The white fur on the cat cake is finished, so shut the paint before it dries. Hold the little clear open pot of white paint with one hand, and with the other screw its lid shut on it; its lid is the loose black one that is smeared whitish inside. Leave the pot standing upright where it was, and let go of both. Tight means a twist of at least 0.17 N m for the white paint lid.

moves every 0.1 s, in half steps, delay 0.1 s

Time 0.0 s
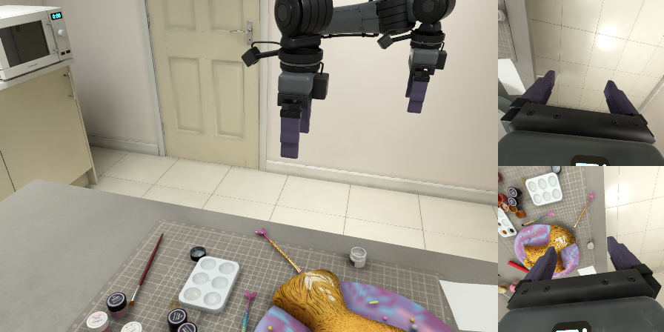C530 R521577398500600500529500596094e471461370 L597583461500600500529500596094e540548528

hold
B501500497
B503501490
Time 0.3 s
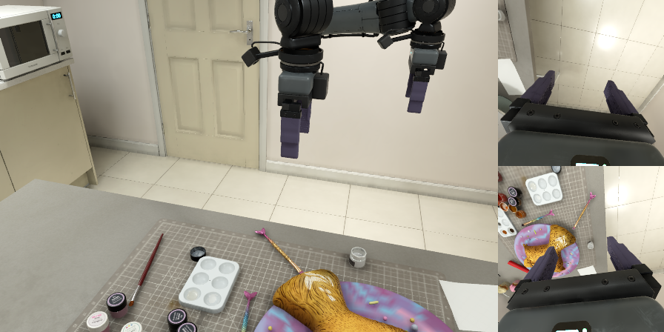C530 R521578398500600500530500596094e471461370 L597583461500600500530500596094e540548528

B505502481
B508502471
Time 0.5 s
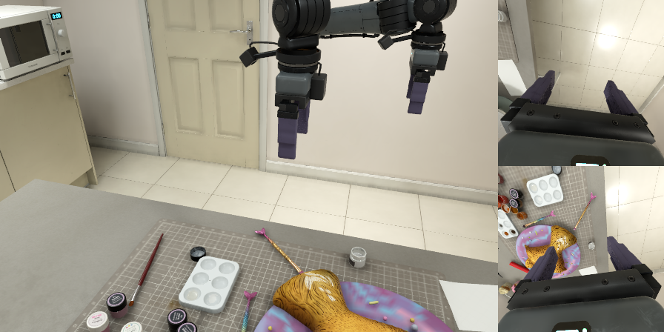C530 R519577397500600500532500595094e468461370 L597583458500600500532500595094e542548526

B511502462
B514503453
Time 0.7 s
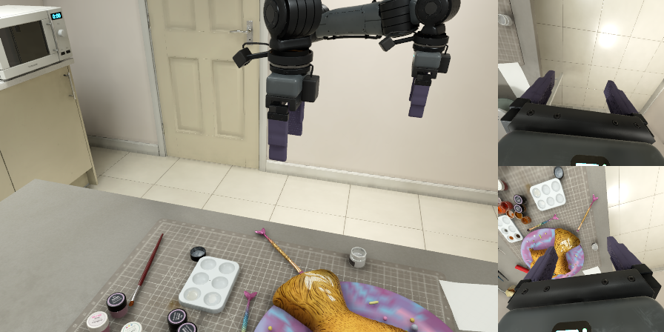C530 R514578394500600500537500593094e462461371 L596583451500600500537500593094e545548522

B516504445
B518504439
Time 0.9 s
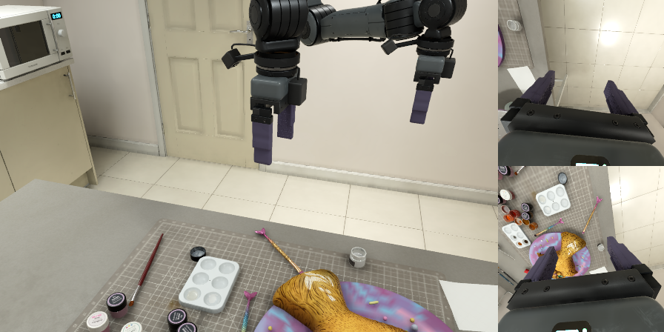C530 R508578391500600500545500589094e454461372 L594583441500600500545500589094e549548516

B520504433
B521504428
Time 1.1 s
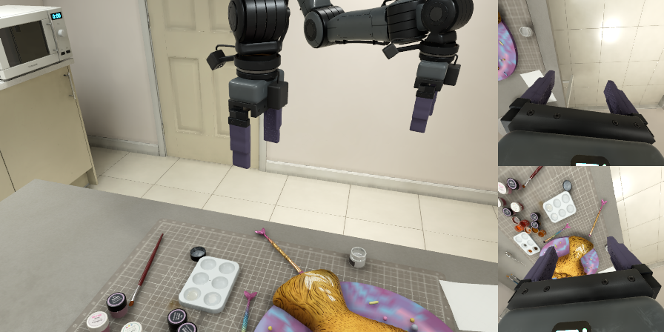C530 R500578388500600500554500584094e444461374 L590583429500600500554500584094e553548508

B522504424
B523504422
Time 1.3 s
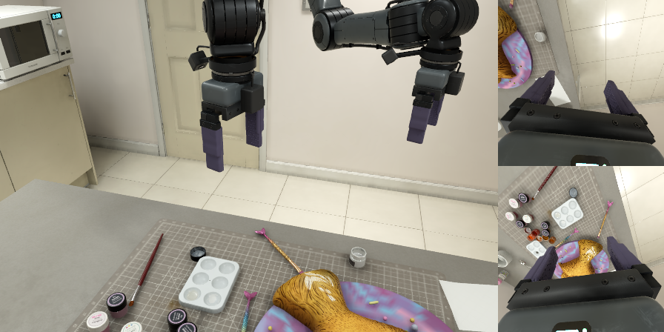C530 R490578385500600500563500577094e433461378 L584583415500600500563500577094e557548499

B523504421
B523504421
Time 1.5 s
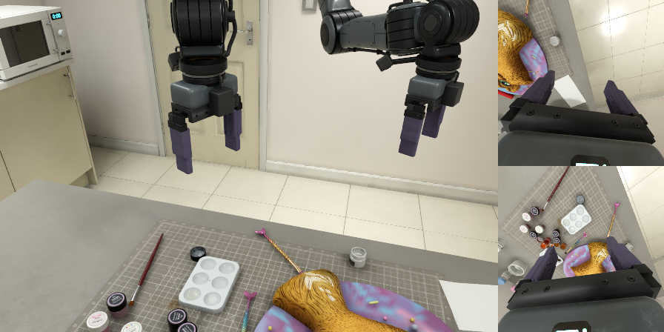C530 R479577383500600500572500569094e422461384 L577583402500600500572500569094e559548488

B523505421
B522505424
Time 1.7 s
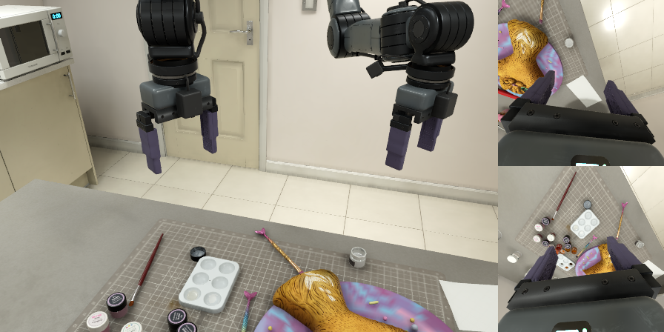C530 R469577383500600500580500560094e412461390 L567583390500600500580500560094e561548477

B521504428
B520503432
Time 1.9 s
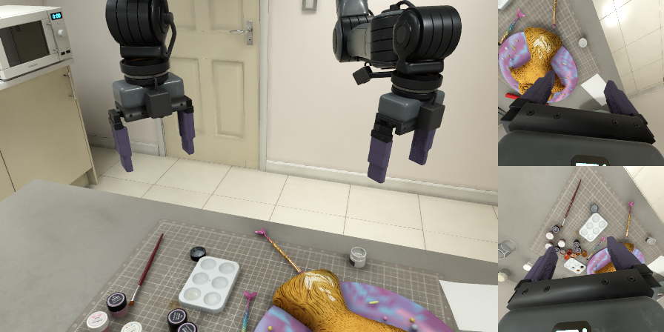C530 R459578384500600500586500550094e403461398 L558583379500600500586500551094e561548467

B518503438
B516504445
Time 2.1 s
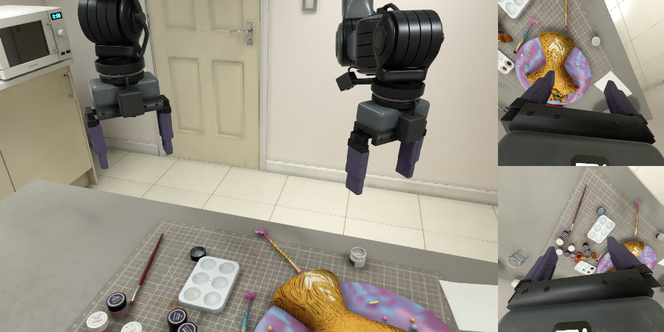C530 R450577386500600500591500542094e396461405 L548583371500600500591500542094e560548458

B514504452
B511503460
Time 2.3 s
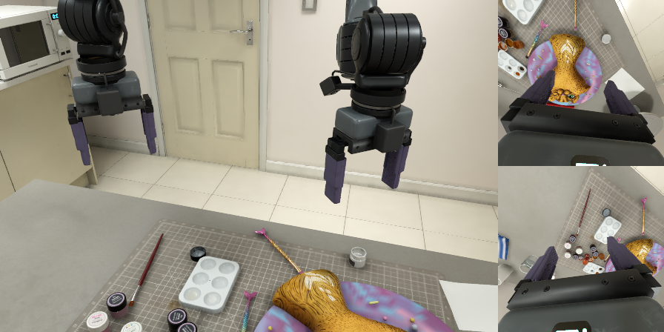C530 R444578388500600500594500535094e392461411 L541583366500600500594500535094e559548452

B509502469
B506501479
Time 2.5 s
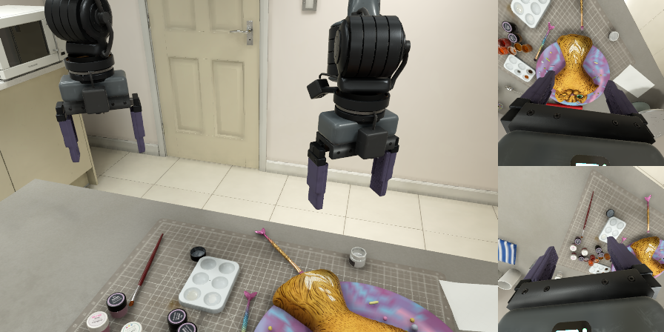C530 R441577389500600500595500531094e390461413 L536583363500600500595500531094e559548449

B503501489
hold
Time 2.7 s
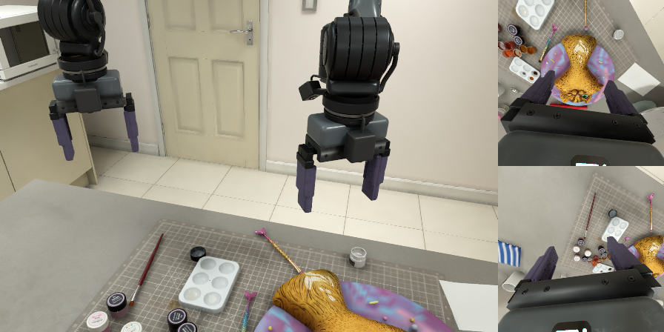C530 R438577390500600500596500528094e387461417 L533583361500600500596500528094e558548446

hold
hold
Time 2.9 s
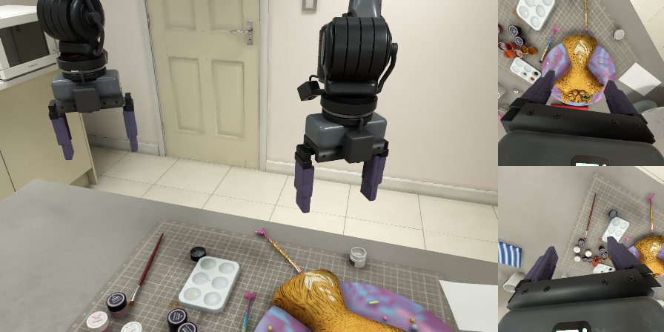C530 R438578390500600500596500528094e388461417 L533583362500600500596500528094e558548446

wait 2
R498500499
R492502499500502500500
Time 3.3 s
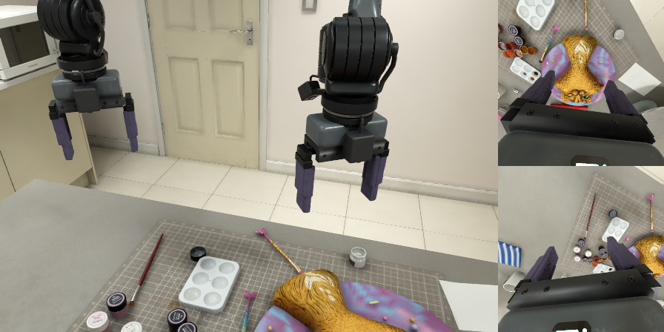C530 R438577390500600500596500528094e388461417 L533583362500600500596500528094e558548446

R485504499498506499500
R480504497498508499500e485506518
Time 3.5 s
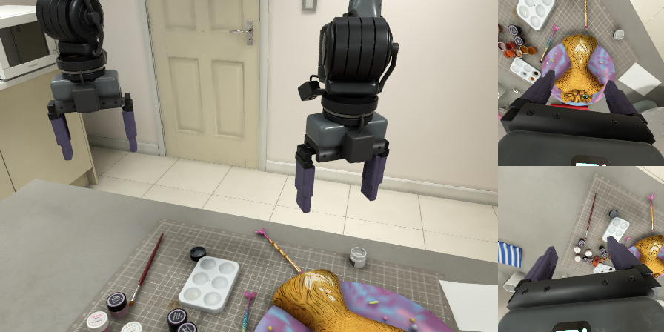C530 R437578390500600500596500527094e386462418 L533583362500600500596500528094e558548446

R475506497498510499500e484504520
R471510498498512499500e481510523
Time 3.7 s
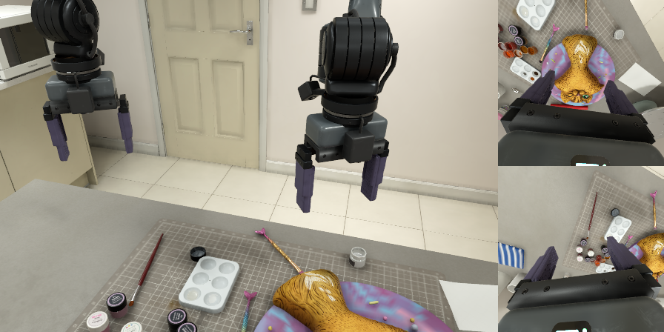C530 R435578390501600499597500524094e384462420 L533583362500600500596500528094e558548446

R470514502498512499500e477518528
R468518505498512499500e476522530
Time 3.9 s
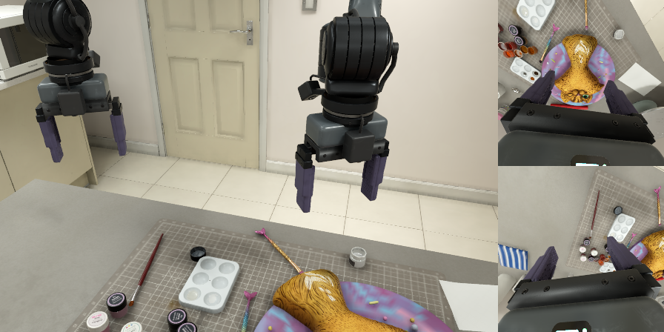C530 R431580390501600499598499519094e382464423 L533583362500600500596500528094e558548446

R471522509499514497500e472526535
R475526510500516496500e475532533
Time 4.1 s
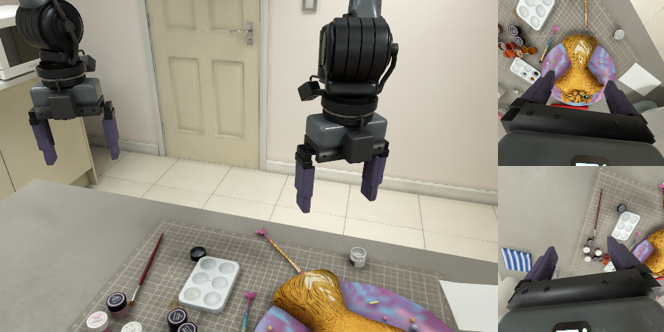C530 R428582391501600498599499514094e379467427 L533583362500600500596500528094e558548446

R480534514500514496500e475540533
R487540517500512494500e477548532
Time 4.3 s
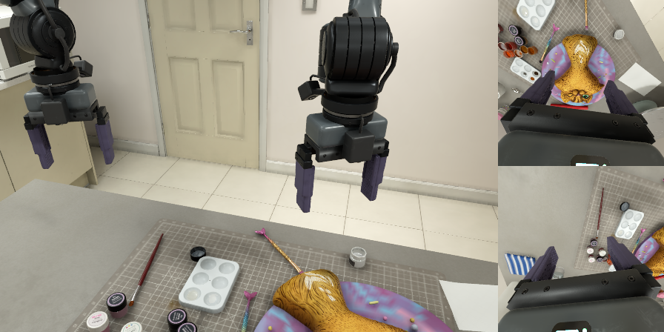C530 R425585392503600498600497508094e376471431 L533583362500600500596500528094e558548446

R497544520503512492500e481554529
R509548522503510492500e486560520
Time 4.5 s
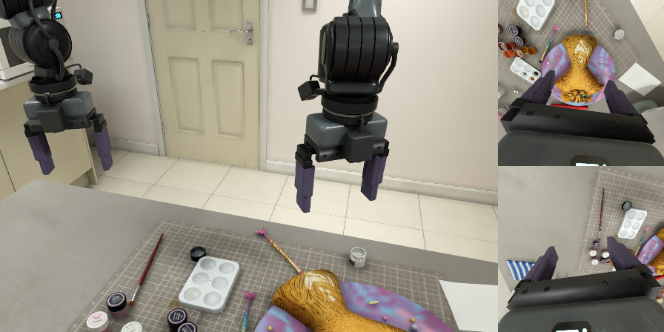C530 R424590394506600498600494504094e374477434 L533583362500600500596500528094e558548446

R521552525503508491500e490564515
R531556526505504491500
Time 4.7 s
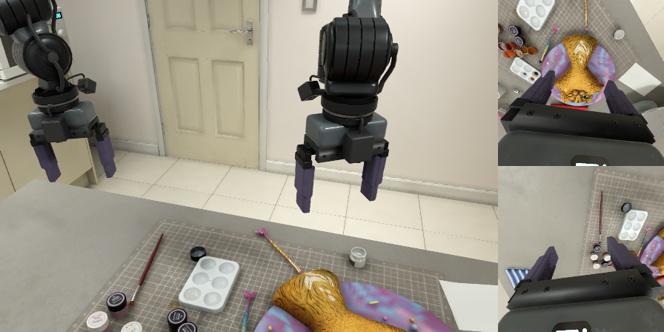C530 R426595396509600499600491500094e373484436 L533583362500600500596500528094e558547446

R546556526506500489500e503572503 Le500506500
R556556527506496489500e508568496
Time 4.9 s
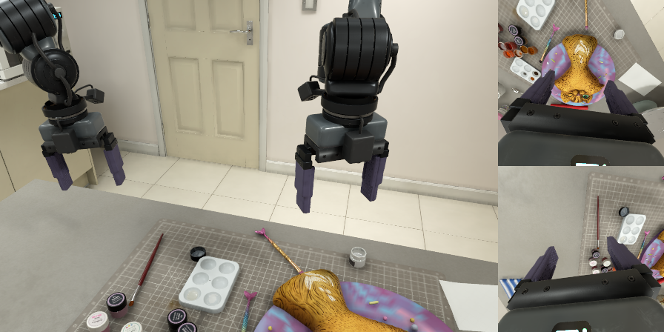C530 R430602399513599501599487499094e373492437 L533583362500600500596500528094e558548446

R567552521503494491500e516568487
R572552525505490491500e523566479
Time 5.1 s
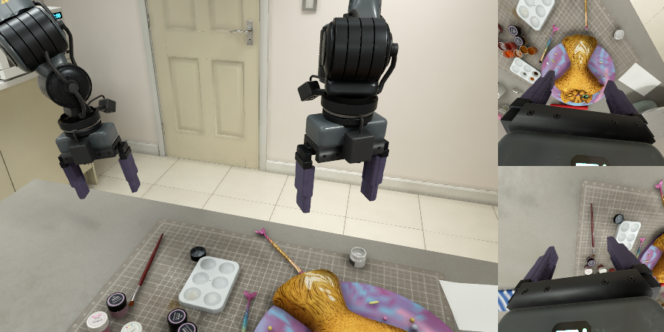C530 R437608402517599503599483500094e375500435 L533583362500600500596500528094e558548446

R577546522505486493500e528562470
R578542520502482494500e535556464
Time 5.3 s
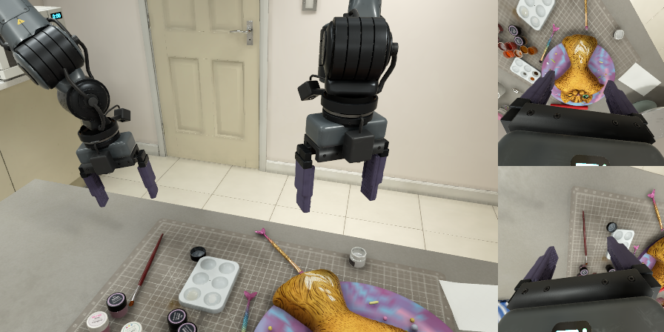C530 R445613404520598506598480504094e378507432 L533583362500600500596500528094e558548446

R577536518501478496500e539548457
R572532514501478498500e543540452
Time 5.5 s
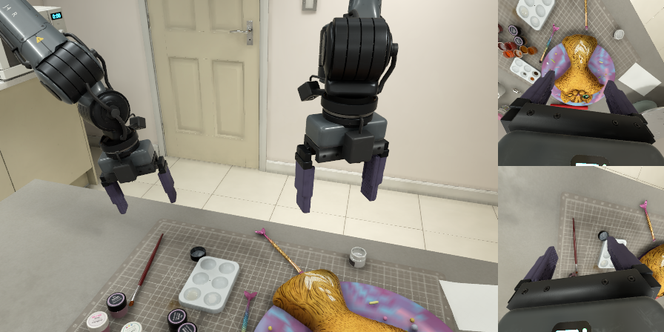C530 R454618407521597508597478512094e383513427 L533583362500600500596500528094e558548446

R565528509498476499500e546532451
R557524508497474501500e547524449
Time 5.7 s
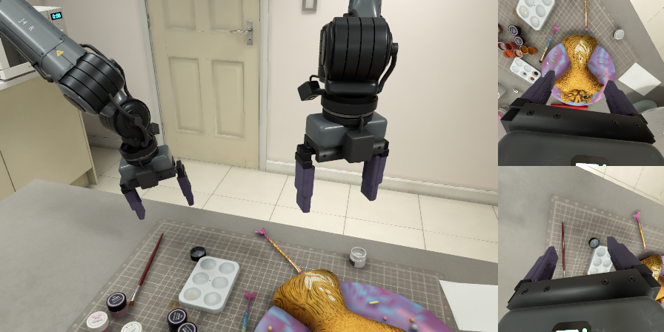C530 R461621408521597510595478520094e388516422 L533583362500600500596500528094e558548446

R548520503496474505500e550516446
R539518498493474506500e549508448
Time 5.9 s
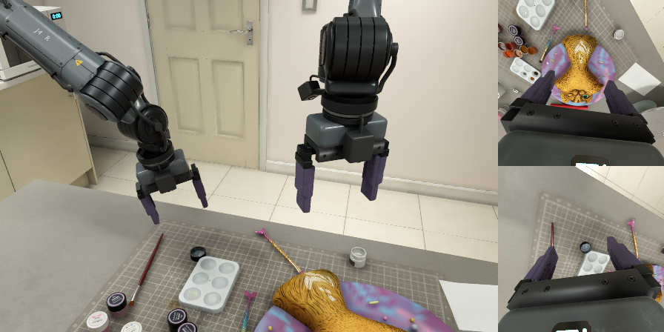C530 R467624409519598511593479530094e393518416 L533583362500600500596500528094e558548446

R531514492493474506500e548502452
R521512491493474508500e545496455
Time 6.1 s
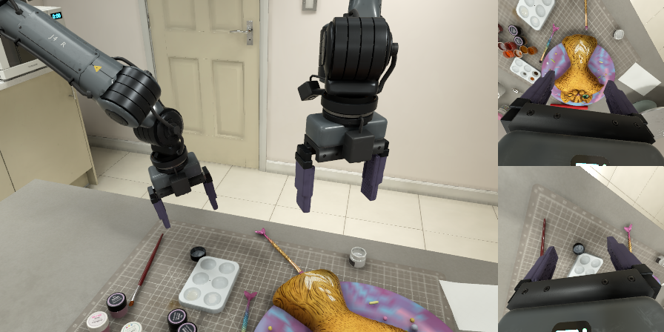C530 R471626408515598510590482540094e399519410 L533583362500600500596500528094e558548446

R512510485492476510500e544492457
R507506481492478510500e540488461
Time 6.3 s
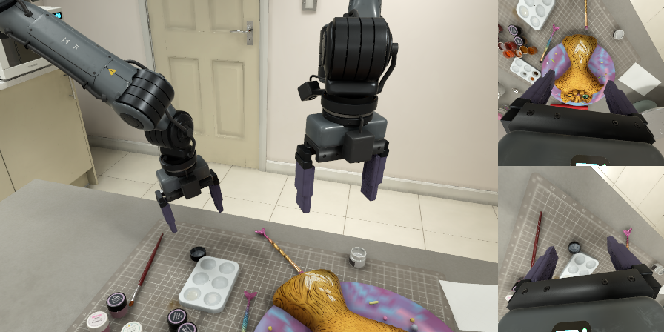C530 R473627407511599508586486549094e403518406 L533583362500600500596500528094e558548446

R503504480492480510500e536488466
R501504481493484508500e532486471
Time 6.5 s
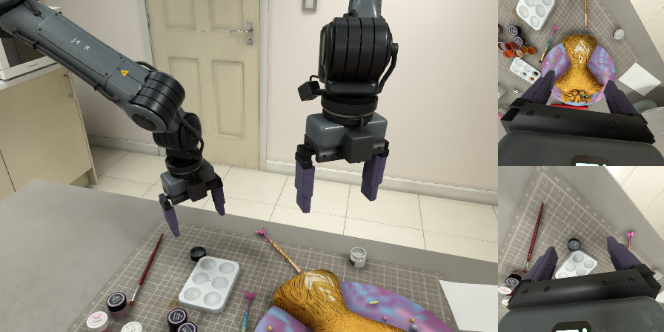C530 R474627405507600506582491556094e407516402 L533583362500600500596500528094e558548446

R498502482493486508500e526486476
R497500484493488506500e522488480
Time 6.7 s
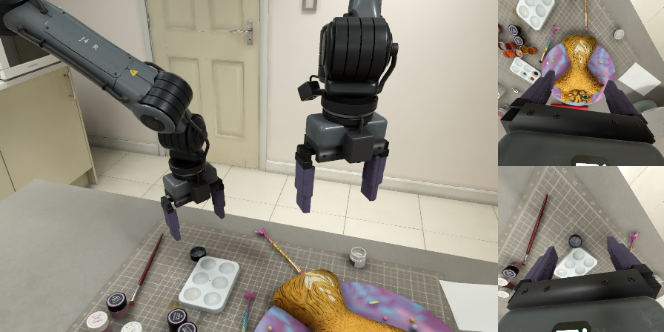C530 R474628403504600504579495561094e410515399 L533583362500600500596500528094e558548446

R497500486494492504500e516490487
R497500490497496503500e512494492
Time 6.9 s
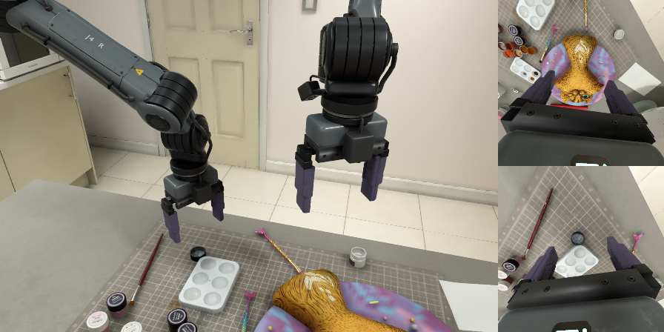C530 R473628401501600501576498565094e412514397 L533583362500600500596500528094e558548446

R498500495499498502500
hold
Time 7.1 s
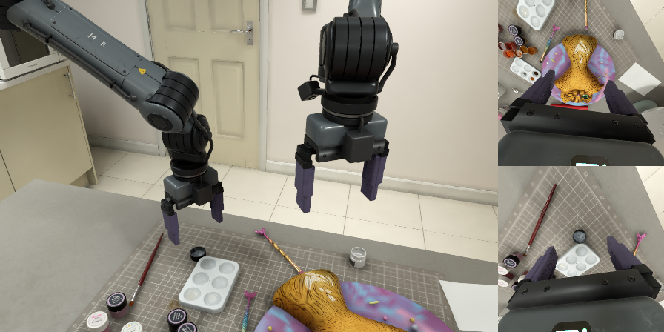C530 R473628400500600500575500566094e413513397 L533583362500600500596500528094e558548446

hold
hold
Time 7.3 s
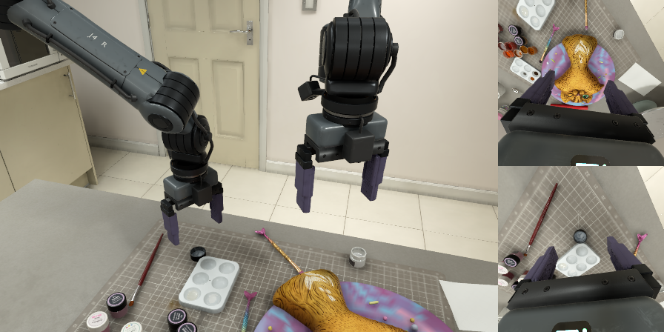C530 R473628400500600500575500566094e413513397 L533583362500600500596500528094e558548446

R501508498500502500460
R499516497500504500460
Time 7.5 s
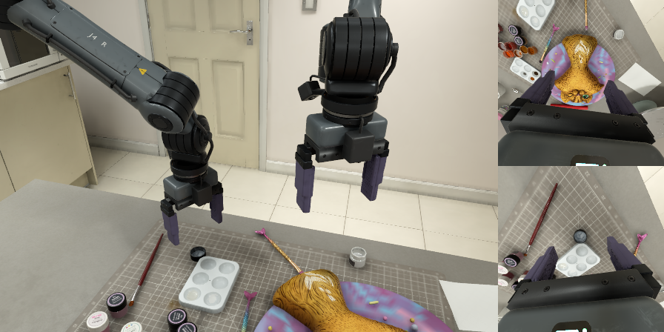C530 R473628399500600500576500565094e413514397 L533583362500600500596500528094e558548446

R499524497500504500460
R501530498498504499500
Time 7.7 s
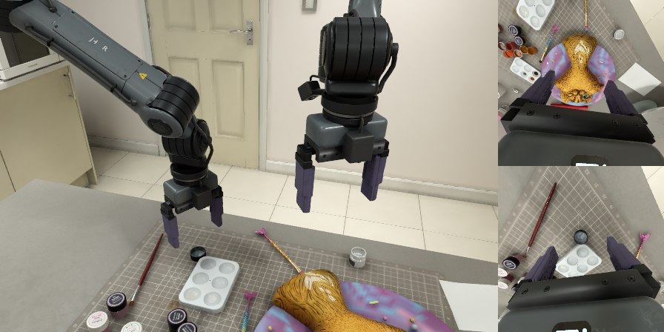C530 R473631399500600500577500564078e414515397 L533583362500600500596500528094e558548446

R501536498498504499470
R500540500499504502500
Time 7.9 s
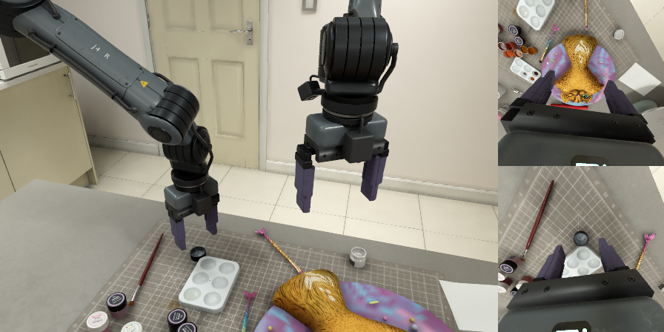C530 R473635399500600500578500563050e415517398 L533583362500600500596500528094e558548446

R500538500
R500534500
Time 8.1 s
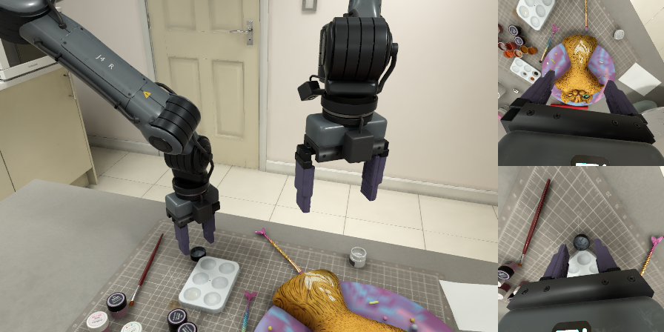C530 R473639399499600500578501562048e417520398 L533583362500600500596500528094e558548446

R498526499e511510500
R500518500500500500482e510506497
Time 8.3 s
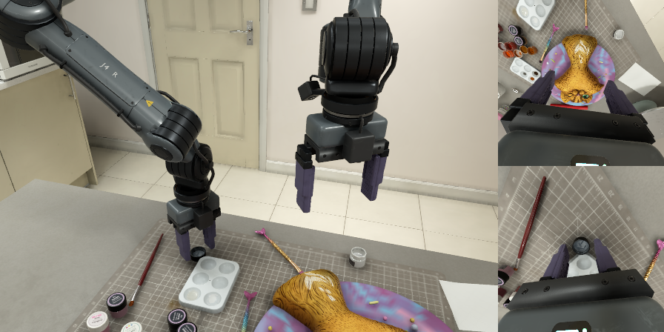C530 R473643399499600500578501562048e418521398 L533583362500600500596500528094e558548446

R503510499
R500506500
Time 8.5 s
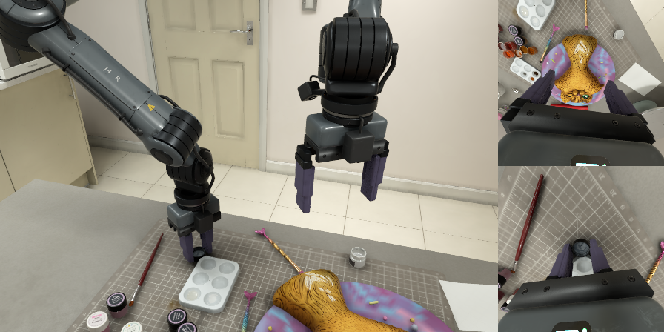C530 R473643399500600500578501562034e418522398 L533583362500600500596500528094e558548446

hold
hold
R500484500 L513506518491496497460
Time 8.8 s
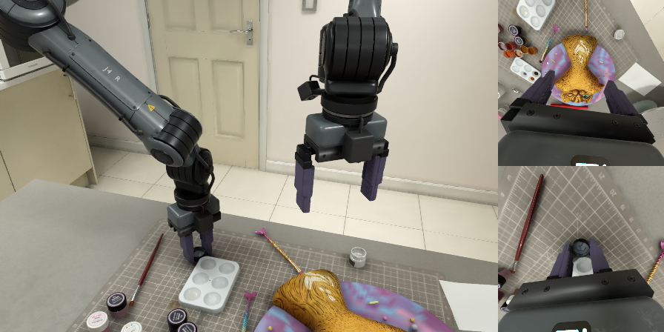C530 R473643399500600500578501562034e418522398 L533583362500600500596500528094e558548446

R502462501499498497500 L525514537479494494460
R510440502497492486500 L532520552465492491460
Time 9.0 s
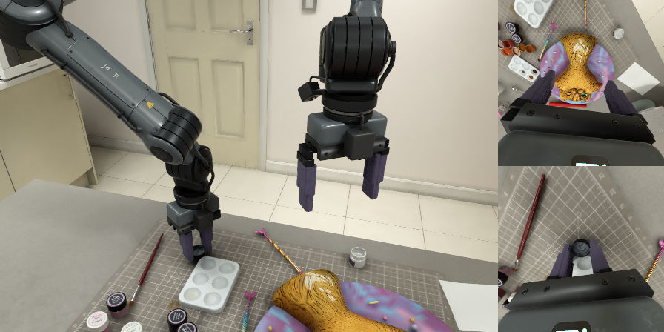C530 R473639399500600499578500563034e416520398 L536585365502600492595500530094e562554452

R518430498492486476500 L532520557452490491500
R525432495489482466500e431452526 L530522556446492495500
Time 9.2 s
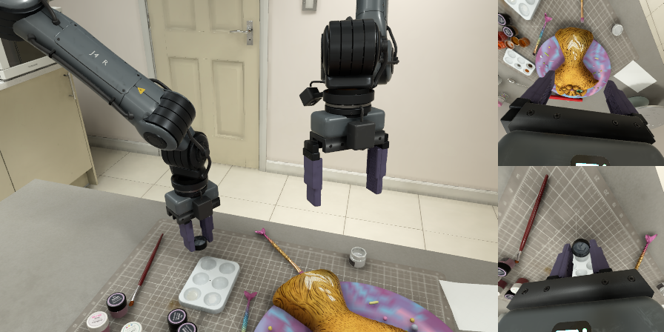C530 R475632399509600497574495567034e409515400 L539587371507596474594502534086e573561463

R533438497489478460500 L527520553442496502466
R536446496488474457500 L521516548439502509500
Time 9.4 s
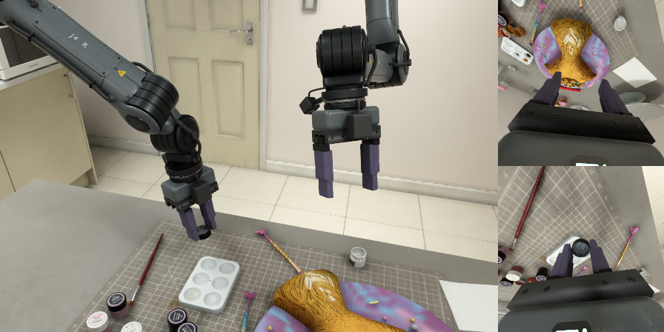C530 R478625398524597494567488573034e402510403 L542589377507588454593510534057e587563475

R537452497486474457500 L514514548440508518500
R539458498486476457500 L508510541447514527500e571498635
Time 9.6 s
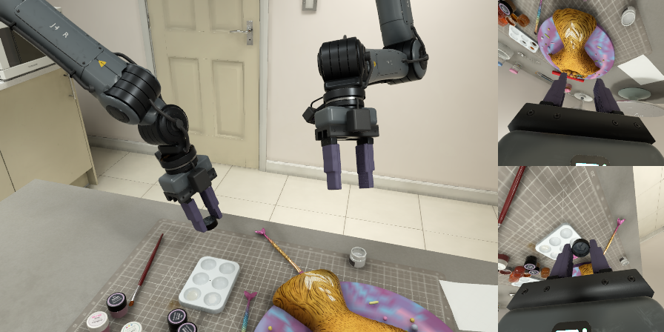C530 R483619398540591493557481580034e395508408 L544590382501576435593523528052e599563487

R537462499486476457500 L501508539453522536500e554488635
R539464499484474456500 L495508537461528543500e560472608
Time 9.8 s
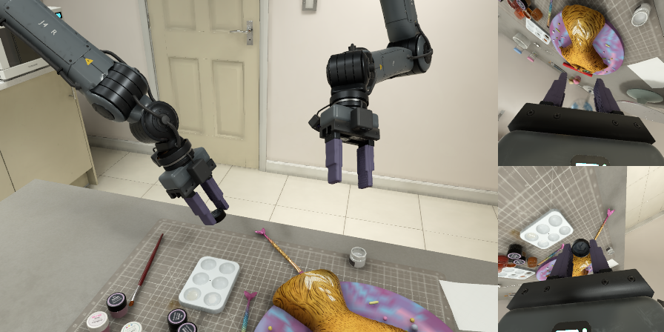C530 R487615398555583493546477586034e392507411 L544591387486562423591539515052e605562502

R539466499484474456500 L491508535472534547500
R539470499486474457500 L488508532483538551500
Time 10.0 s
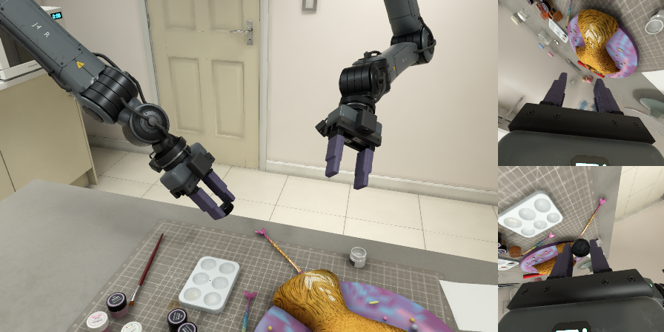C530 R491611398569572494533476591034e390508413 L543592391467549420584555499052e612558510

R539470499486474457500 L486508531493540553500
R540472502486476457500 L485508529504540553500
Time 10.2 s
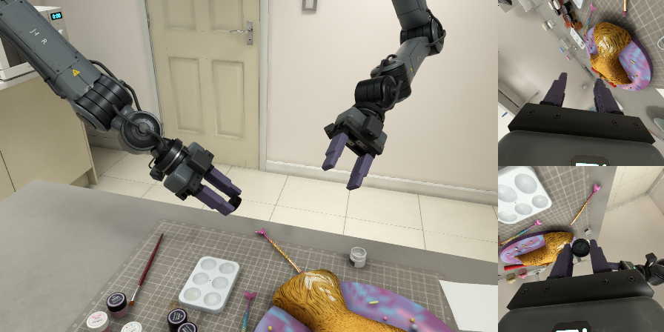C530 R495608398580560498520476595034e391509414 L541593395446538425570570486052e618554511

R539474504486476457500 L484508526511538551500
R540476506486474457500 L483506523518538549500
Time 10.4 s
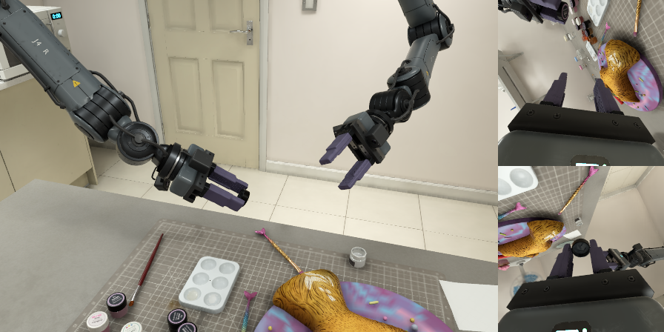C530 R500605398589546503507479598034e393513413 L539594399429529435552583480052e621552509

R540478506486474457500 L481506523522538549500
R544478508488476457500e546544481 L479506518527536548500
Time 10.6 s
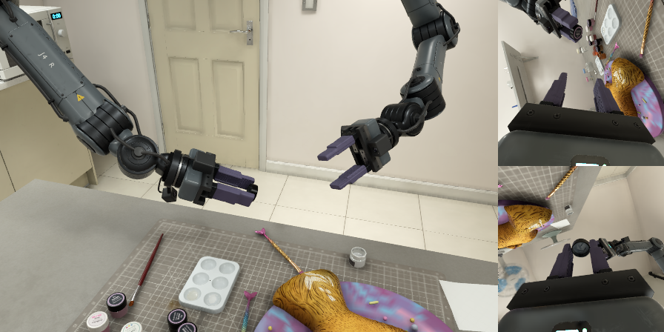C530 R504603399595531510494484599034e396517412 L537594402417519448533593481052e621553503

R543478510488476457500 L475504516530534545500
R541482509489478462500 L472504511529528536500
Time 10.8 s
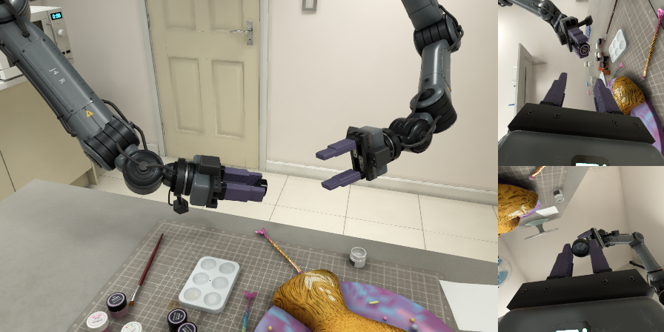C530 R509600400597516518483491598034e402522409 L534595404408509461514598489052e619554496

R539488510490482469500 L469506508524522528500
R533492510495488479500 L463508503513514516500
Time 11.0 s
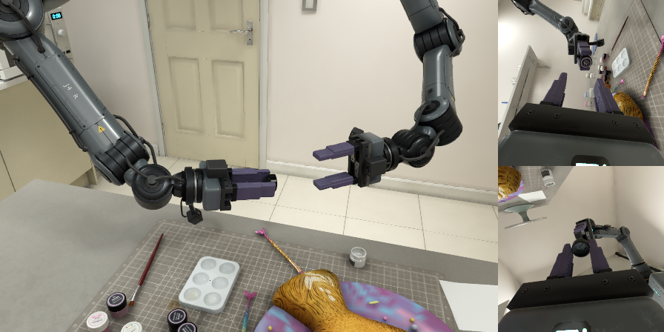C530 R513599401597505525475497597034e407527409 L531596405405502470502600498052e617555490

R529494509498494489500 L459508495
R521498506498498495500 L467508496
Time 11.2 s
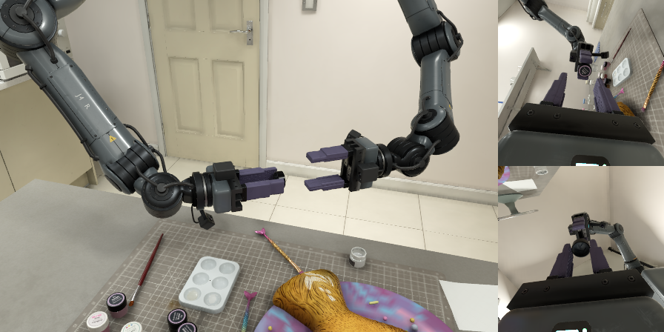C530 R517598402596500527473499596034e410530409 L526597404404500472500600500052e614556488

R514500503 L480506497500500500500
R508500501 L492502497
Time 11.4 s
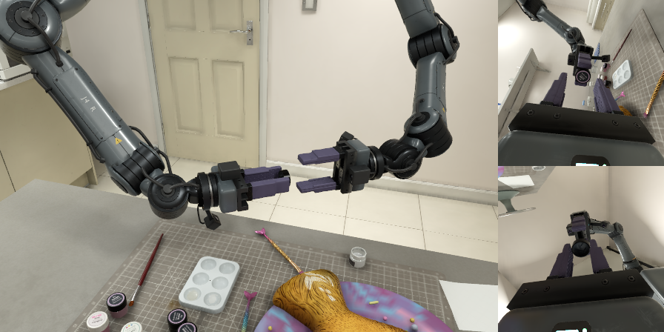C530 R518598402596499528472500596034e411531408 L524597404404500472500600500052e612557487

R504500501 L494500498
L498500499
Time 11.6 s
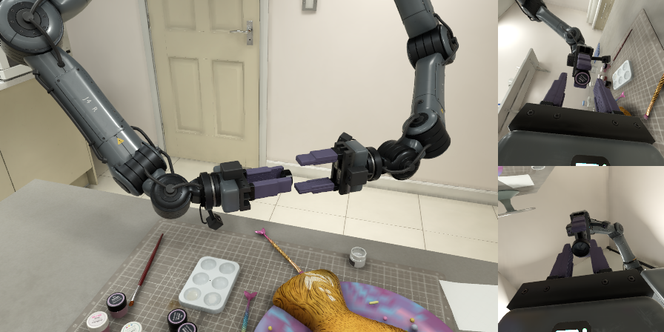C530 R519598402596499528472500596034e411531408 L524597404404500472500600500052e612557487

hold
hold
L487502495
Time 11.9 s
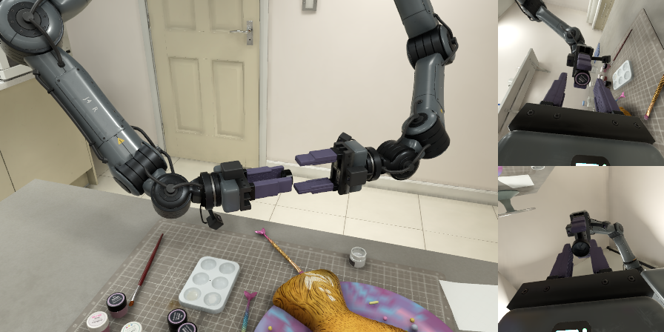C530 R519598402596499528472500596034e411531408 L524597404404500472500600500052e612557487

L473504492501500498500
L469504491
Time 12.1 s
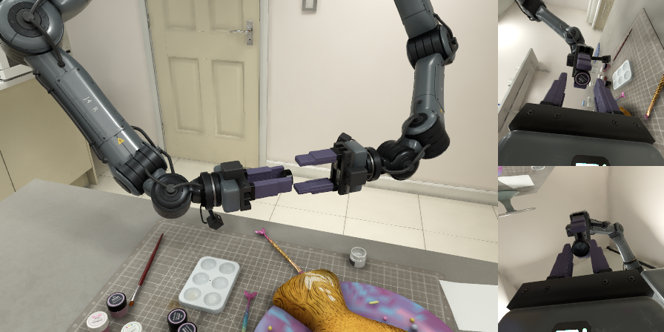C530 R519598403596499528472500596034e411531408 L522598403404500472500600500052e610558485

L477502492501500498477
L485500494
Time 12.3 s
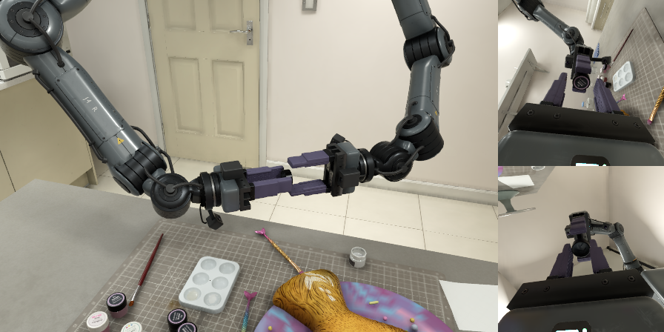C530 R519598402596500528472500596034e411531408 L518598402404501472501600500052e609559484

L492500497
L496500499
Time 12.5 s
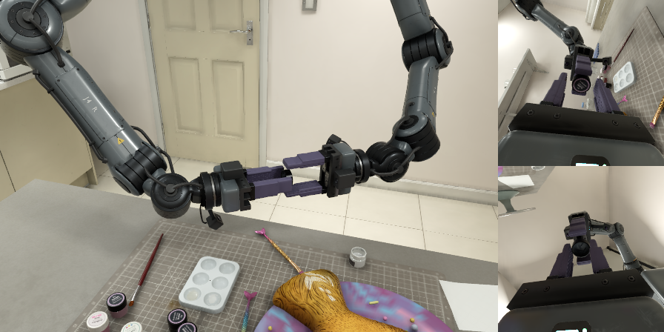C530 R519598402596500528472500596034e411531408 L517598402404501472501600500052e608559484

hold
hold
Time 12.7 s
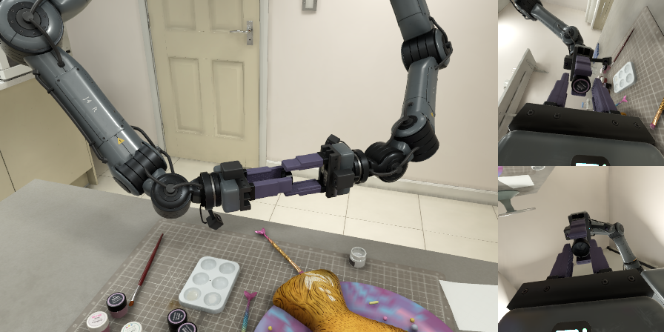C530 R519598402596500528472500596034e411531408 L517598402404501472501600500033e608559484

hold
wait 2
R500500500500498500512
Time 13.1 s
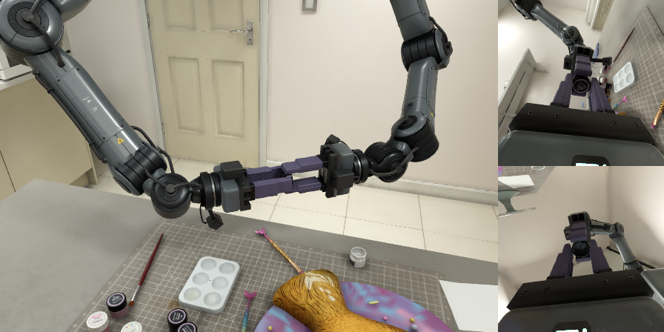C530 R519598402596499528472500596034e411531408 L517598401404501472501600500033e608559484

hold
hold
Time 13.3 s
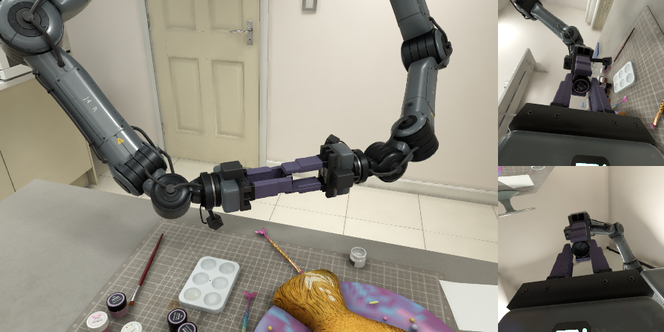C530 R519598402596499528472500596034e411531408 L517598401404501472501600500033e608559484

hold
hold
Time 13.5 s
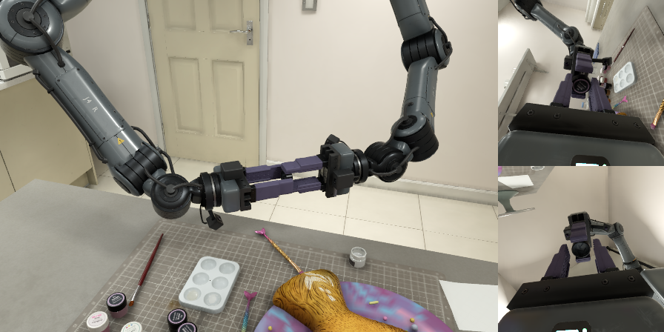C530 R519598402596500528472500596046e411531408 L517598401404501472501600500033e608559484

hold
R485500494500502500506 L510502502501500496500
R460502487 L529506502505498487500
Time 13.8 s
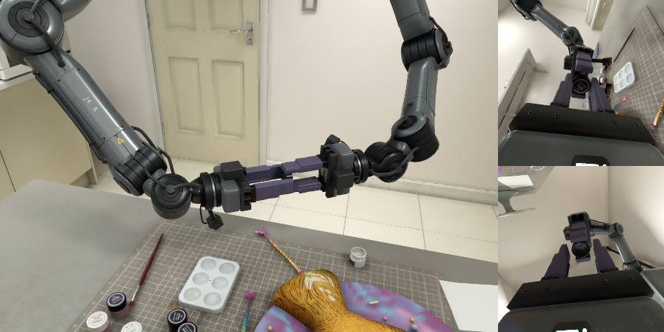C530 R519598402596499528472500596051e411530408 L517598402404502472502600500033e609559484

R448506485500512500500 L545510500510498472500e546478515
R458510487500530500500 L555516497516498457500e553470507
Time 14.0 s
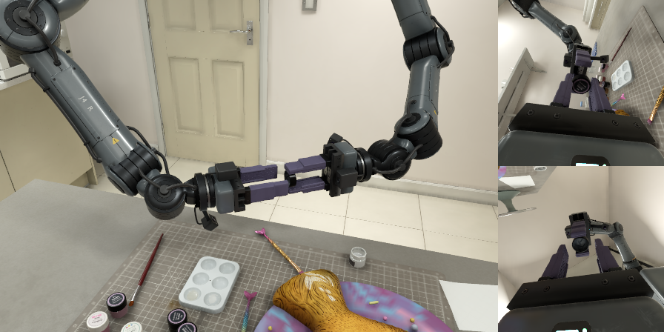C530 R513598400596500526474501596052e407530411 L521599402405509472509600503033e613557486

R481514493500540500500 L559522490519496447500e549466495
R503516497502542501500 L559526485522496442500
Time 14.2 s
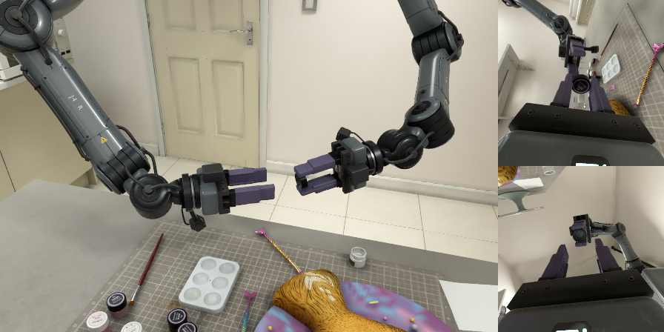C530 R509600399599500513487500599052e403531416 L527601401408528472526596510033e619553486

R523518502502542501500 L558526481523496438500
R537520509500542500500e513544533 L556526480523496438500
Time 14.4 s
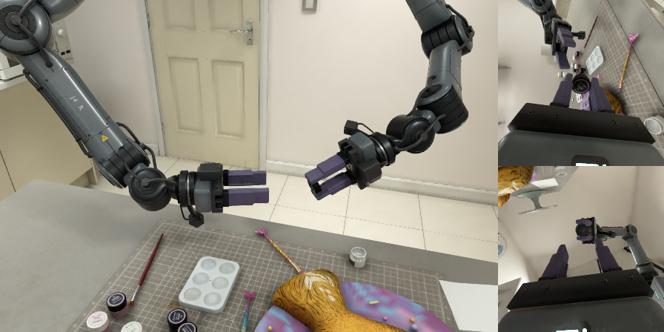C530 R510601399600500498502500600052e402535420 L534604399417550474547587518033e622549482

R547520517500538500500 L556528480523496438500
R553520519500528500500 L556530480523496438500
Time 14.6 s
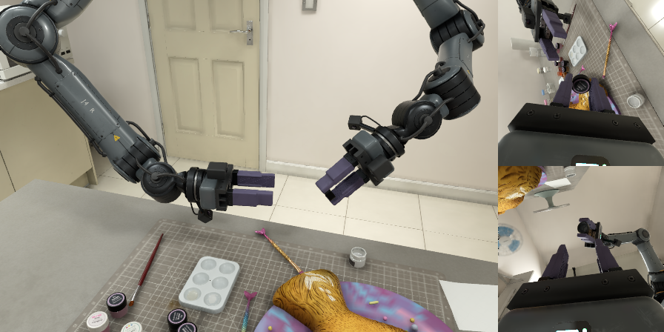C530 R515604401598500482518500598052e405540423 L540607397432570478565572526033e623546475

R548516515500518500500 L554532480523496438500
R536512513499512502500 L552536481523496438500
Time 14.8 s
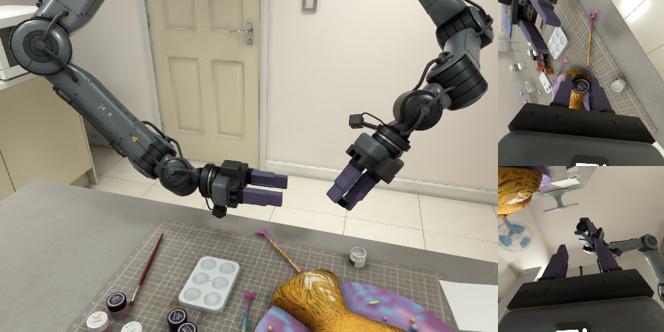C530 R521606403596500473527500596052e409545426 L546610395450585483579552533033e620544465

R524508509499508502500 L545538483521496444500e453468404
R515504506 L537538486519496449500e453458408
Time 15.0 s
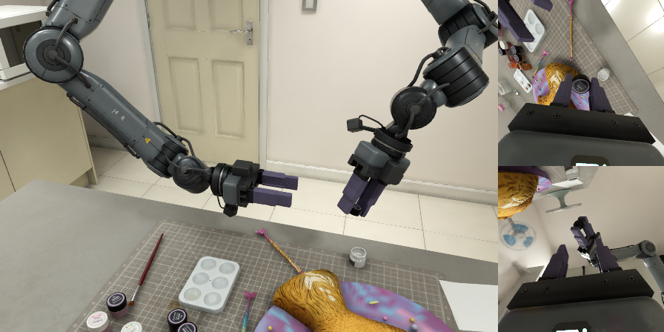C530 R524607404595501469531500595052e411547427 L552614393471595490588531537033e615540455

R509504503 L531534490515498459500e456460422
L520530492510498472500e461474445
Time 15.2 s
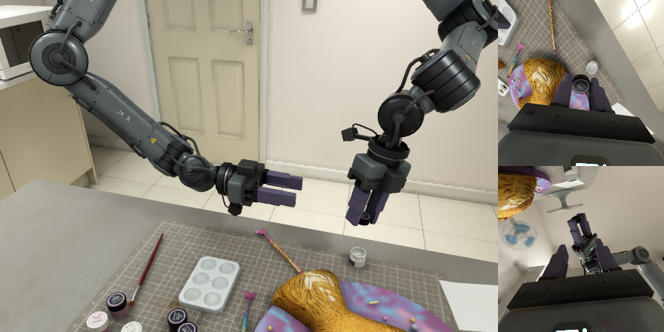C530 R526607404595500469531500595052e412548427 L556618391488599496591512540033e610536446

L511526498506498483500
L504520500503500492500
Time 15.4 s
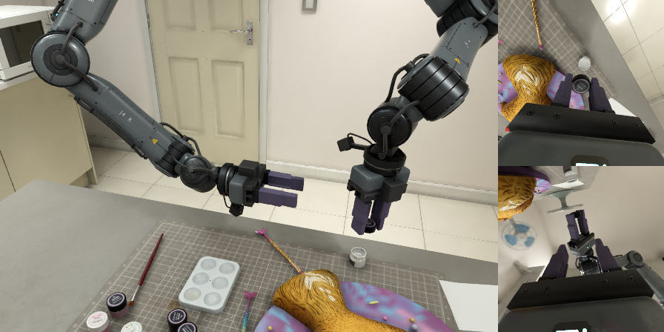C530 R526608404595501469531500595052e412548427 L558621391497600499591503541033e607535443

L500514500
L500508500
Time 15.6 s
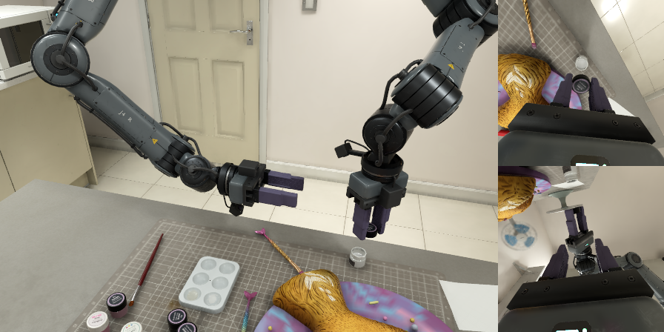C530 R526608404595501469531500595052e412548427 L558623391500600500591500541033e606535442

hold
hold
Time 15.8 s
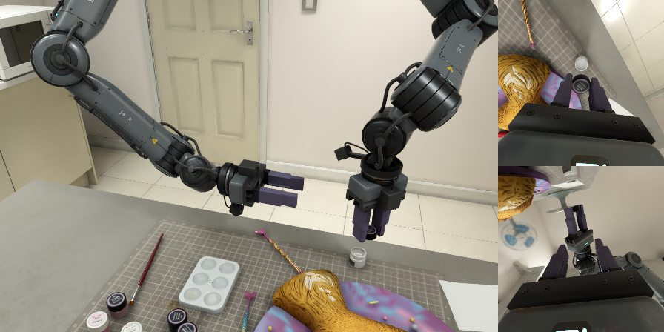C530 R526608404595501469531500595052e412548427 L558624391499600500591501541033e606535442

hold
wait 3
L497508508496500499500
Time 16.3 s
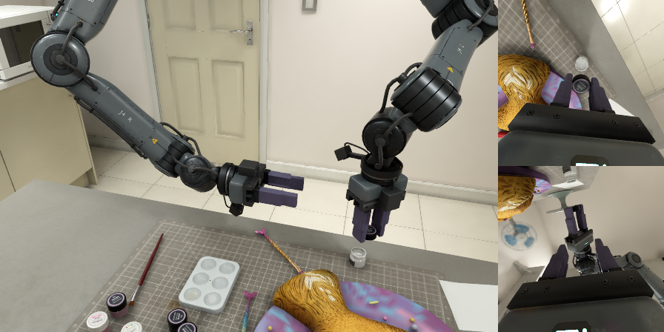C530 R526608404595501469531500595052e412548427 L558624391499600500591501541033e606535442

L493516514491500495500
R499500502 L491524518484500492500
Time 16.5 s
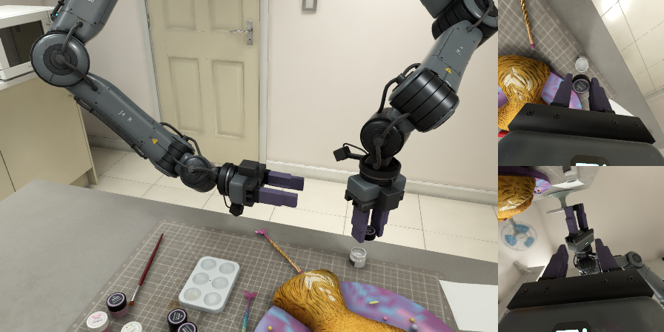C530 R526607404595501469531500595052e412548427 L557625392501600497591500541033e607536444

L490526515476500489500
L493530512473500488500
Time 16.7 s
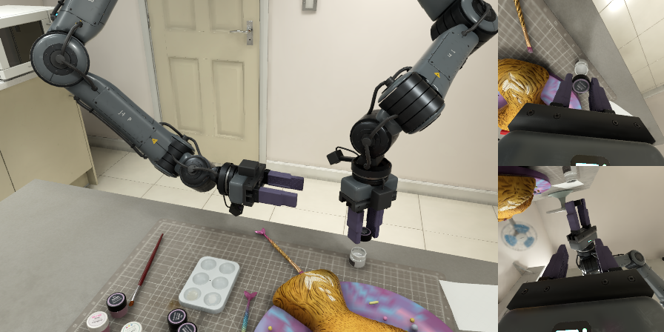C530 R526607404595501469531500595052e412548427 L556628394505599489591500541033e608539447

L498530506471500487500
L499526502474500488500
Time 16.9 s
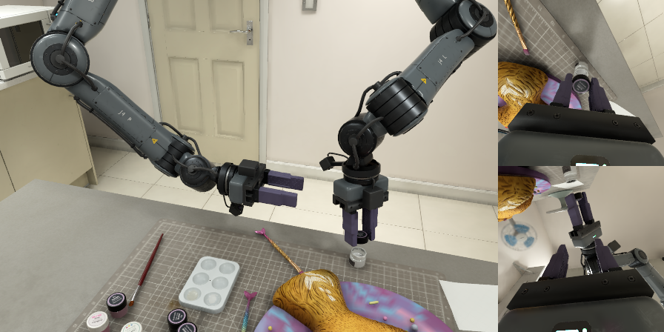C530 R526607405595501469531500595052e412548427 L556632395510597478591500541033e609541450

L500524500480500490500
L501520498489500496500
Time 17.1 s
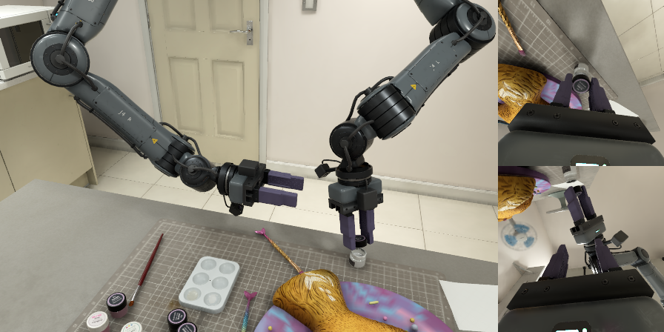C530 R526607405595501469531500595052e412548427 L556635395514595471591499541033e610542452

L501516498
L501512496
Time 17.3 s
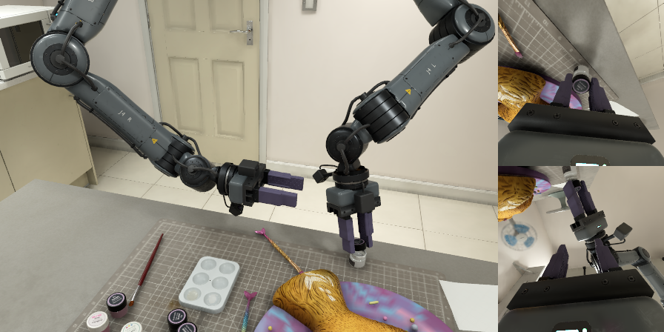C530 R526607405595501469531500595052e412548427 L556636394514594469591500541033e610542452

L501510496
L502506494
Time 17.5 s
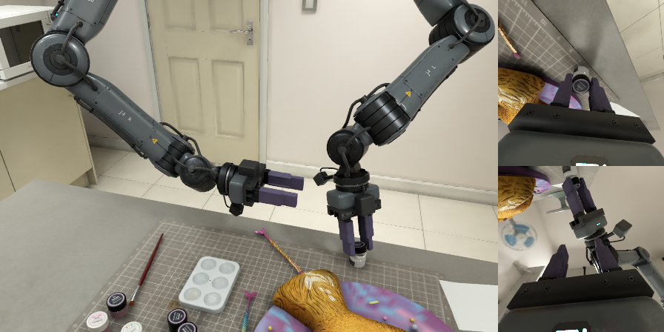C530 R526607405595501469531500595052e412548427 L556638394514594469591500541033e610542452

L502506494
L501504496511500504500e492496488
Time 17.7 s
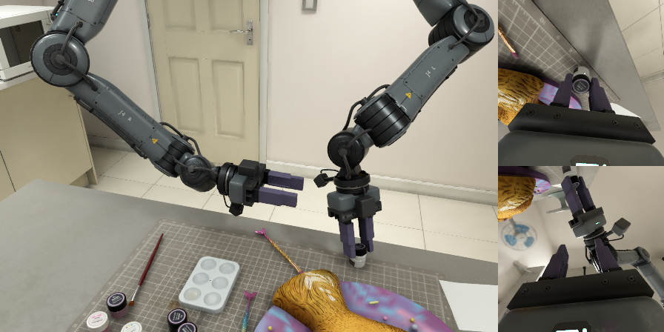C530 R526607405595501469531500595052e412548427 L556638393514594469591500541033e609542451

L501502498524500511500
L501502498531500514500
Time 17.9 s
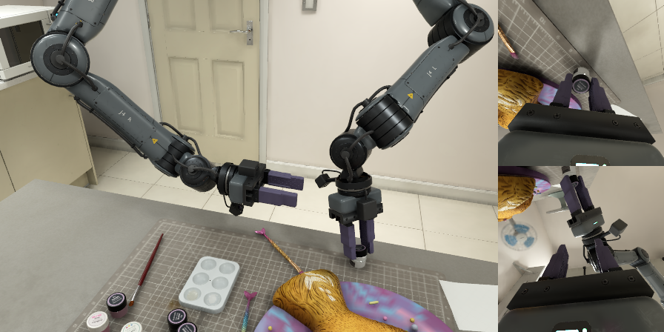C530 R526607405595501469531500595052e412548427 L557638393510597477591500541033e608541450

L500502500531500514500
L500502500529500513500
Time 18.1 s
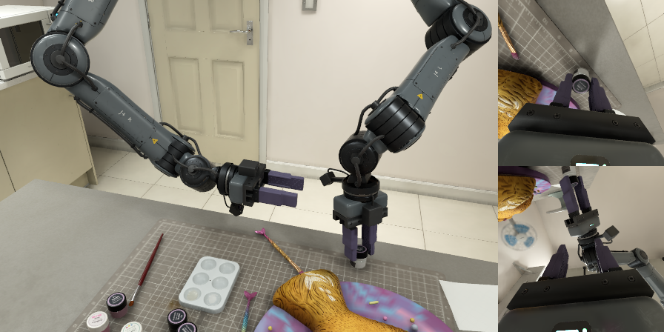C530 R526607405595501469531500595052e412548427 L557639393505599489591500541033e605541448

L500500500524500511500
L500500500513500505500
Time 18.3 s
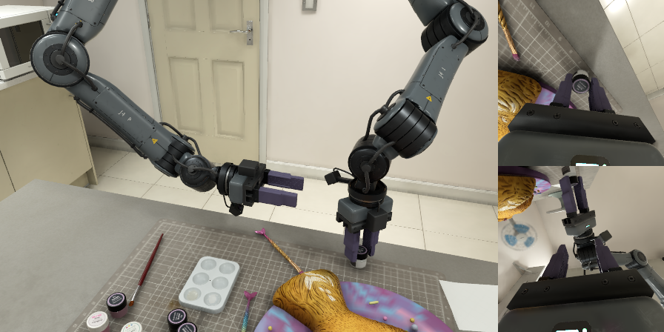C530 R526607404595501469531500595052e412548427 L557639393501600498591500541033e602541445

hold
hold
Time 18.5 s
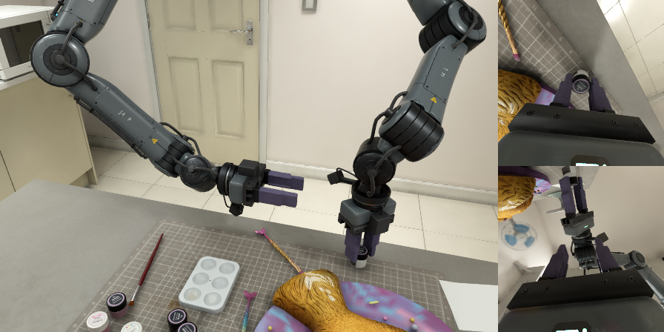C530 R526607405595501469531500595052e412548427 L557639393500600500591500541033e601540444

hold
L500506500
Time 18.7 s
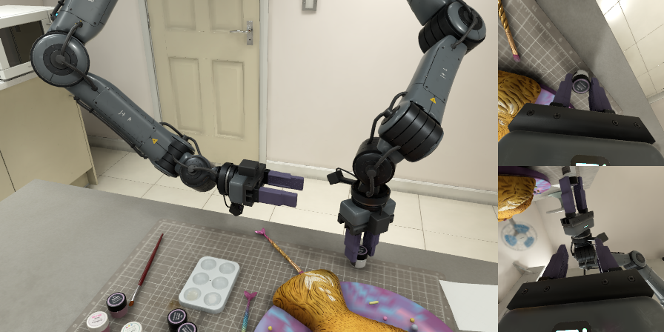C530 R526607405595501469531500595052e412548427 L557639393500600500591500541033e601540444

L500512500500502500500
L500510500500516500500
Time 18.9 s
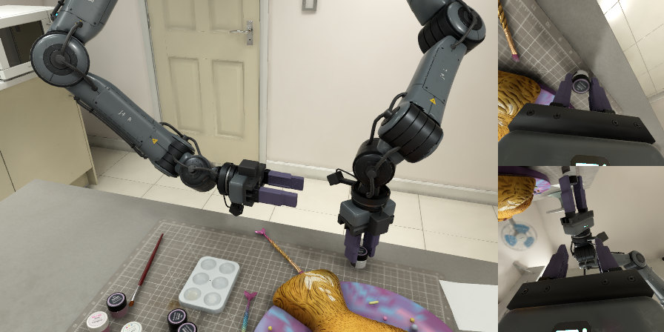C530 R526607404595501469531500595052e412548427 L557639393501600500592499540033e601540444

L499510502500532500500
L499510502499550502500
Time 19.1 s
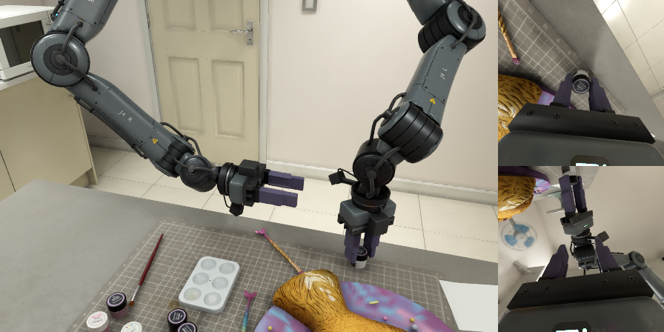C530 R526607404595501469531500595052e412548427 L557639393501600500596499529033e601540444

L499510502499564502500e503482486
L499510502500558500500
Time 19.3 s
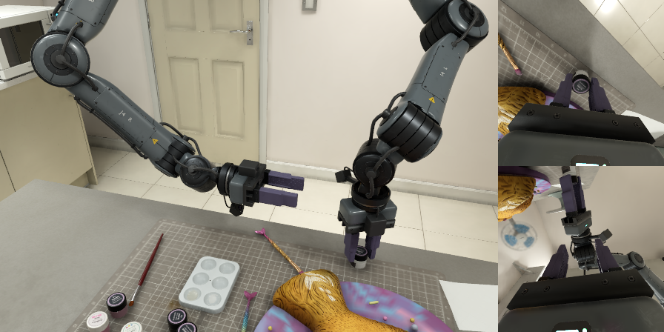C530 R526608405595501469531500595052e412548427 L557639393500600500600500506033e601538442

L499510502500542500500
L499510502500522500500
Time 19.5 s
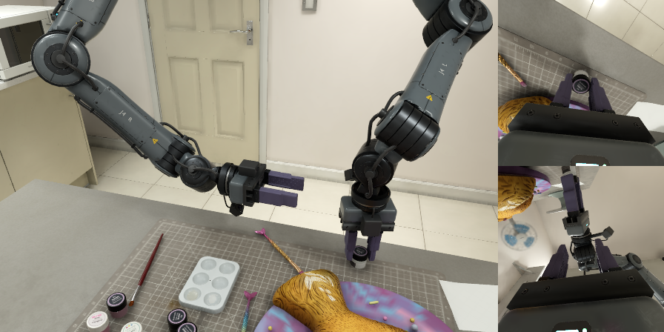C530 R526608404595501469531500595052e412548427 L557639393501600500599500490033e601536441

L499510502500508500500
hold
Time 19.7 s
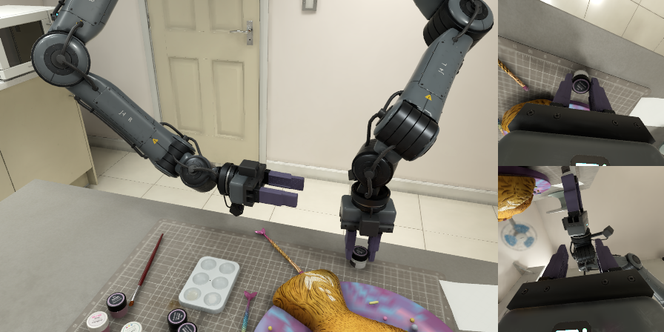C530 R526608404595501469531500595052e412548427 L557639393501600501599499486033e601536440

hold
L499498502
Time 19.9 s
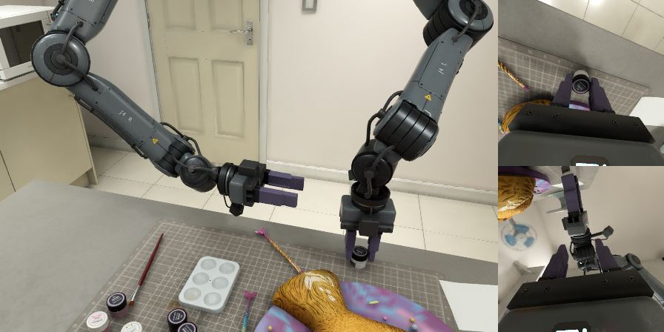C530 R526607404595501469531500595052e412548427 L557639393501600501599499486033e601536440

L499484502
L500456500
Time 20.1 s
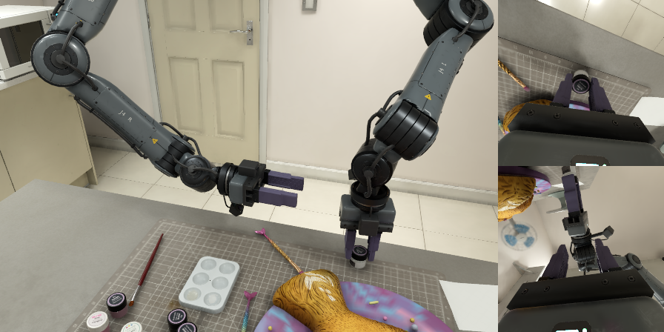C530 R526608405595501469531500595052e412548427 L556638393501600500599500486033e602536441

R504500500 L501430498
R520500492 L501410498e532464488
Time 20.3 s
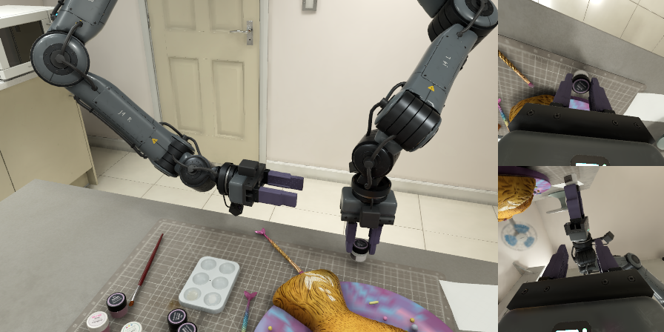C530 R526607405595501469531500595052e412548427 L556631393500600500599500486033e605533440

R538500484 L500400500500500500500e534442476
R558498475501502498500 L501404498e530430471
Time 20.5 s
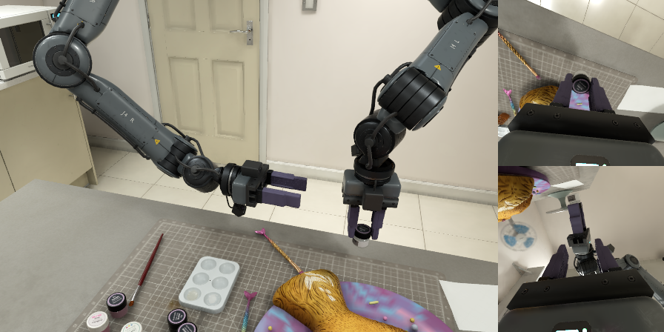C530 R530608403595501469531500595052e414549426 L556620393500600499599500486033e609527438

R572498471 L503418499e521428472
R581500470 L502436501e515440478
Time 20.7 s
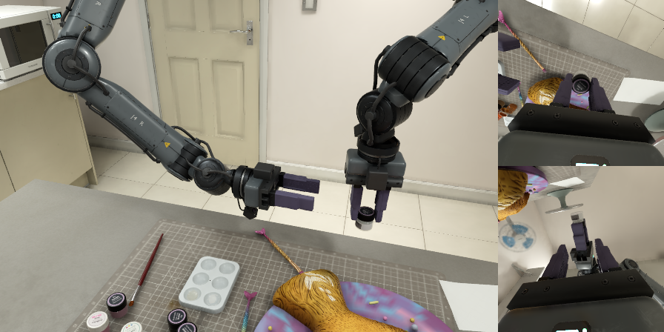C530 R536607401595500468532499595052e417550426 L556612393500600499599500486033e611523436

R582500469 L500452500e511450483
R571500475 L499470502e505464487
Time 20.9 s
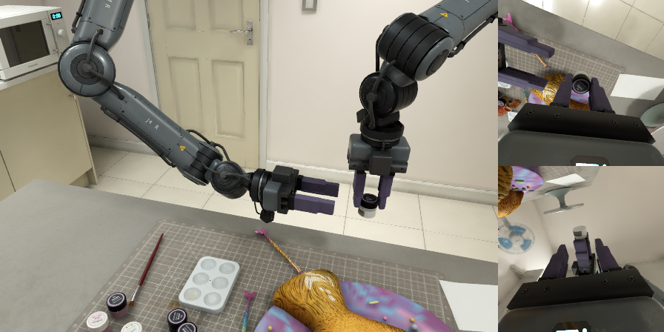C530 R547607396595500468532500595052e428554424 L557605393500600500599500486033e613514433

R556498480 L499482502e503478492
R541500487 Le501488496
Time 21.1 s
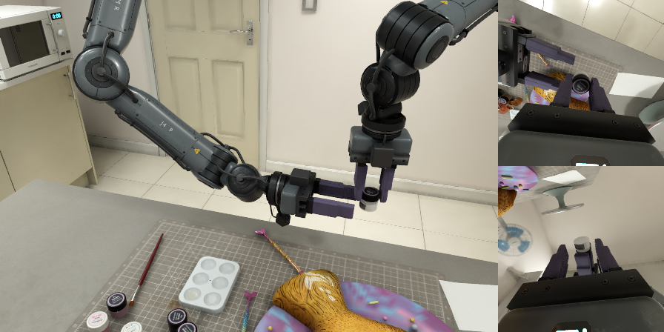C530 R554607394595500468532500595052e433555423 L557603393501600500599500486033e613511432

R529500490500502500476 L498498499
R518500492
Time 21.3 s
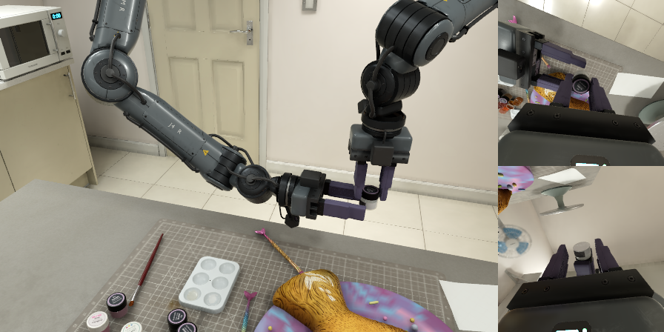C530 R557607393595500468532500595052e436555423 L556602393500600500599500486033e613511432

R510500497
R503502497
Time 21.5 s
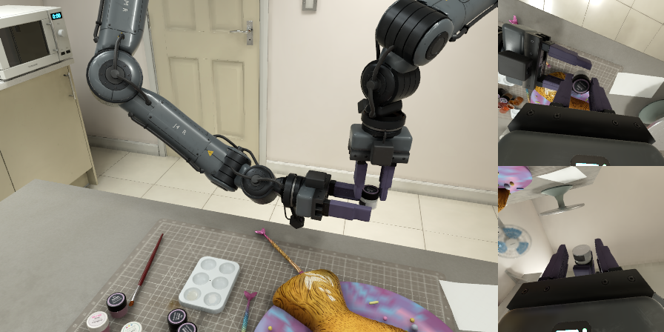C530 R558607393594500467533499594052e437556423 L556602393500600500599500486033e613511432

hold
hold
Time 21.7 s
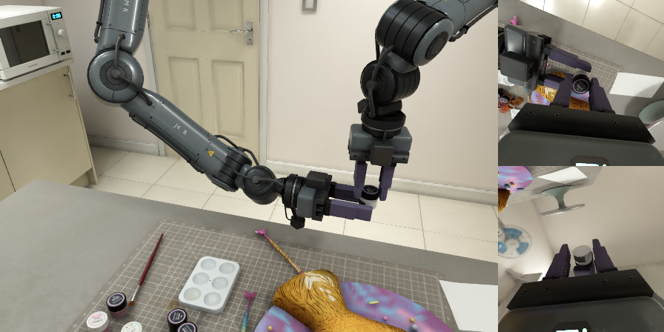C530 R559607393595500467533499595032e437556423 L556602393500600500599500486033e613511432

hold
hold
R500500500500500500495
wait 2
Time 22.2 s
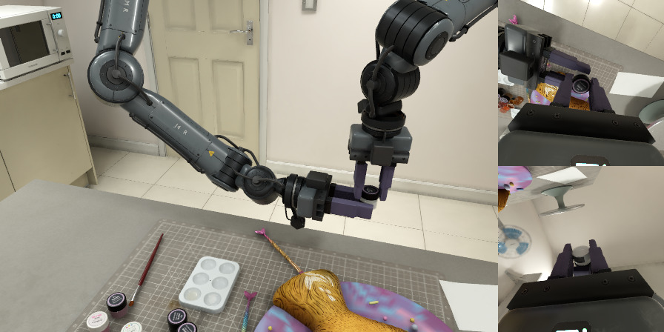C530 R559607393595500468532500595032e437556423 L556602393500600500599500486033e613511432

R498500499500498500500 L500502500500524500500e498486493
R498500499500496500500 L500502500500550500500
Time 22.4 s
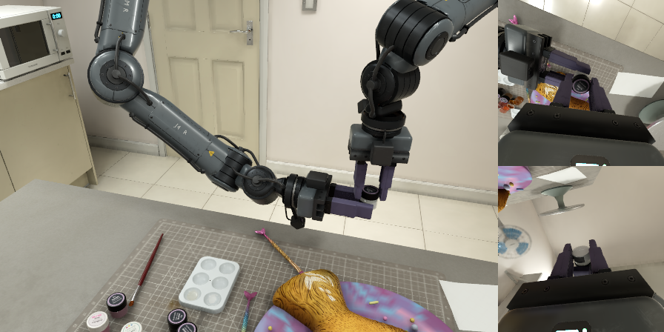C530 R559608393595500468532499595032e437556423 L556603393500600500598500479033e613510431

R500498500498494499500 L500500500500578500500
R500498500500492500500 L501500503500600500500
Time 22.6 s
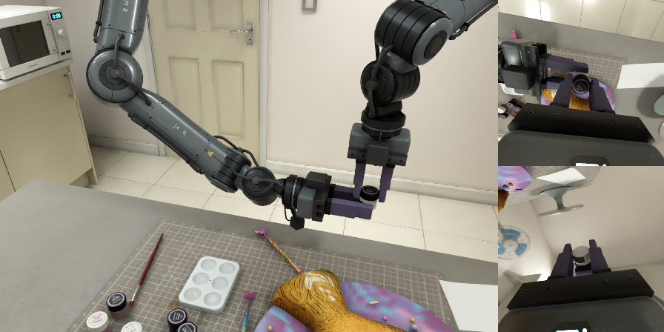C530 R559607393595500470530500595032e437555422 L556602393500600499588500453033e613508431

R500498500500490500500 L499502502502608501500e494470487
R498498499500490500500 L500500500503610499500
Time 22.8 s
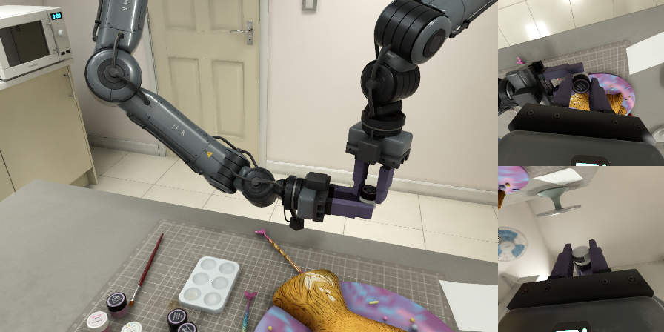C530 R559607393596500474526500596032e437554421 L556603393500600500562500422033e613505430

R501498498498492499500 L500500500501612498500
R500500500498492499500 L501502503502612501500
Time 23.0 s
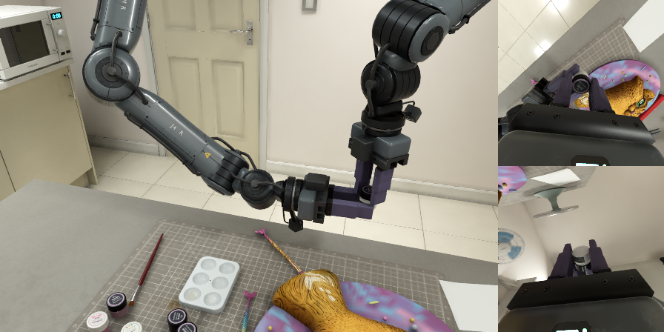C530 R559607393597500477523500597032e437554420 L556602393500600499524499403033e612502428

R501500503500492500500 L500502504502612501500e488470487
R498498499498490499500 L499500502503612499500
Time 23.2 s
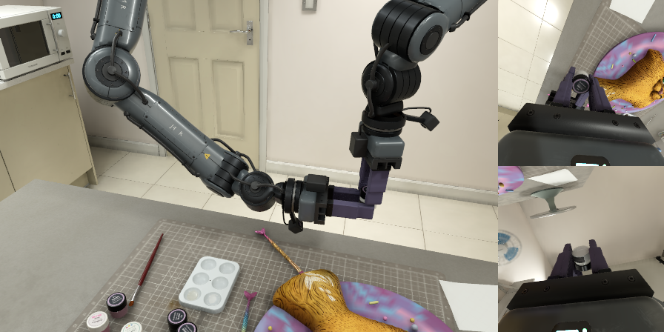C530 R559607393598500480520499598032e437553419 L556603393499600499482499402033e612498427

R499498497498490499500 L499502502503610499500
R501500498497492501500 L501502503502610501500
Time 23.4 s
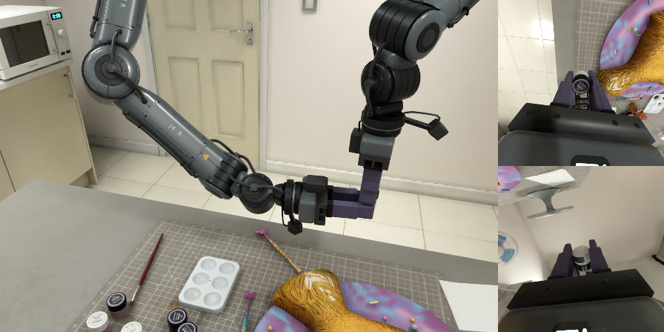C530 R558607393599500484516499599032e437552418 L556603393500600499444499417033e610495426

R500498500497492501500 L503502503502610501500e485468488
R500500500500492500500 L501502503503610499500
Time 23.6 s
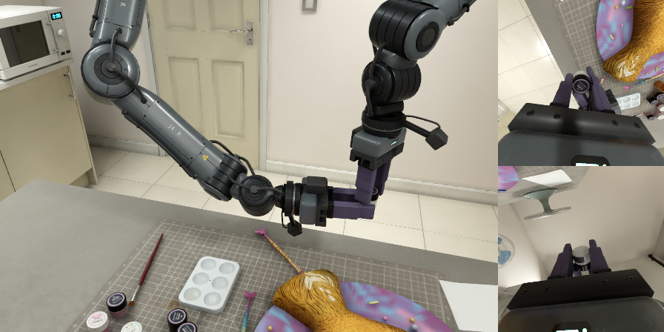C530 R559607393599500487513499599032e437552417 L556603393499600500415499447033e609492425

R499498497500492500500 L501500503501612498500
R501498498497492501500 L503500503501612498500
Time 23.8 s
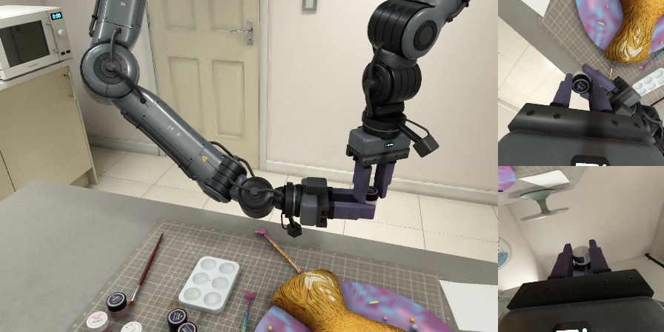C530 R559607393600499490510499600032e438551416 L556603393499600500401499487033e607488424

R499500497497492501500 L504502501501610498500e492494497
R499500497500492500500 L501502503503610499500e498510499
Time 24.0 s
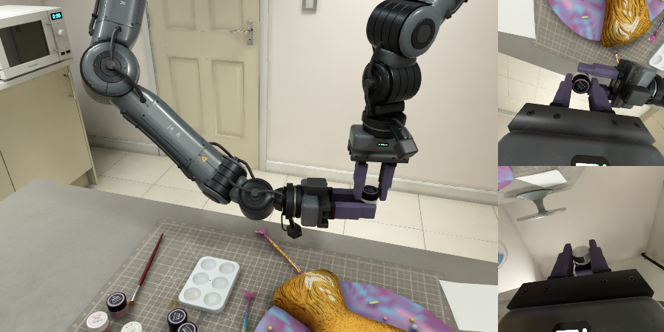C530 R559607393600499494506500600032e438551415 L556603393499600500404500528033e606487423

R498500499500490500500 L501502503503612499500e496504499
R498500499499490502500 L502502501501612498500e496502499
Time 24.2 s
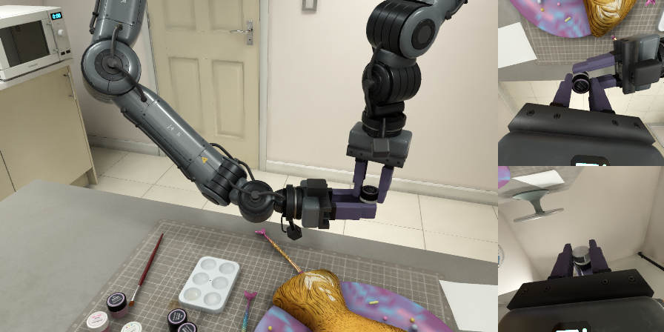C530 R559607394600499497503500600032e439550414 L556603393500600500424500565033e606487423

R499500497499492502500 L502502501500610500500e498498499
R498500499500492500500 L504502501502610501500e498498499
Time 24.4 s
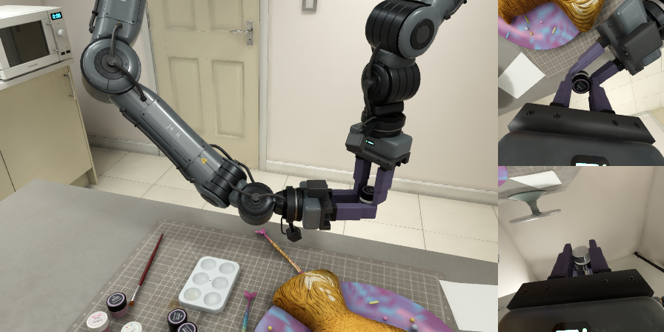C530 R559607393600500501499500600032e439549413 L556603393500600500457500590033e606487423

R498500499500492500500 L504502501501610498500e500508500
R497498497500492500500 L502502501501608498500
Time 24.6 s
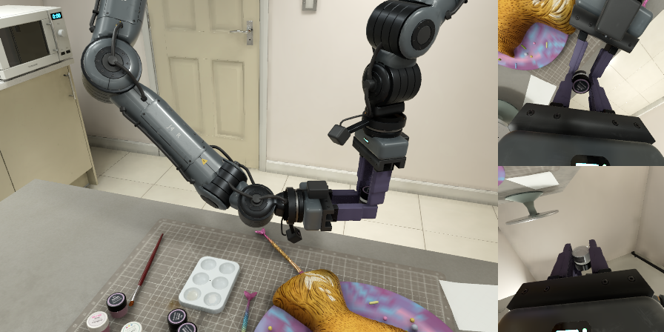C530 R559607394600500504496500600032e440549412 L556603393500600500498500600033e606487423

R498500499500492500500 L502502501503600499500
R498498499500494500500 L502502501503588499500
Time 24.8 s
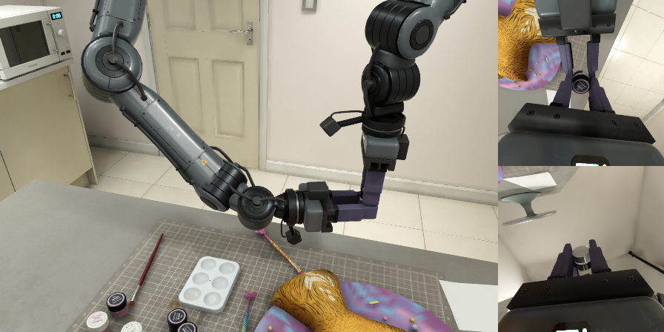C530 R559607394600500507493500600032e441548411 L556603393500600500536500593033e605485423

R498500499500494500500 L502502501500572500500
R498500499498494499500 L501502503500560500500
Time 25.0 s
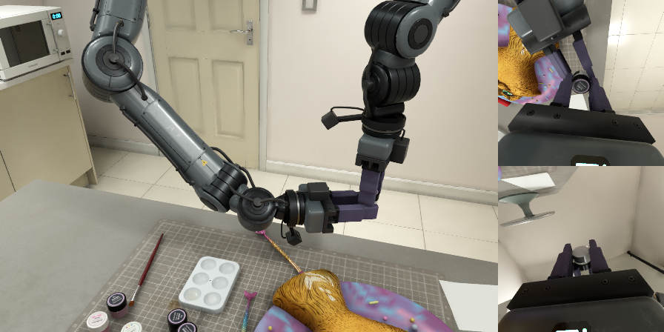C530 R559607394600500509491499600032e441548411 L556603393500600500560500580033e603483422

L502502501503550499500
R498498499501496498500 L502500501503542499500
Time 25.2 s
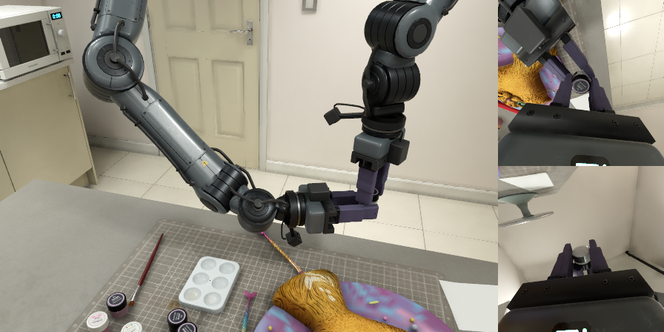C530 R559607394600500510490500600032e441548411 L557603393500600500574500567033e602482422

L499500502500536500500
R499500502500494500500 L501502503500532500500
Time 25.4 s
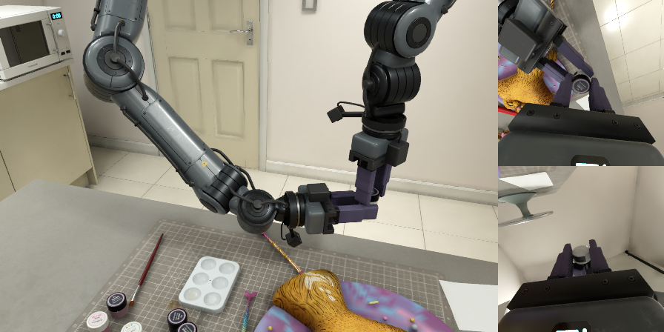C530 R559607394599500511489500599032e442548411 L557603393500600500582500557033e601480421

R500500500
L499500502501506498500
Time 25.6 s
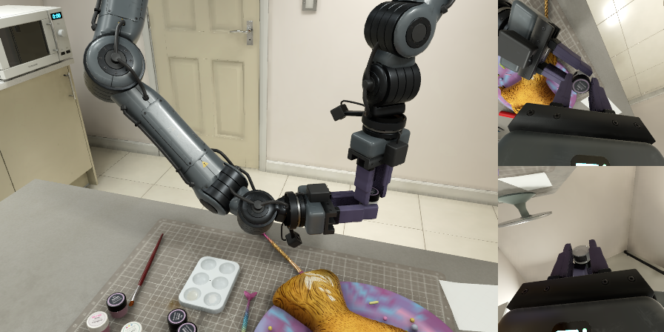C530 R559607394599500512488500599031e442548411 L557603393500600500586500551033e601480421

R500498500500498500500
hold
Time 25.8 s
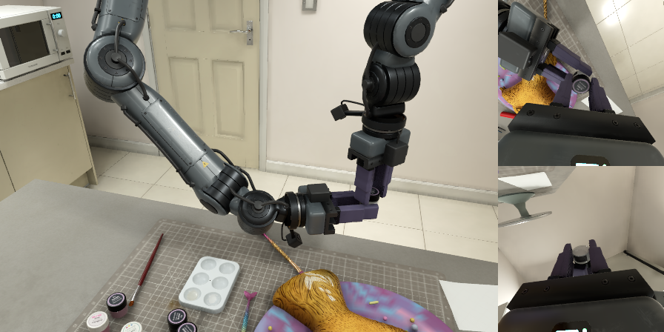C530 R559607394599500512488500599031e442548411 L557603393501600500586500551033e600480421

hold
R500500500500498500515 L499502502502502501500
hold
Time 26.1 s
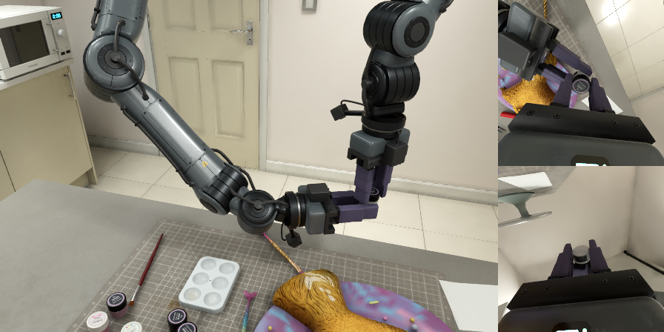C530 R559607394599500512488500599031e442548411 L557603393500600500586500551033e600480421

hold
hold
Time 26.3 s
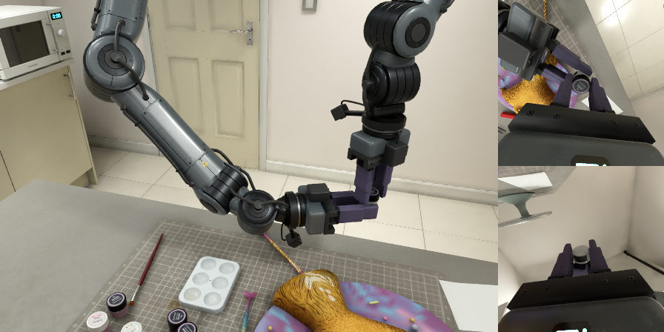C530 R559607394599500511489500599033e442548410 L557603393500600500586500551033e600480421

hold
hold
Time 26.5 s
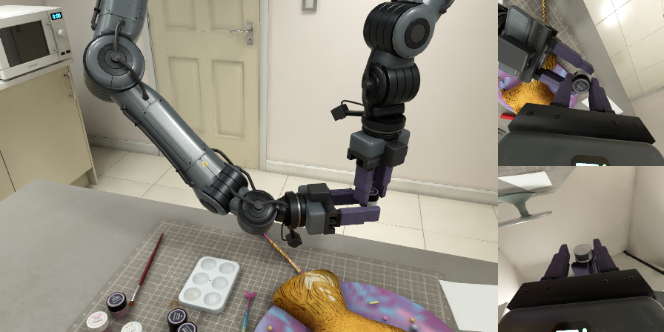C530 R559607393599500512488500599046e442547410 L557603393500600501587499550033e600480421

R494500500500500500506
R462500499
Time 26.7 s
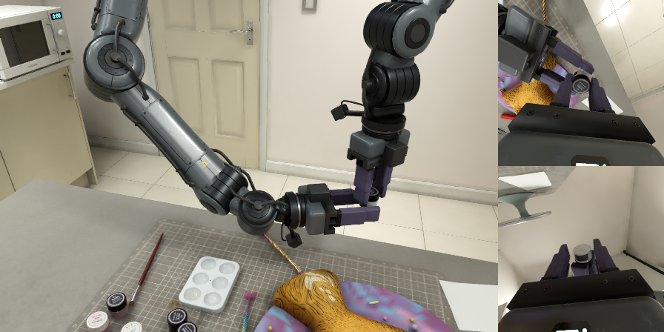C530 R559607394599500512488500599052e441547410 L557603393500600501587499550033e600480421

R424498497 L500502500
R393492501e420470496 L498520499500498500500
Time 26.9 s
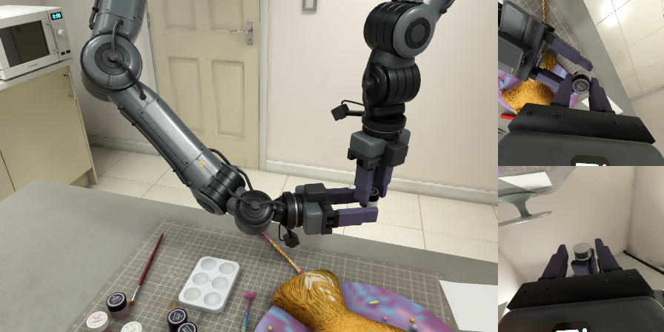C530 R553607393599500512488500599052e435546410 L557603393500600501587500550033e600480421

R383484506500498500540 L498542499500496500500
R391478513500498500540 L499564502500492500500
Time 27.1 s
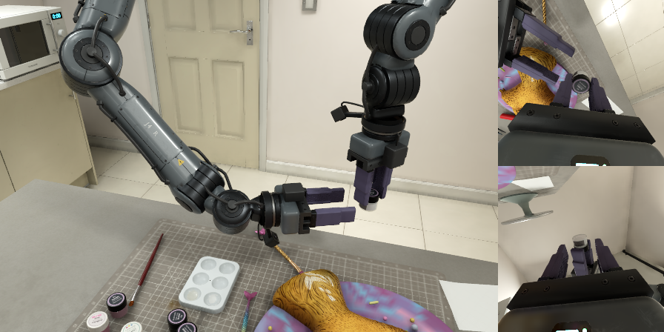C530 R541606394599500512488500599059e425541410 L557606393500600501586499551033e599483420

R408476519501500498528 L499580502498490499500
R431480519 L499590502498490499500
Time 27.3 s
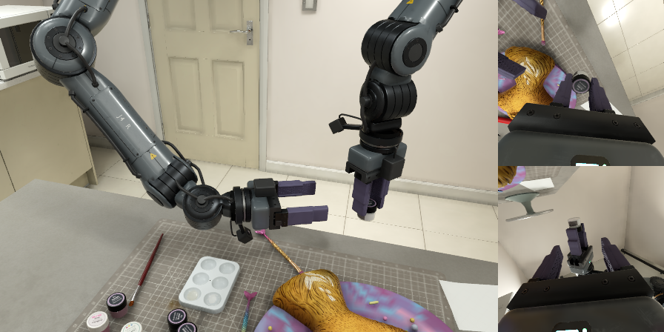C530 R529603395599500512488500599088e416537411 L556614393500600501584499554033e597490420

R449484517 L501592503500490500500
R468488512 L502580501500490500500
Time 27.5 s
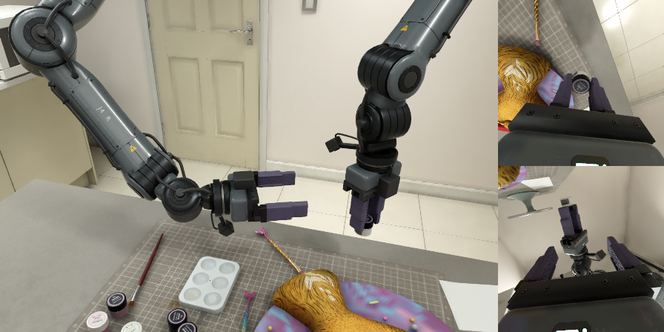C530 R523602397599500512488500599094e413536412 L556622394500600501583499556033e596495420

R483492506 L500564500497492501500
R494496504 L502546501498494499500
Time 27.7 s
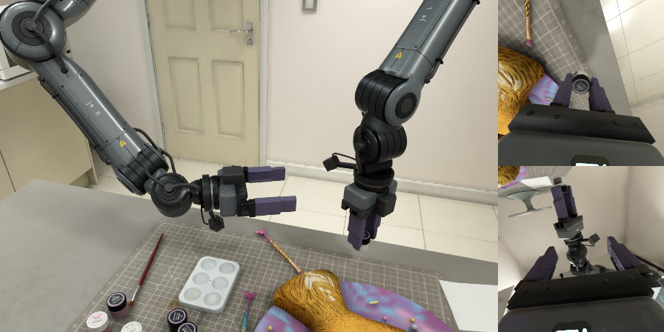C530 R519600398599500512488500599094e409534413 L556633394500600501580499560033e592505421

L502532501500496500500
L498520499
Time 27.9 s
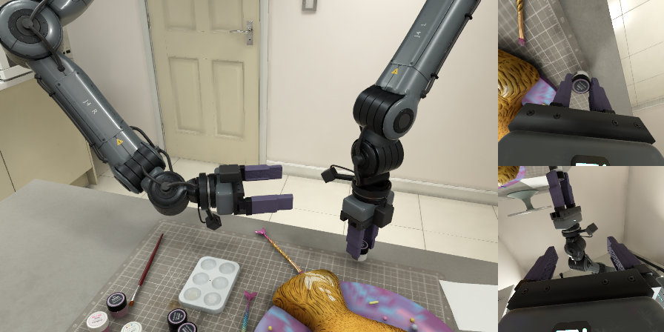C530 R519600399599500512488500599094e409533413 L557637394500600500579499562033e591508422

L500514500
L500508500500498500500
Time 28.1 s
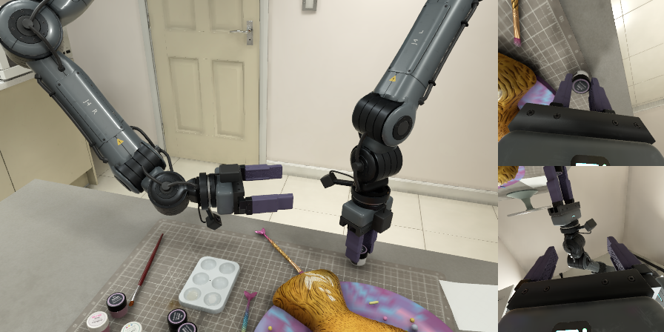C530 R519600399599500512488500599094e409533413 L556639394500600500579500562033e591510422

L500504500
hold
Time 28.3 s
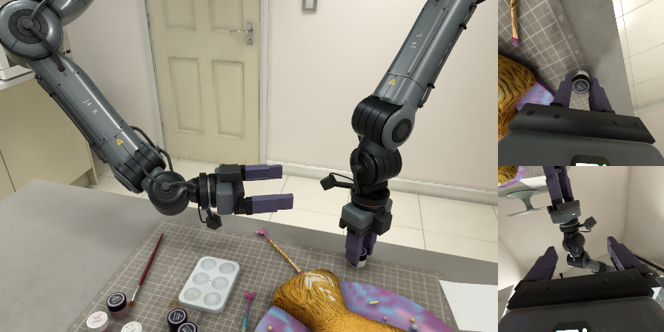C530 R519600399599500512488500599094e409534413 L556640394500600500578500563033e590510422

hold
L500500500
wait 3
L500500500500500500515
hold
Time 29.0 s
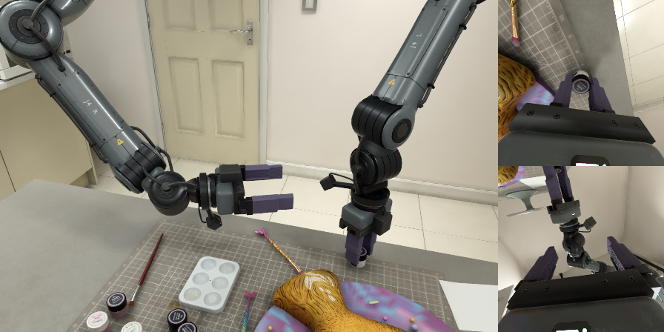C530 R519600399599500512488500599094e409534413 L556640394500600500578500563033e591510422

hold
hold
hold
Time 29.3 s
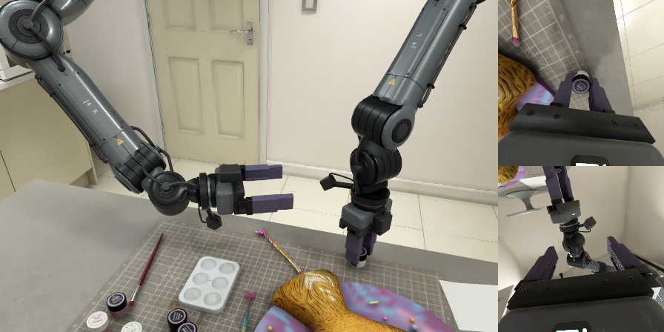C530 R519600399599500512488500599094e409534413 L556640394500600500578500563040e591510422

hold
L500494500
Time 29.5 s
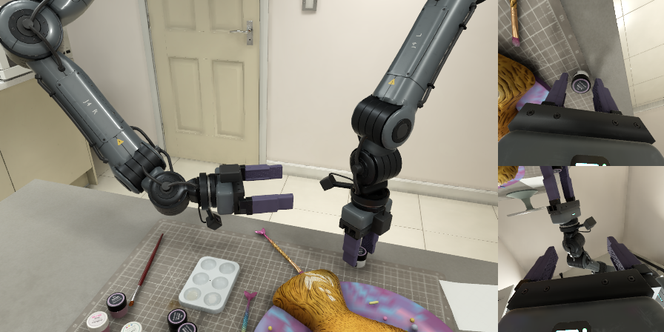C530 R519600399599500512488500599094e409534413 L556640394500600500578500563048e591510422

L500482500
L500464500
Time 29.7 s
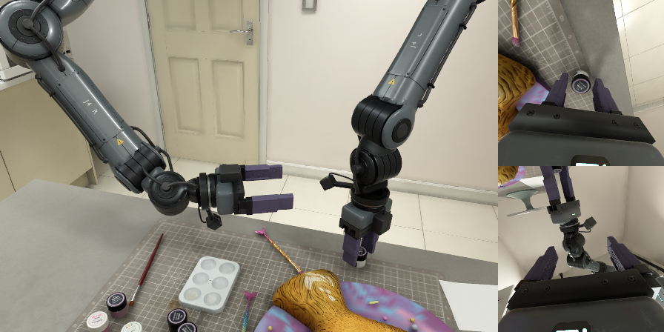C530 R519600399599500512488500599094e409534413 L556639394500600500578500563048e591509422

L500442500
L500428500500500500540
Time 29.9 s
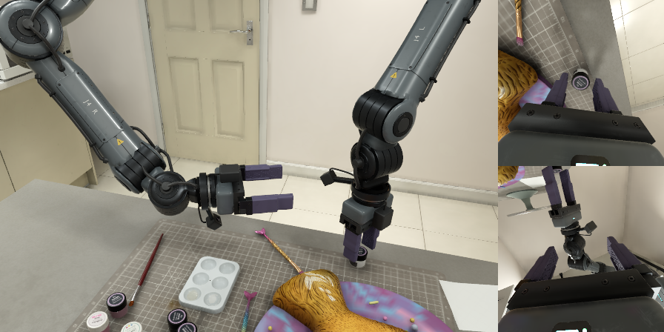C530 R519600399599500512488500599094e409534413 L556634394500600500578500563048e594504421

L503428499500500500540
L498438499500500500540
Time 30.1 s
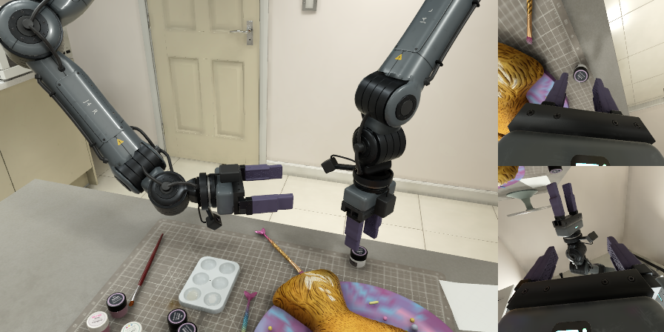C530 R519600399599500512488500599094e409534413 L557626394500600500578500563048e596497421

L500452500500500500540
L500466500502500501536
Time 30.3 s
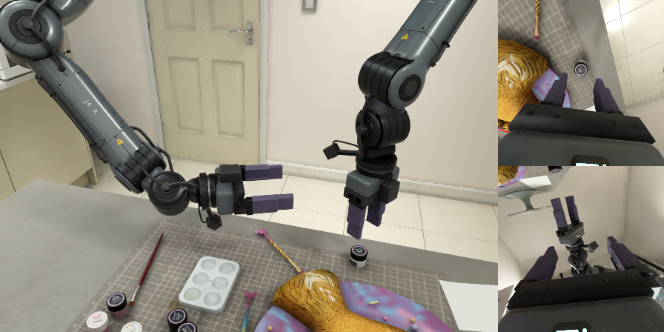C530 R519600399599500512488500599094e409534413 L556619394500600500578500562065e598493421

L500480500
L500490500
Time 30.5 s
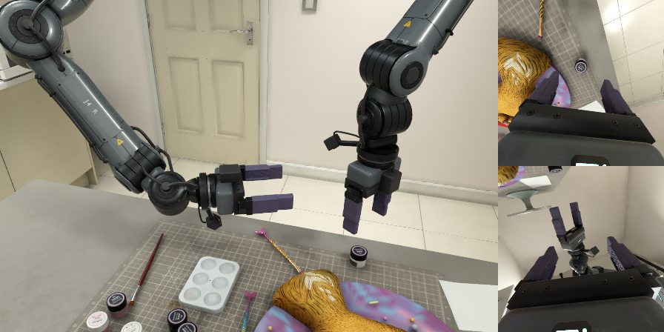C530 R519600399599500512488500599094e409534413 L557616394500600500578500563093e599491421

L499496502
L500498500
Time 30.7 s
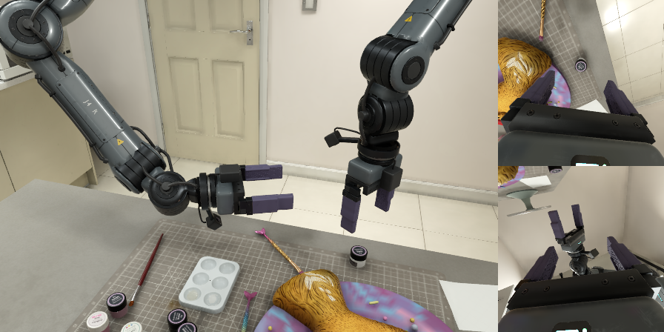C530 R519600399599500512488500599094e409534413 L557615394500600501578500563094e599490421

hold
hold
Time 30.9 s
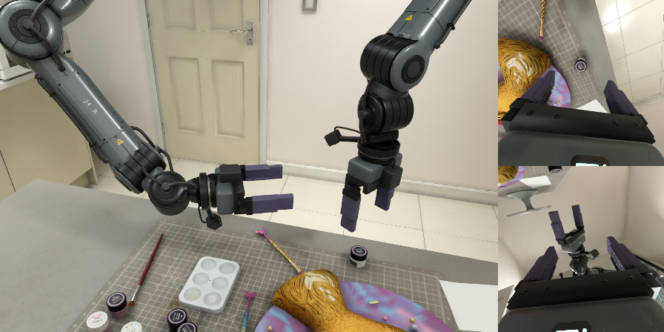C530 R519600399599500512488500599094e409534413 L556615394500600501578500563094e599490421

hold
hold
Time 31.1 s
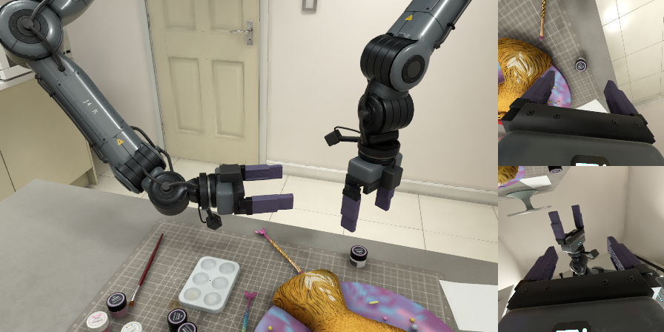C530 R519600399599500512488500599094e409534413 L556615394500600501578500563094e599490421

hold
hold
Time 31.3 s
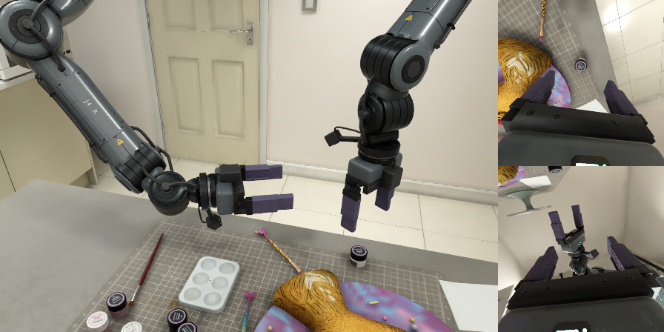C530 R519600399599500512488500599094e409534413 L556615394500600501578500563094e599490421

hold
hold
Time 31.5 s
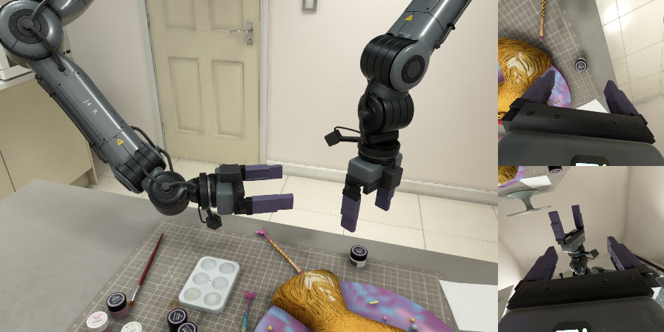C530 R519600399599500512488500599094e409534413 L556615394500600501578500563094e599490421

done
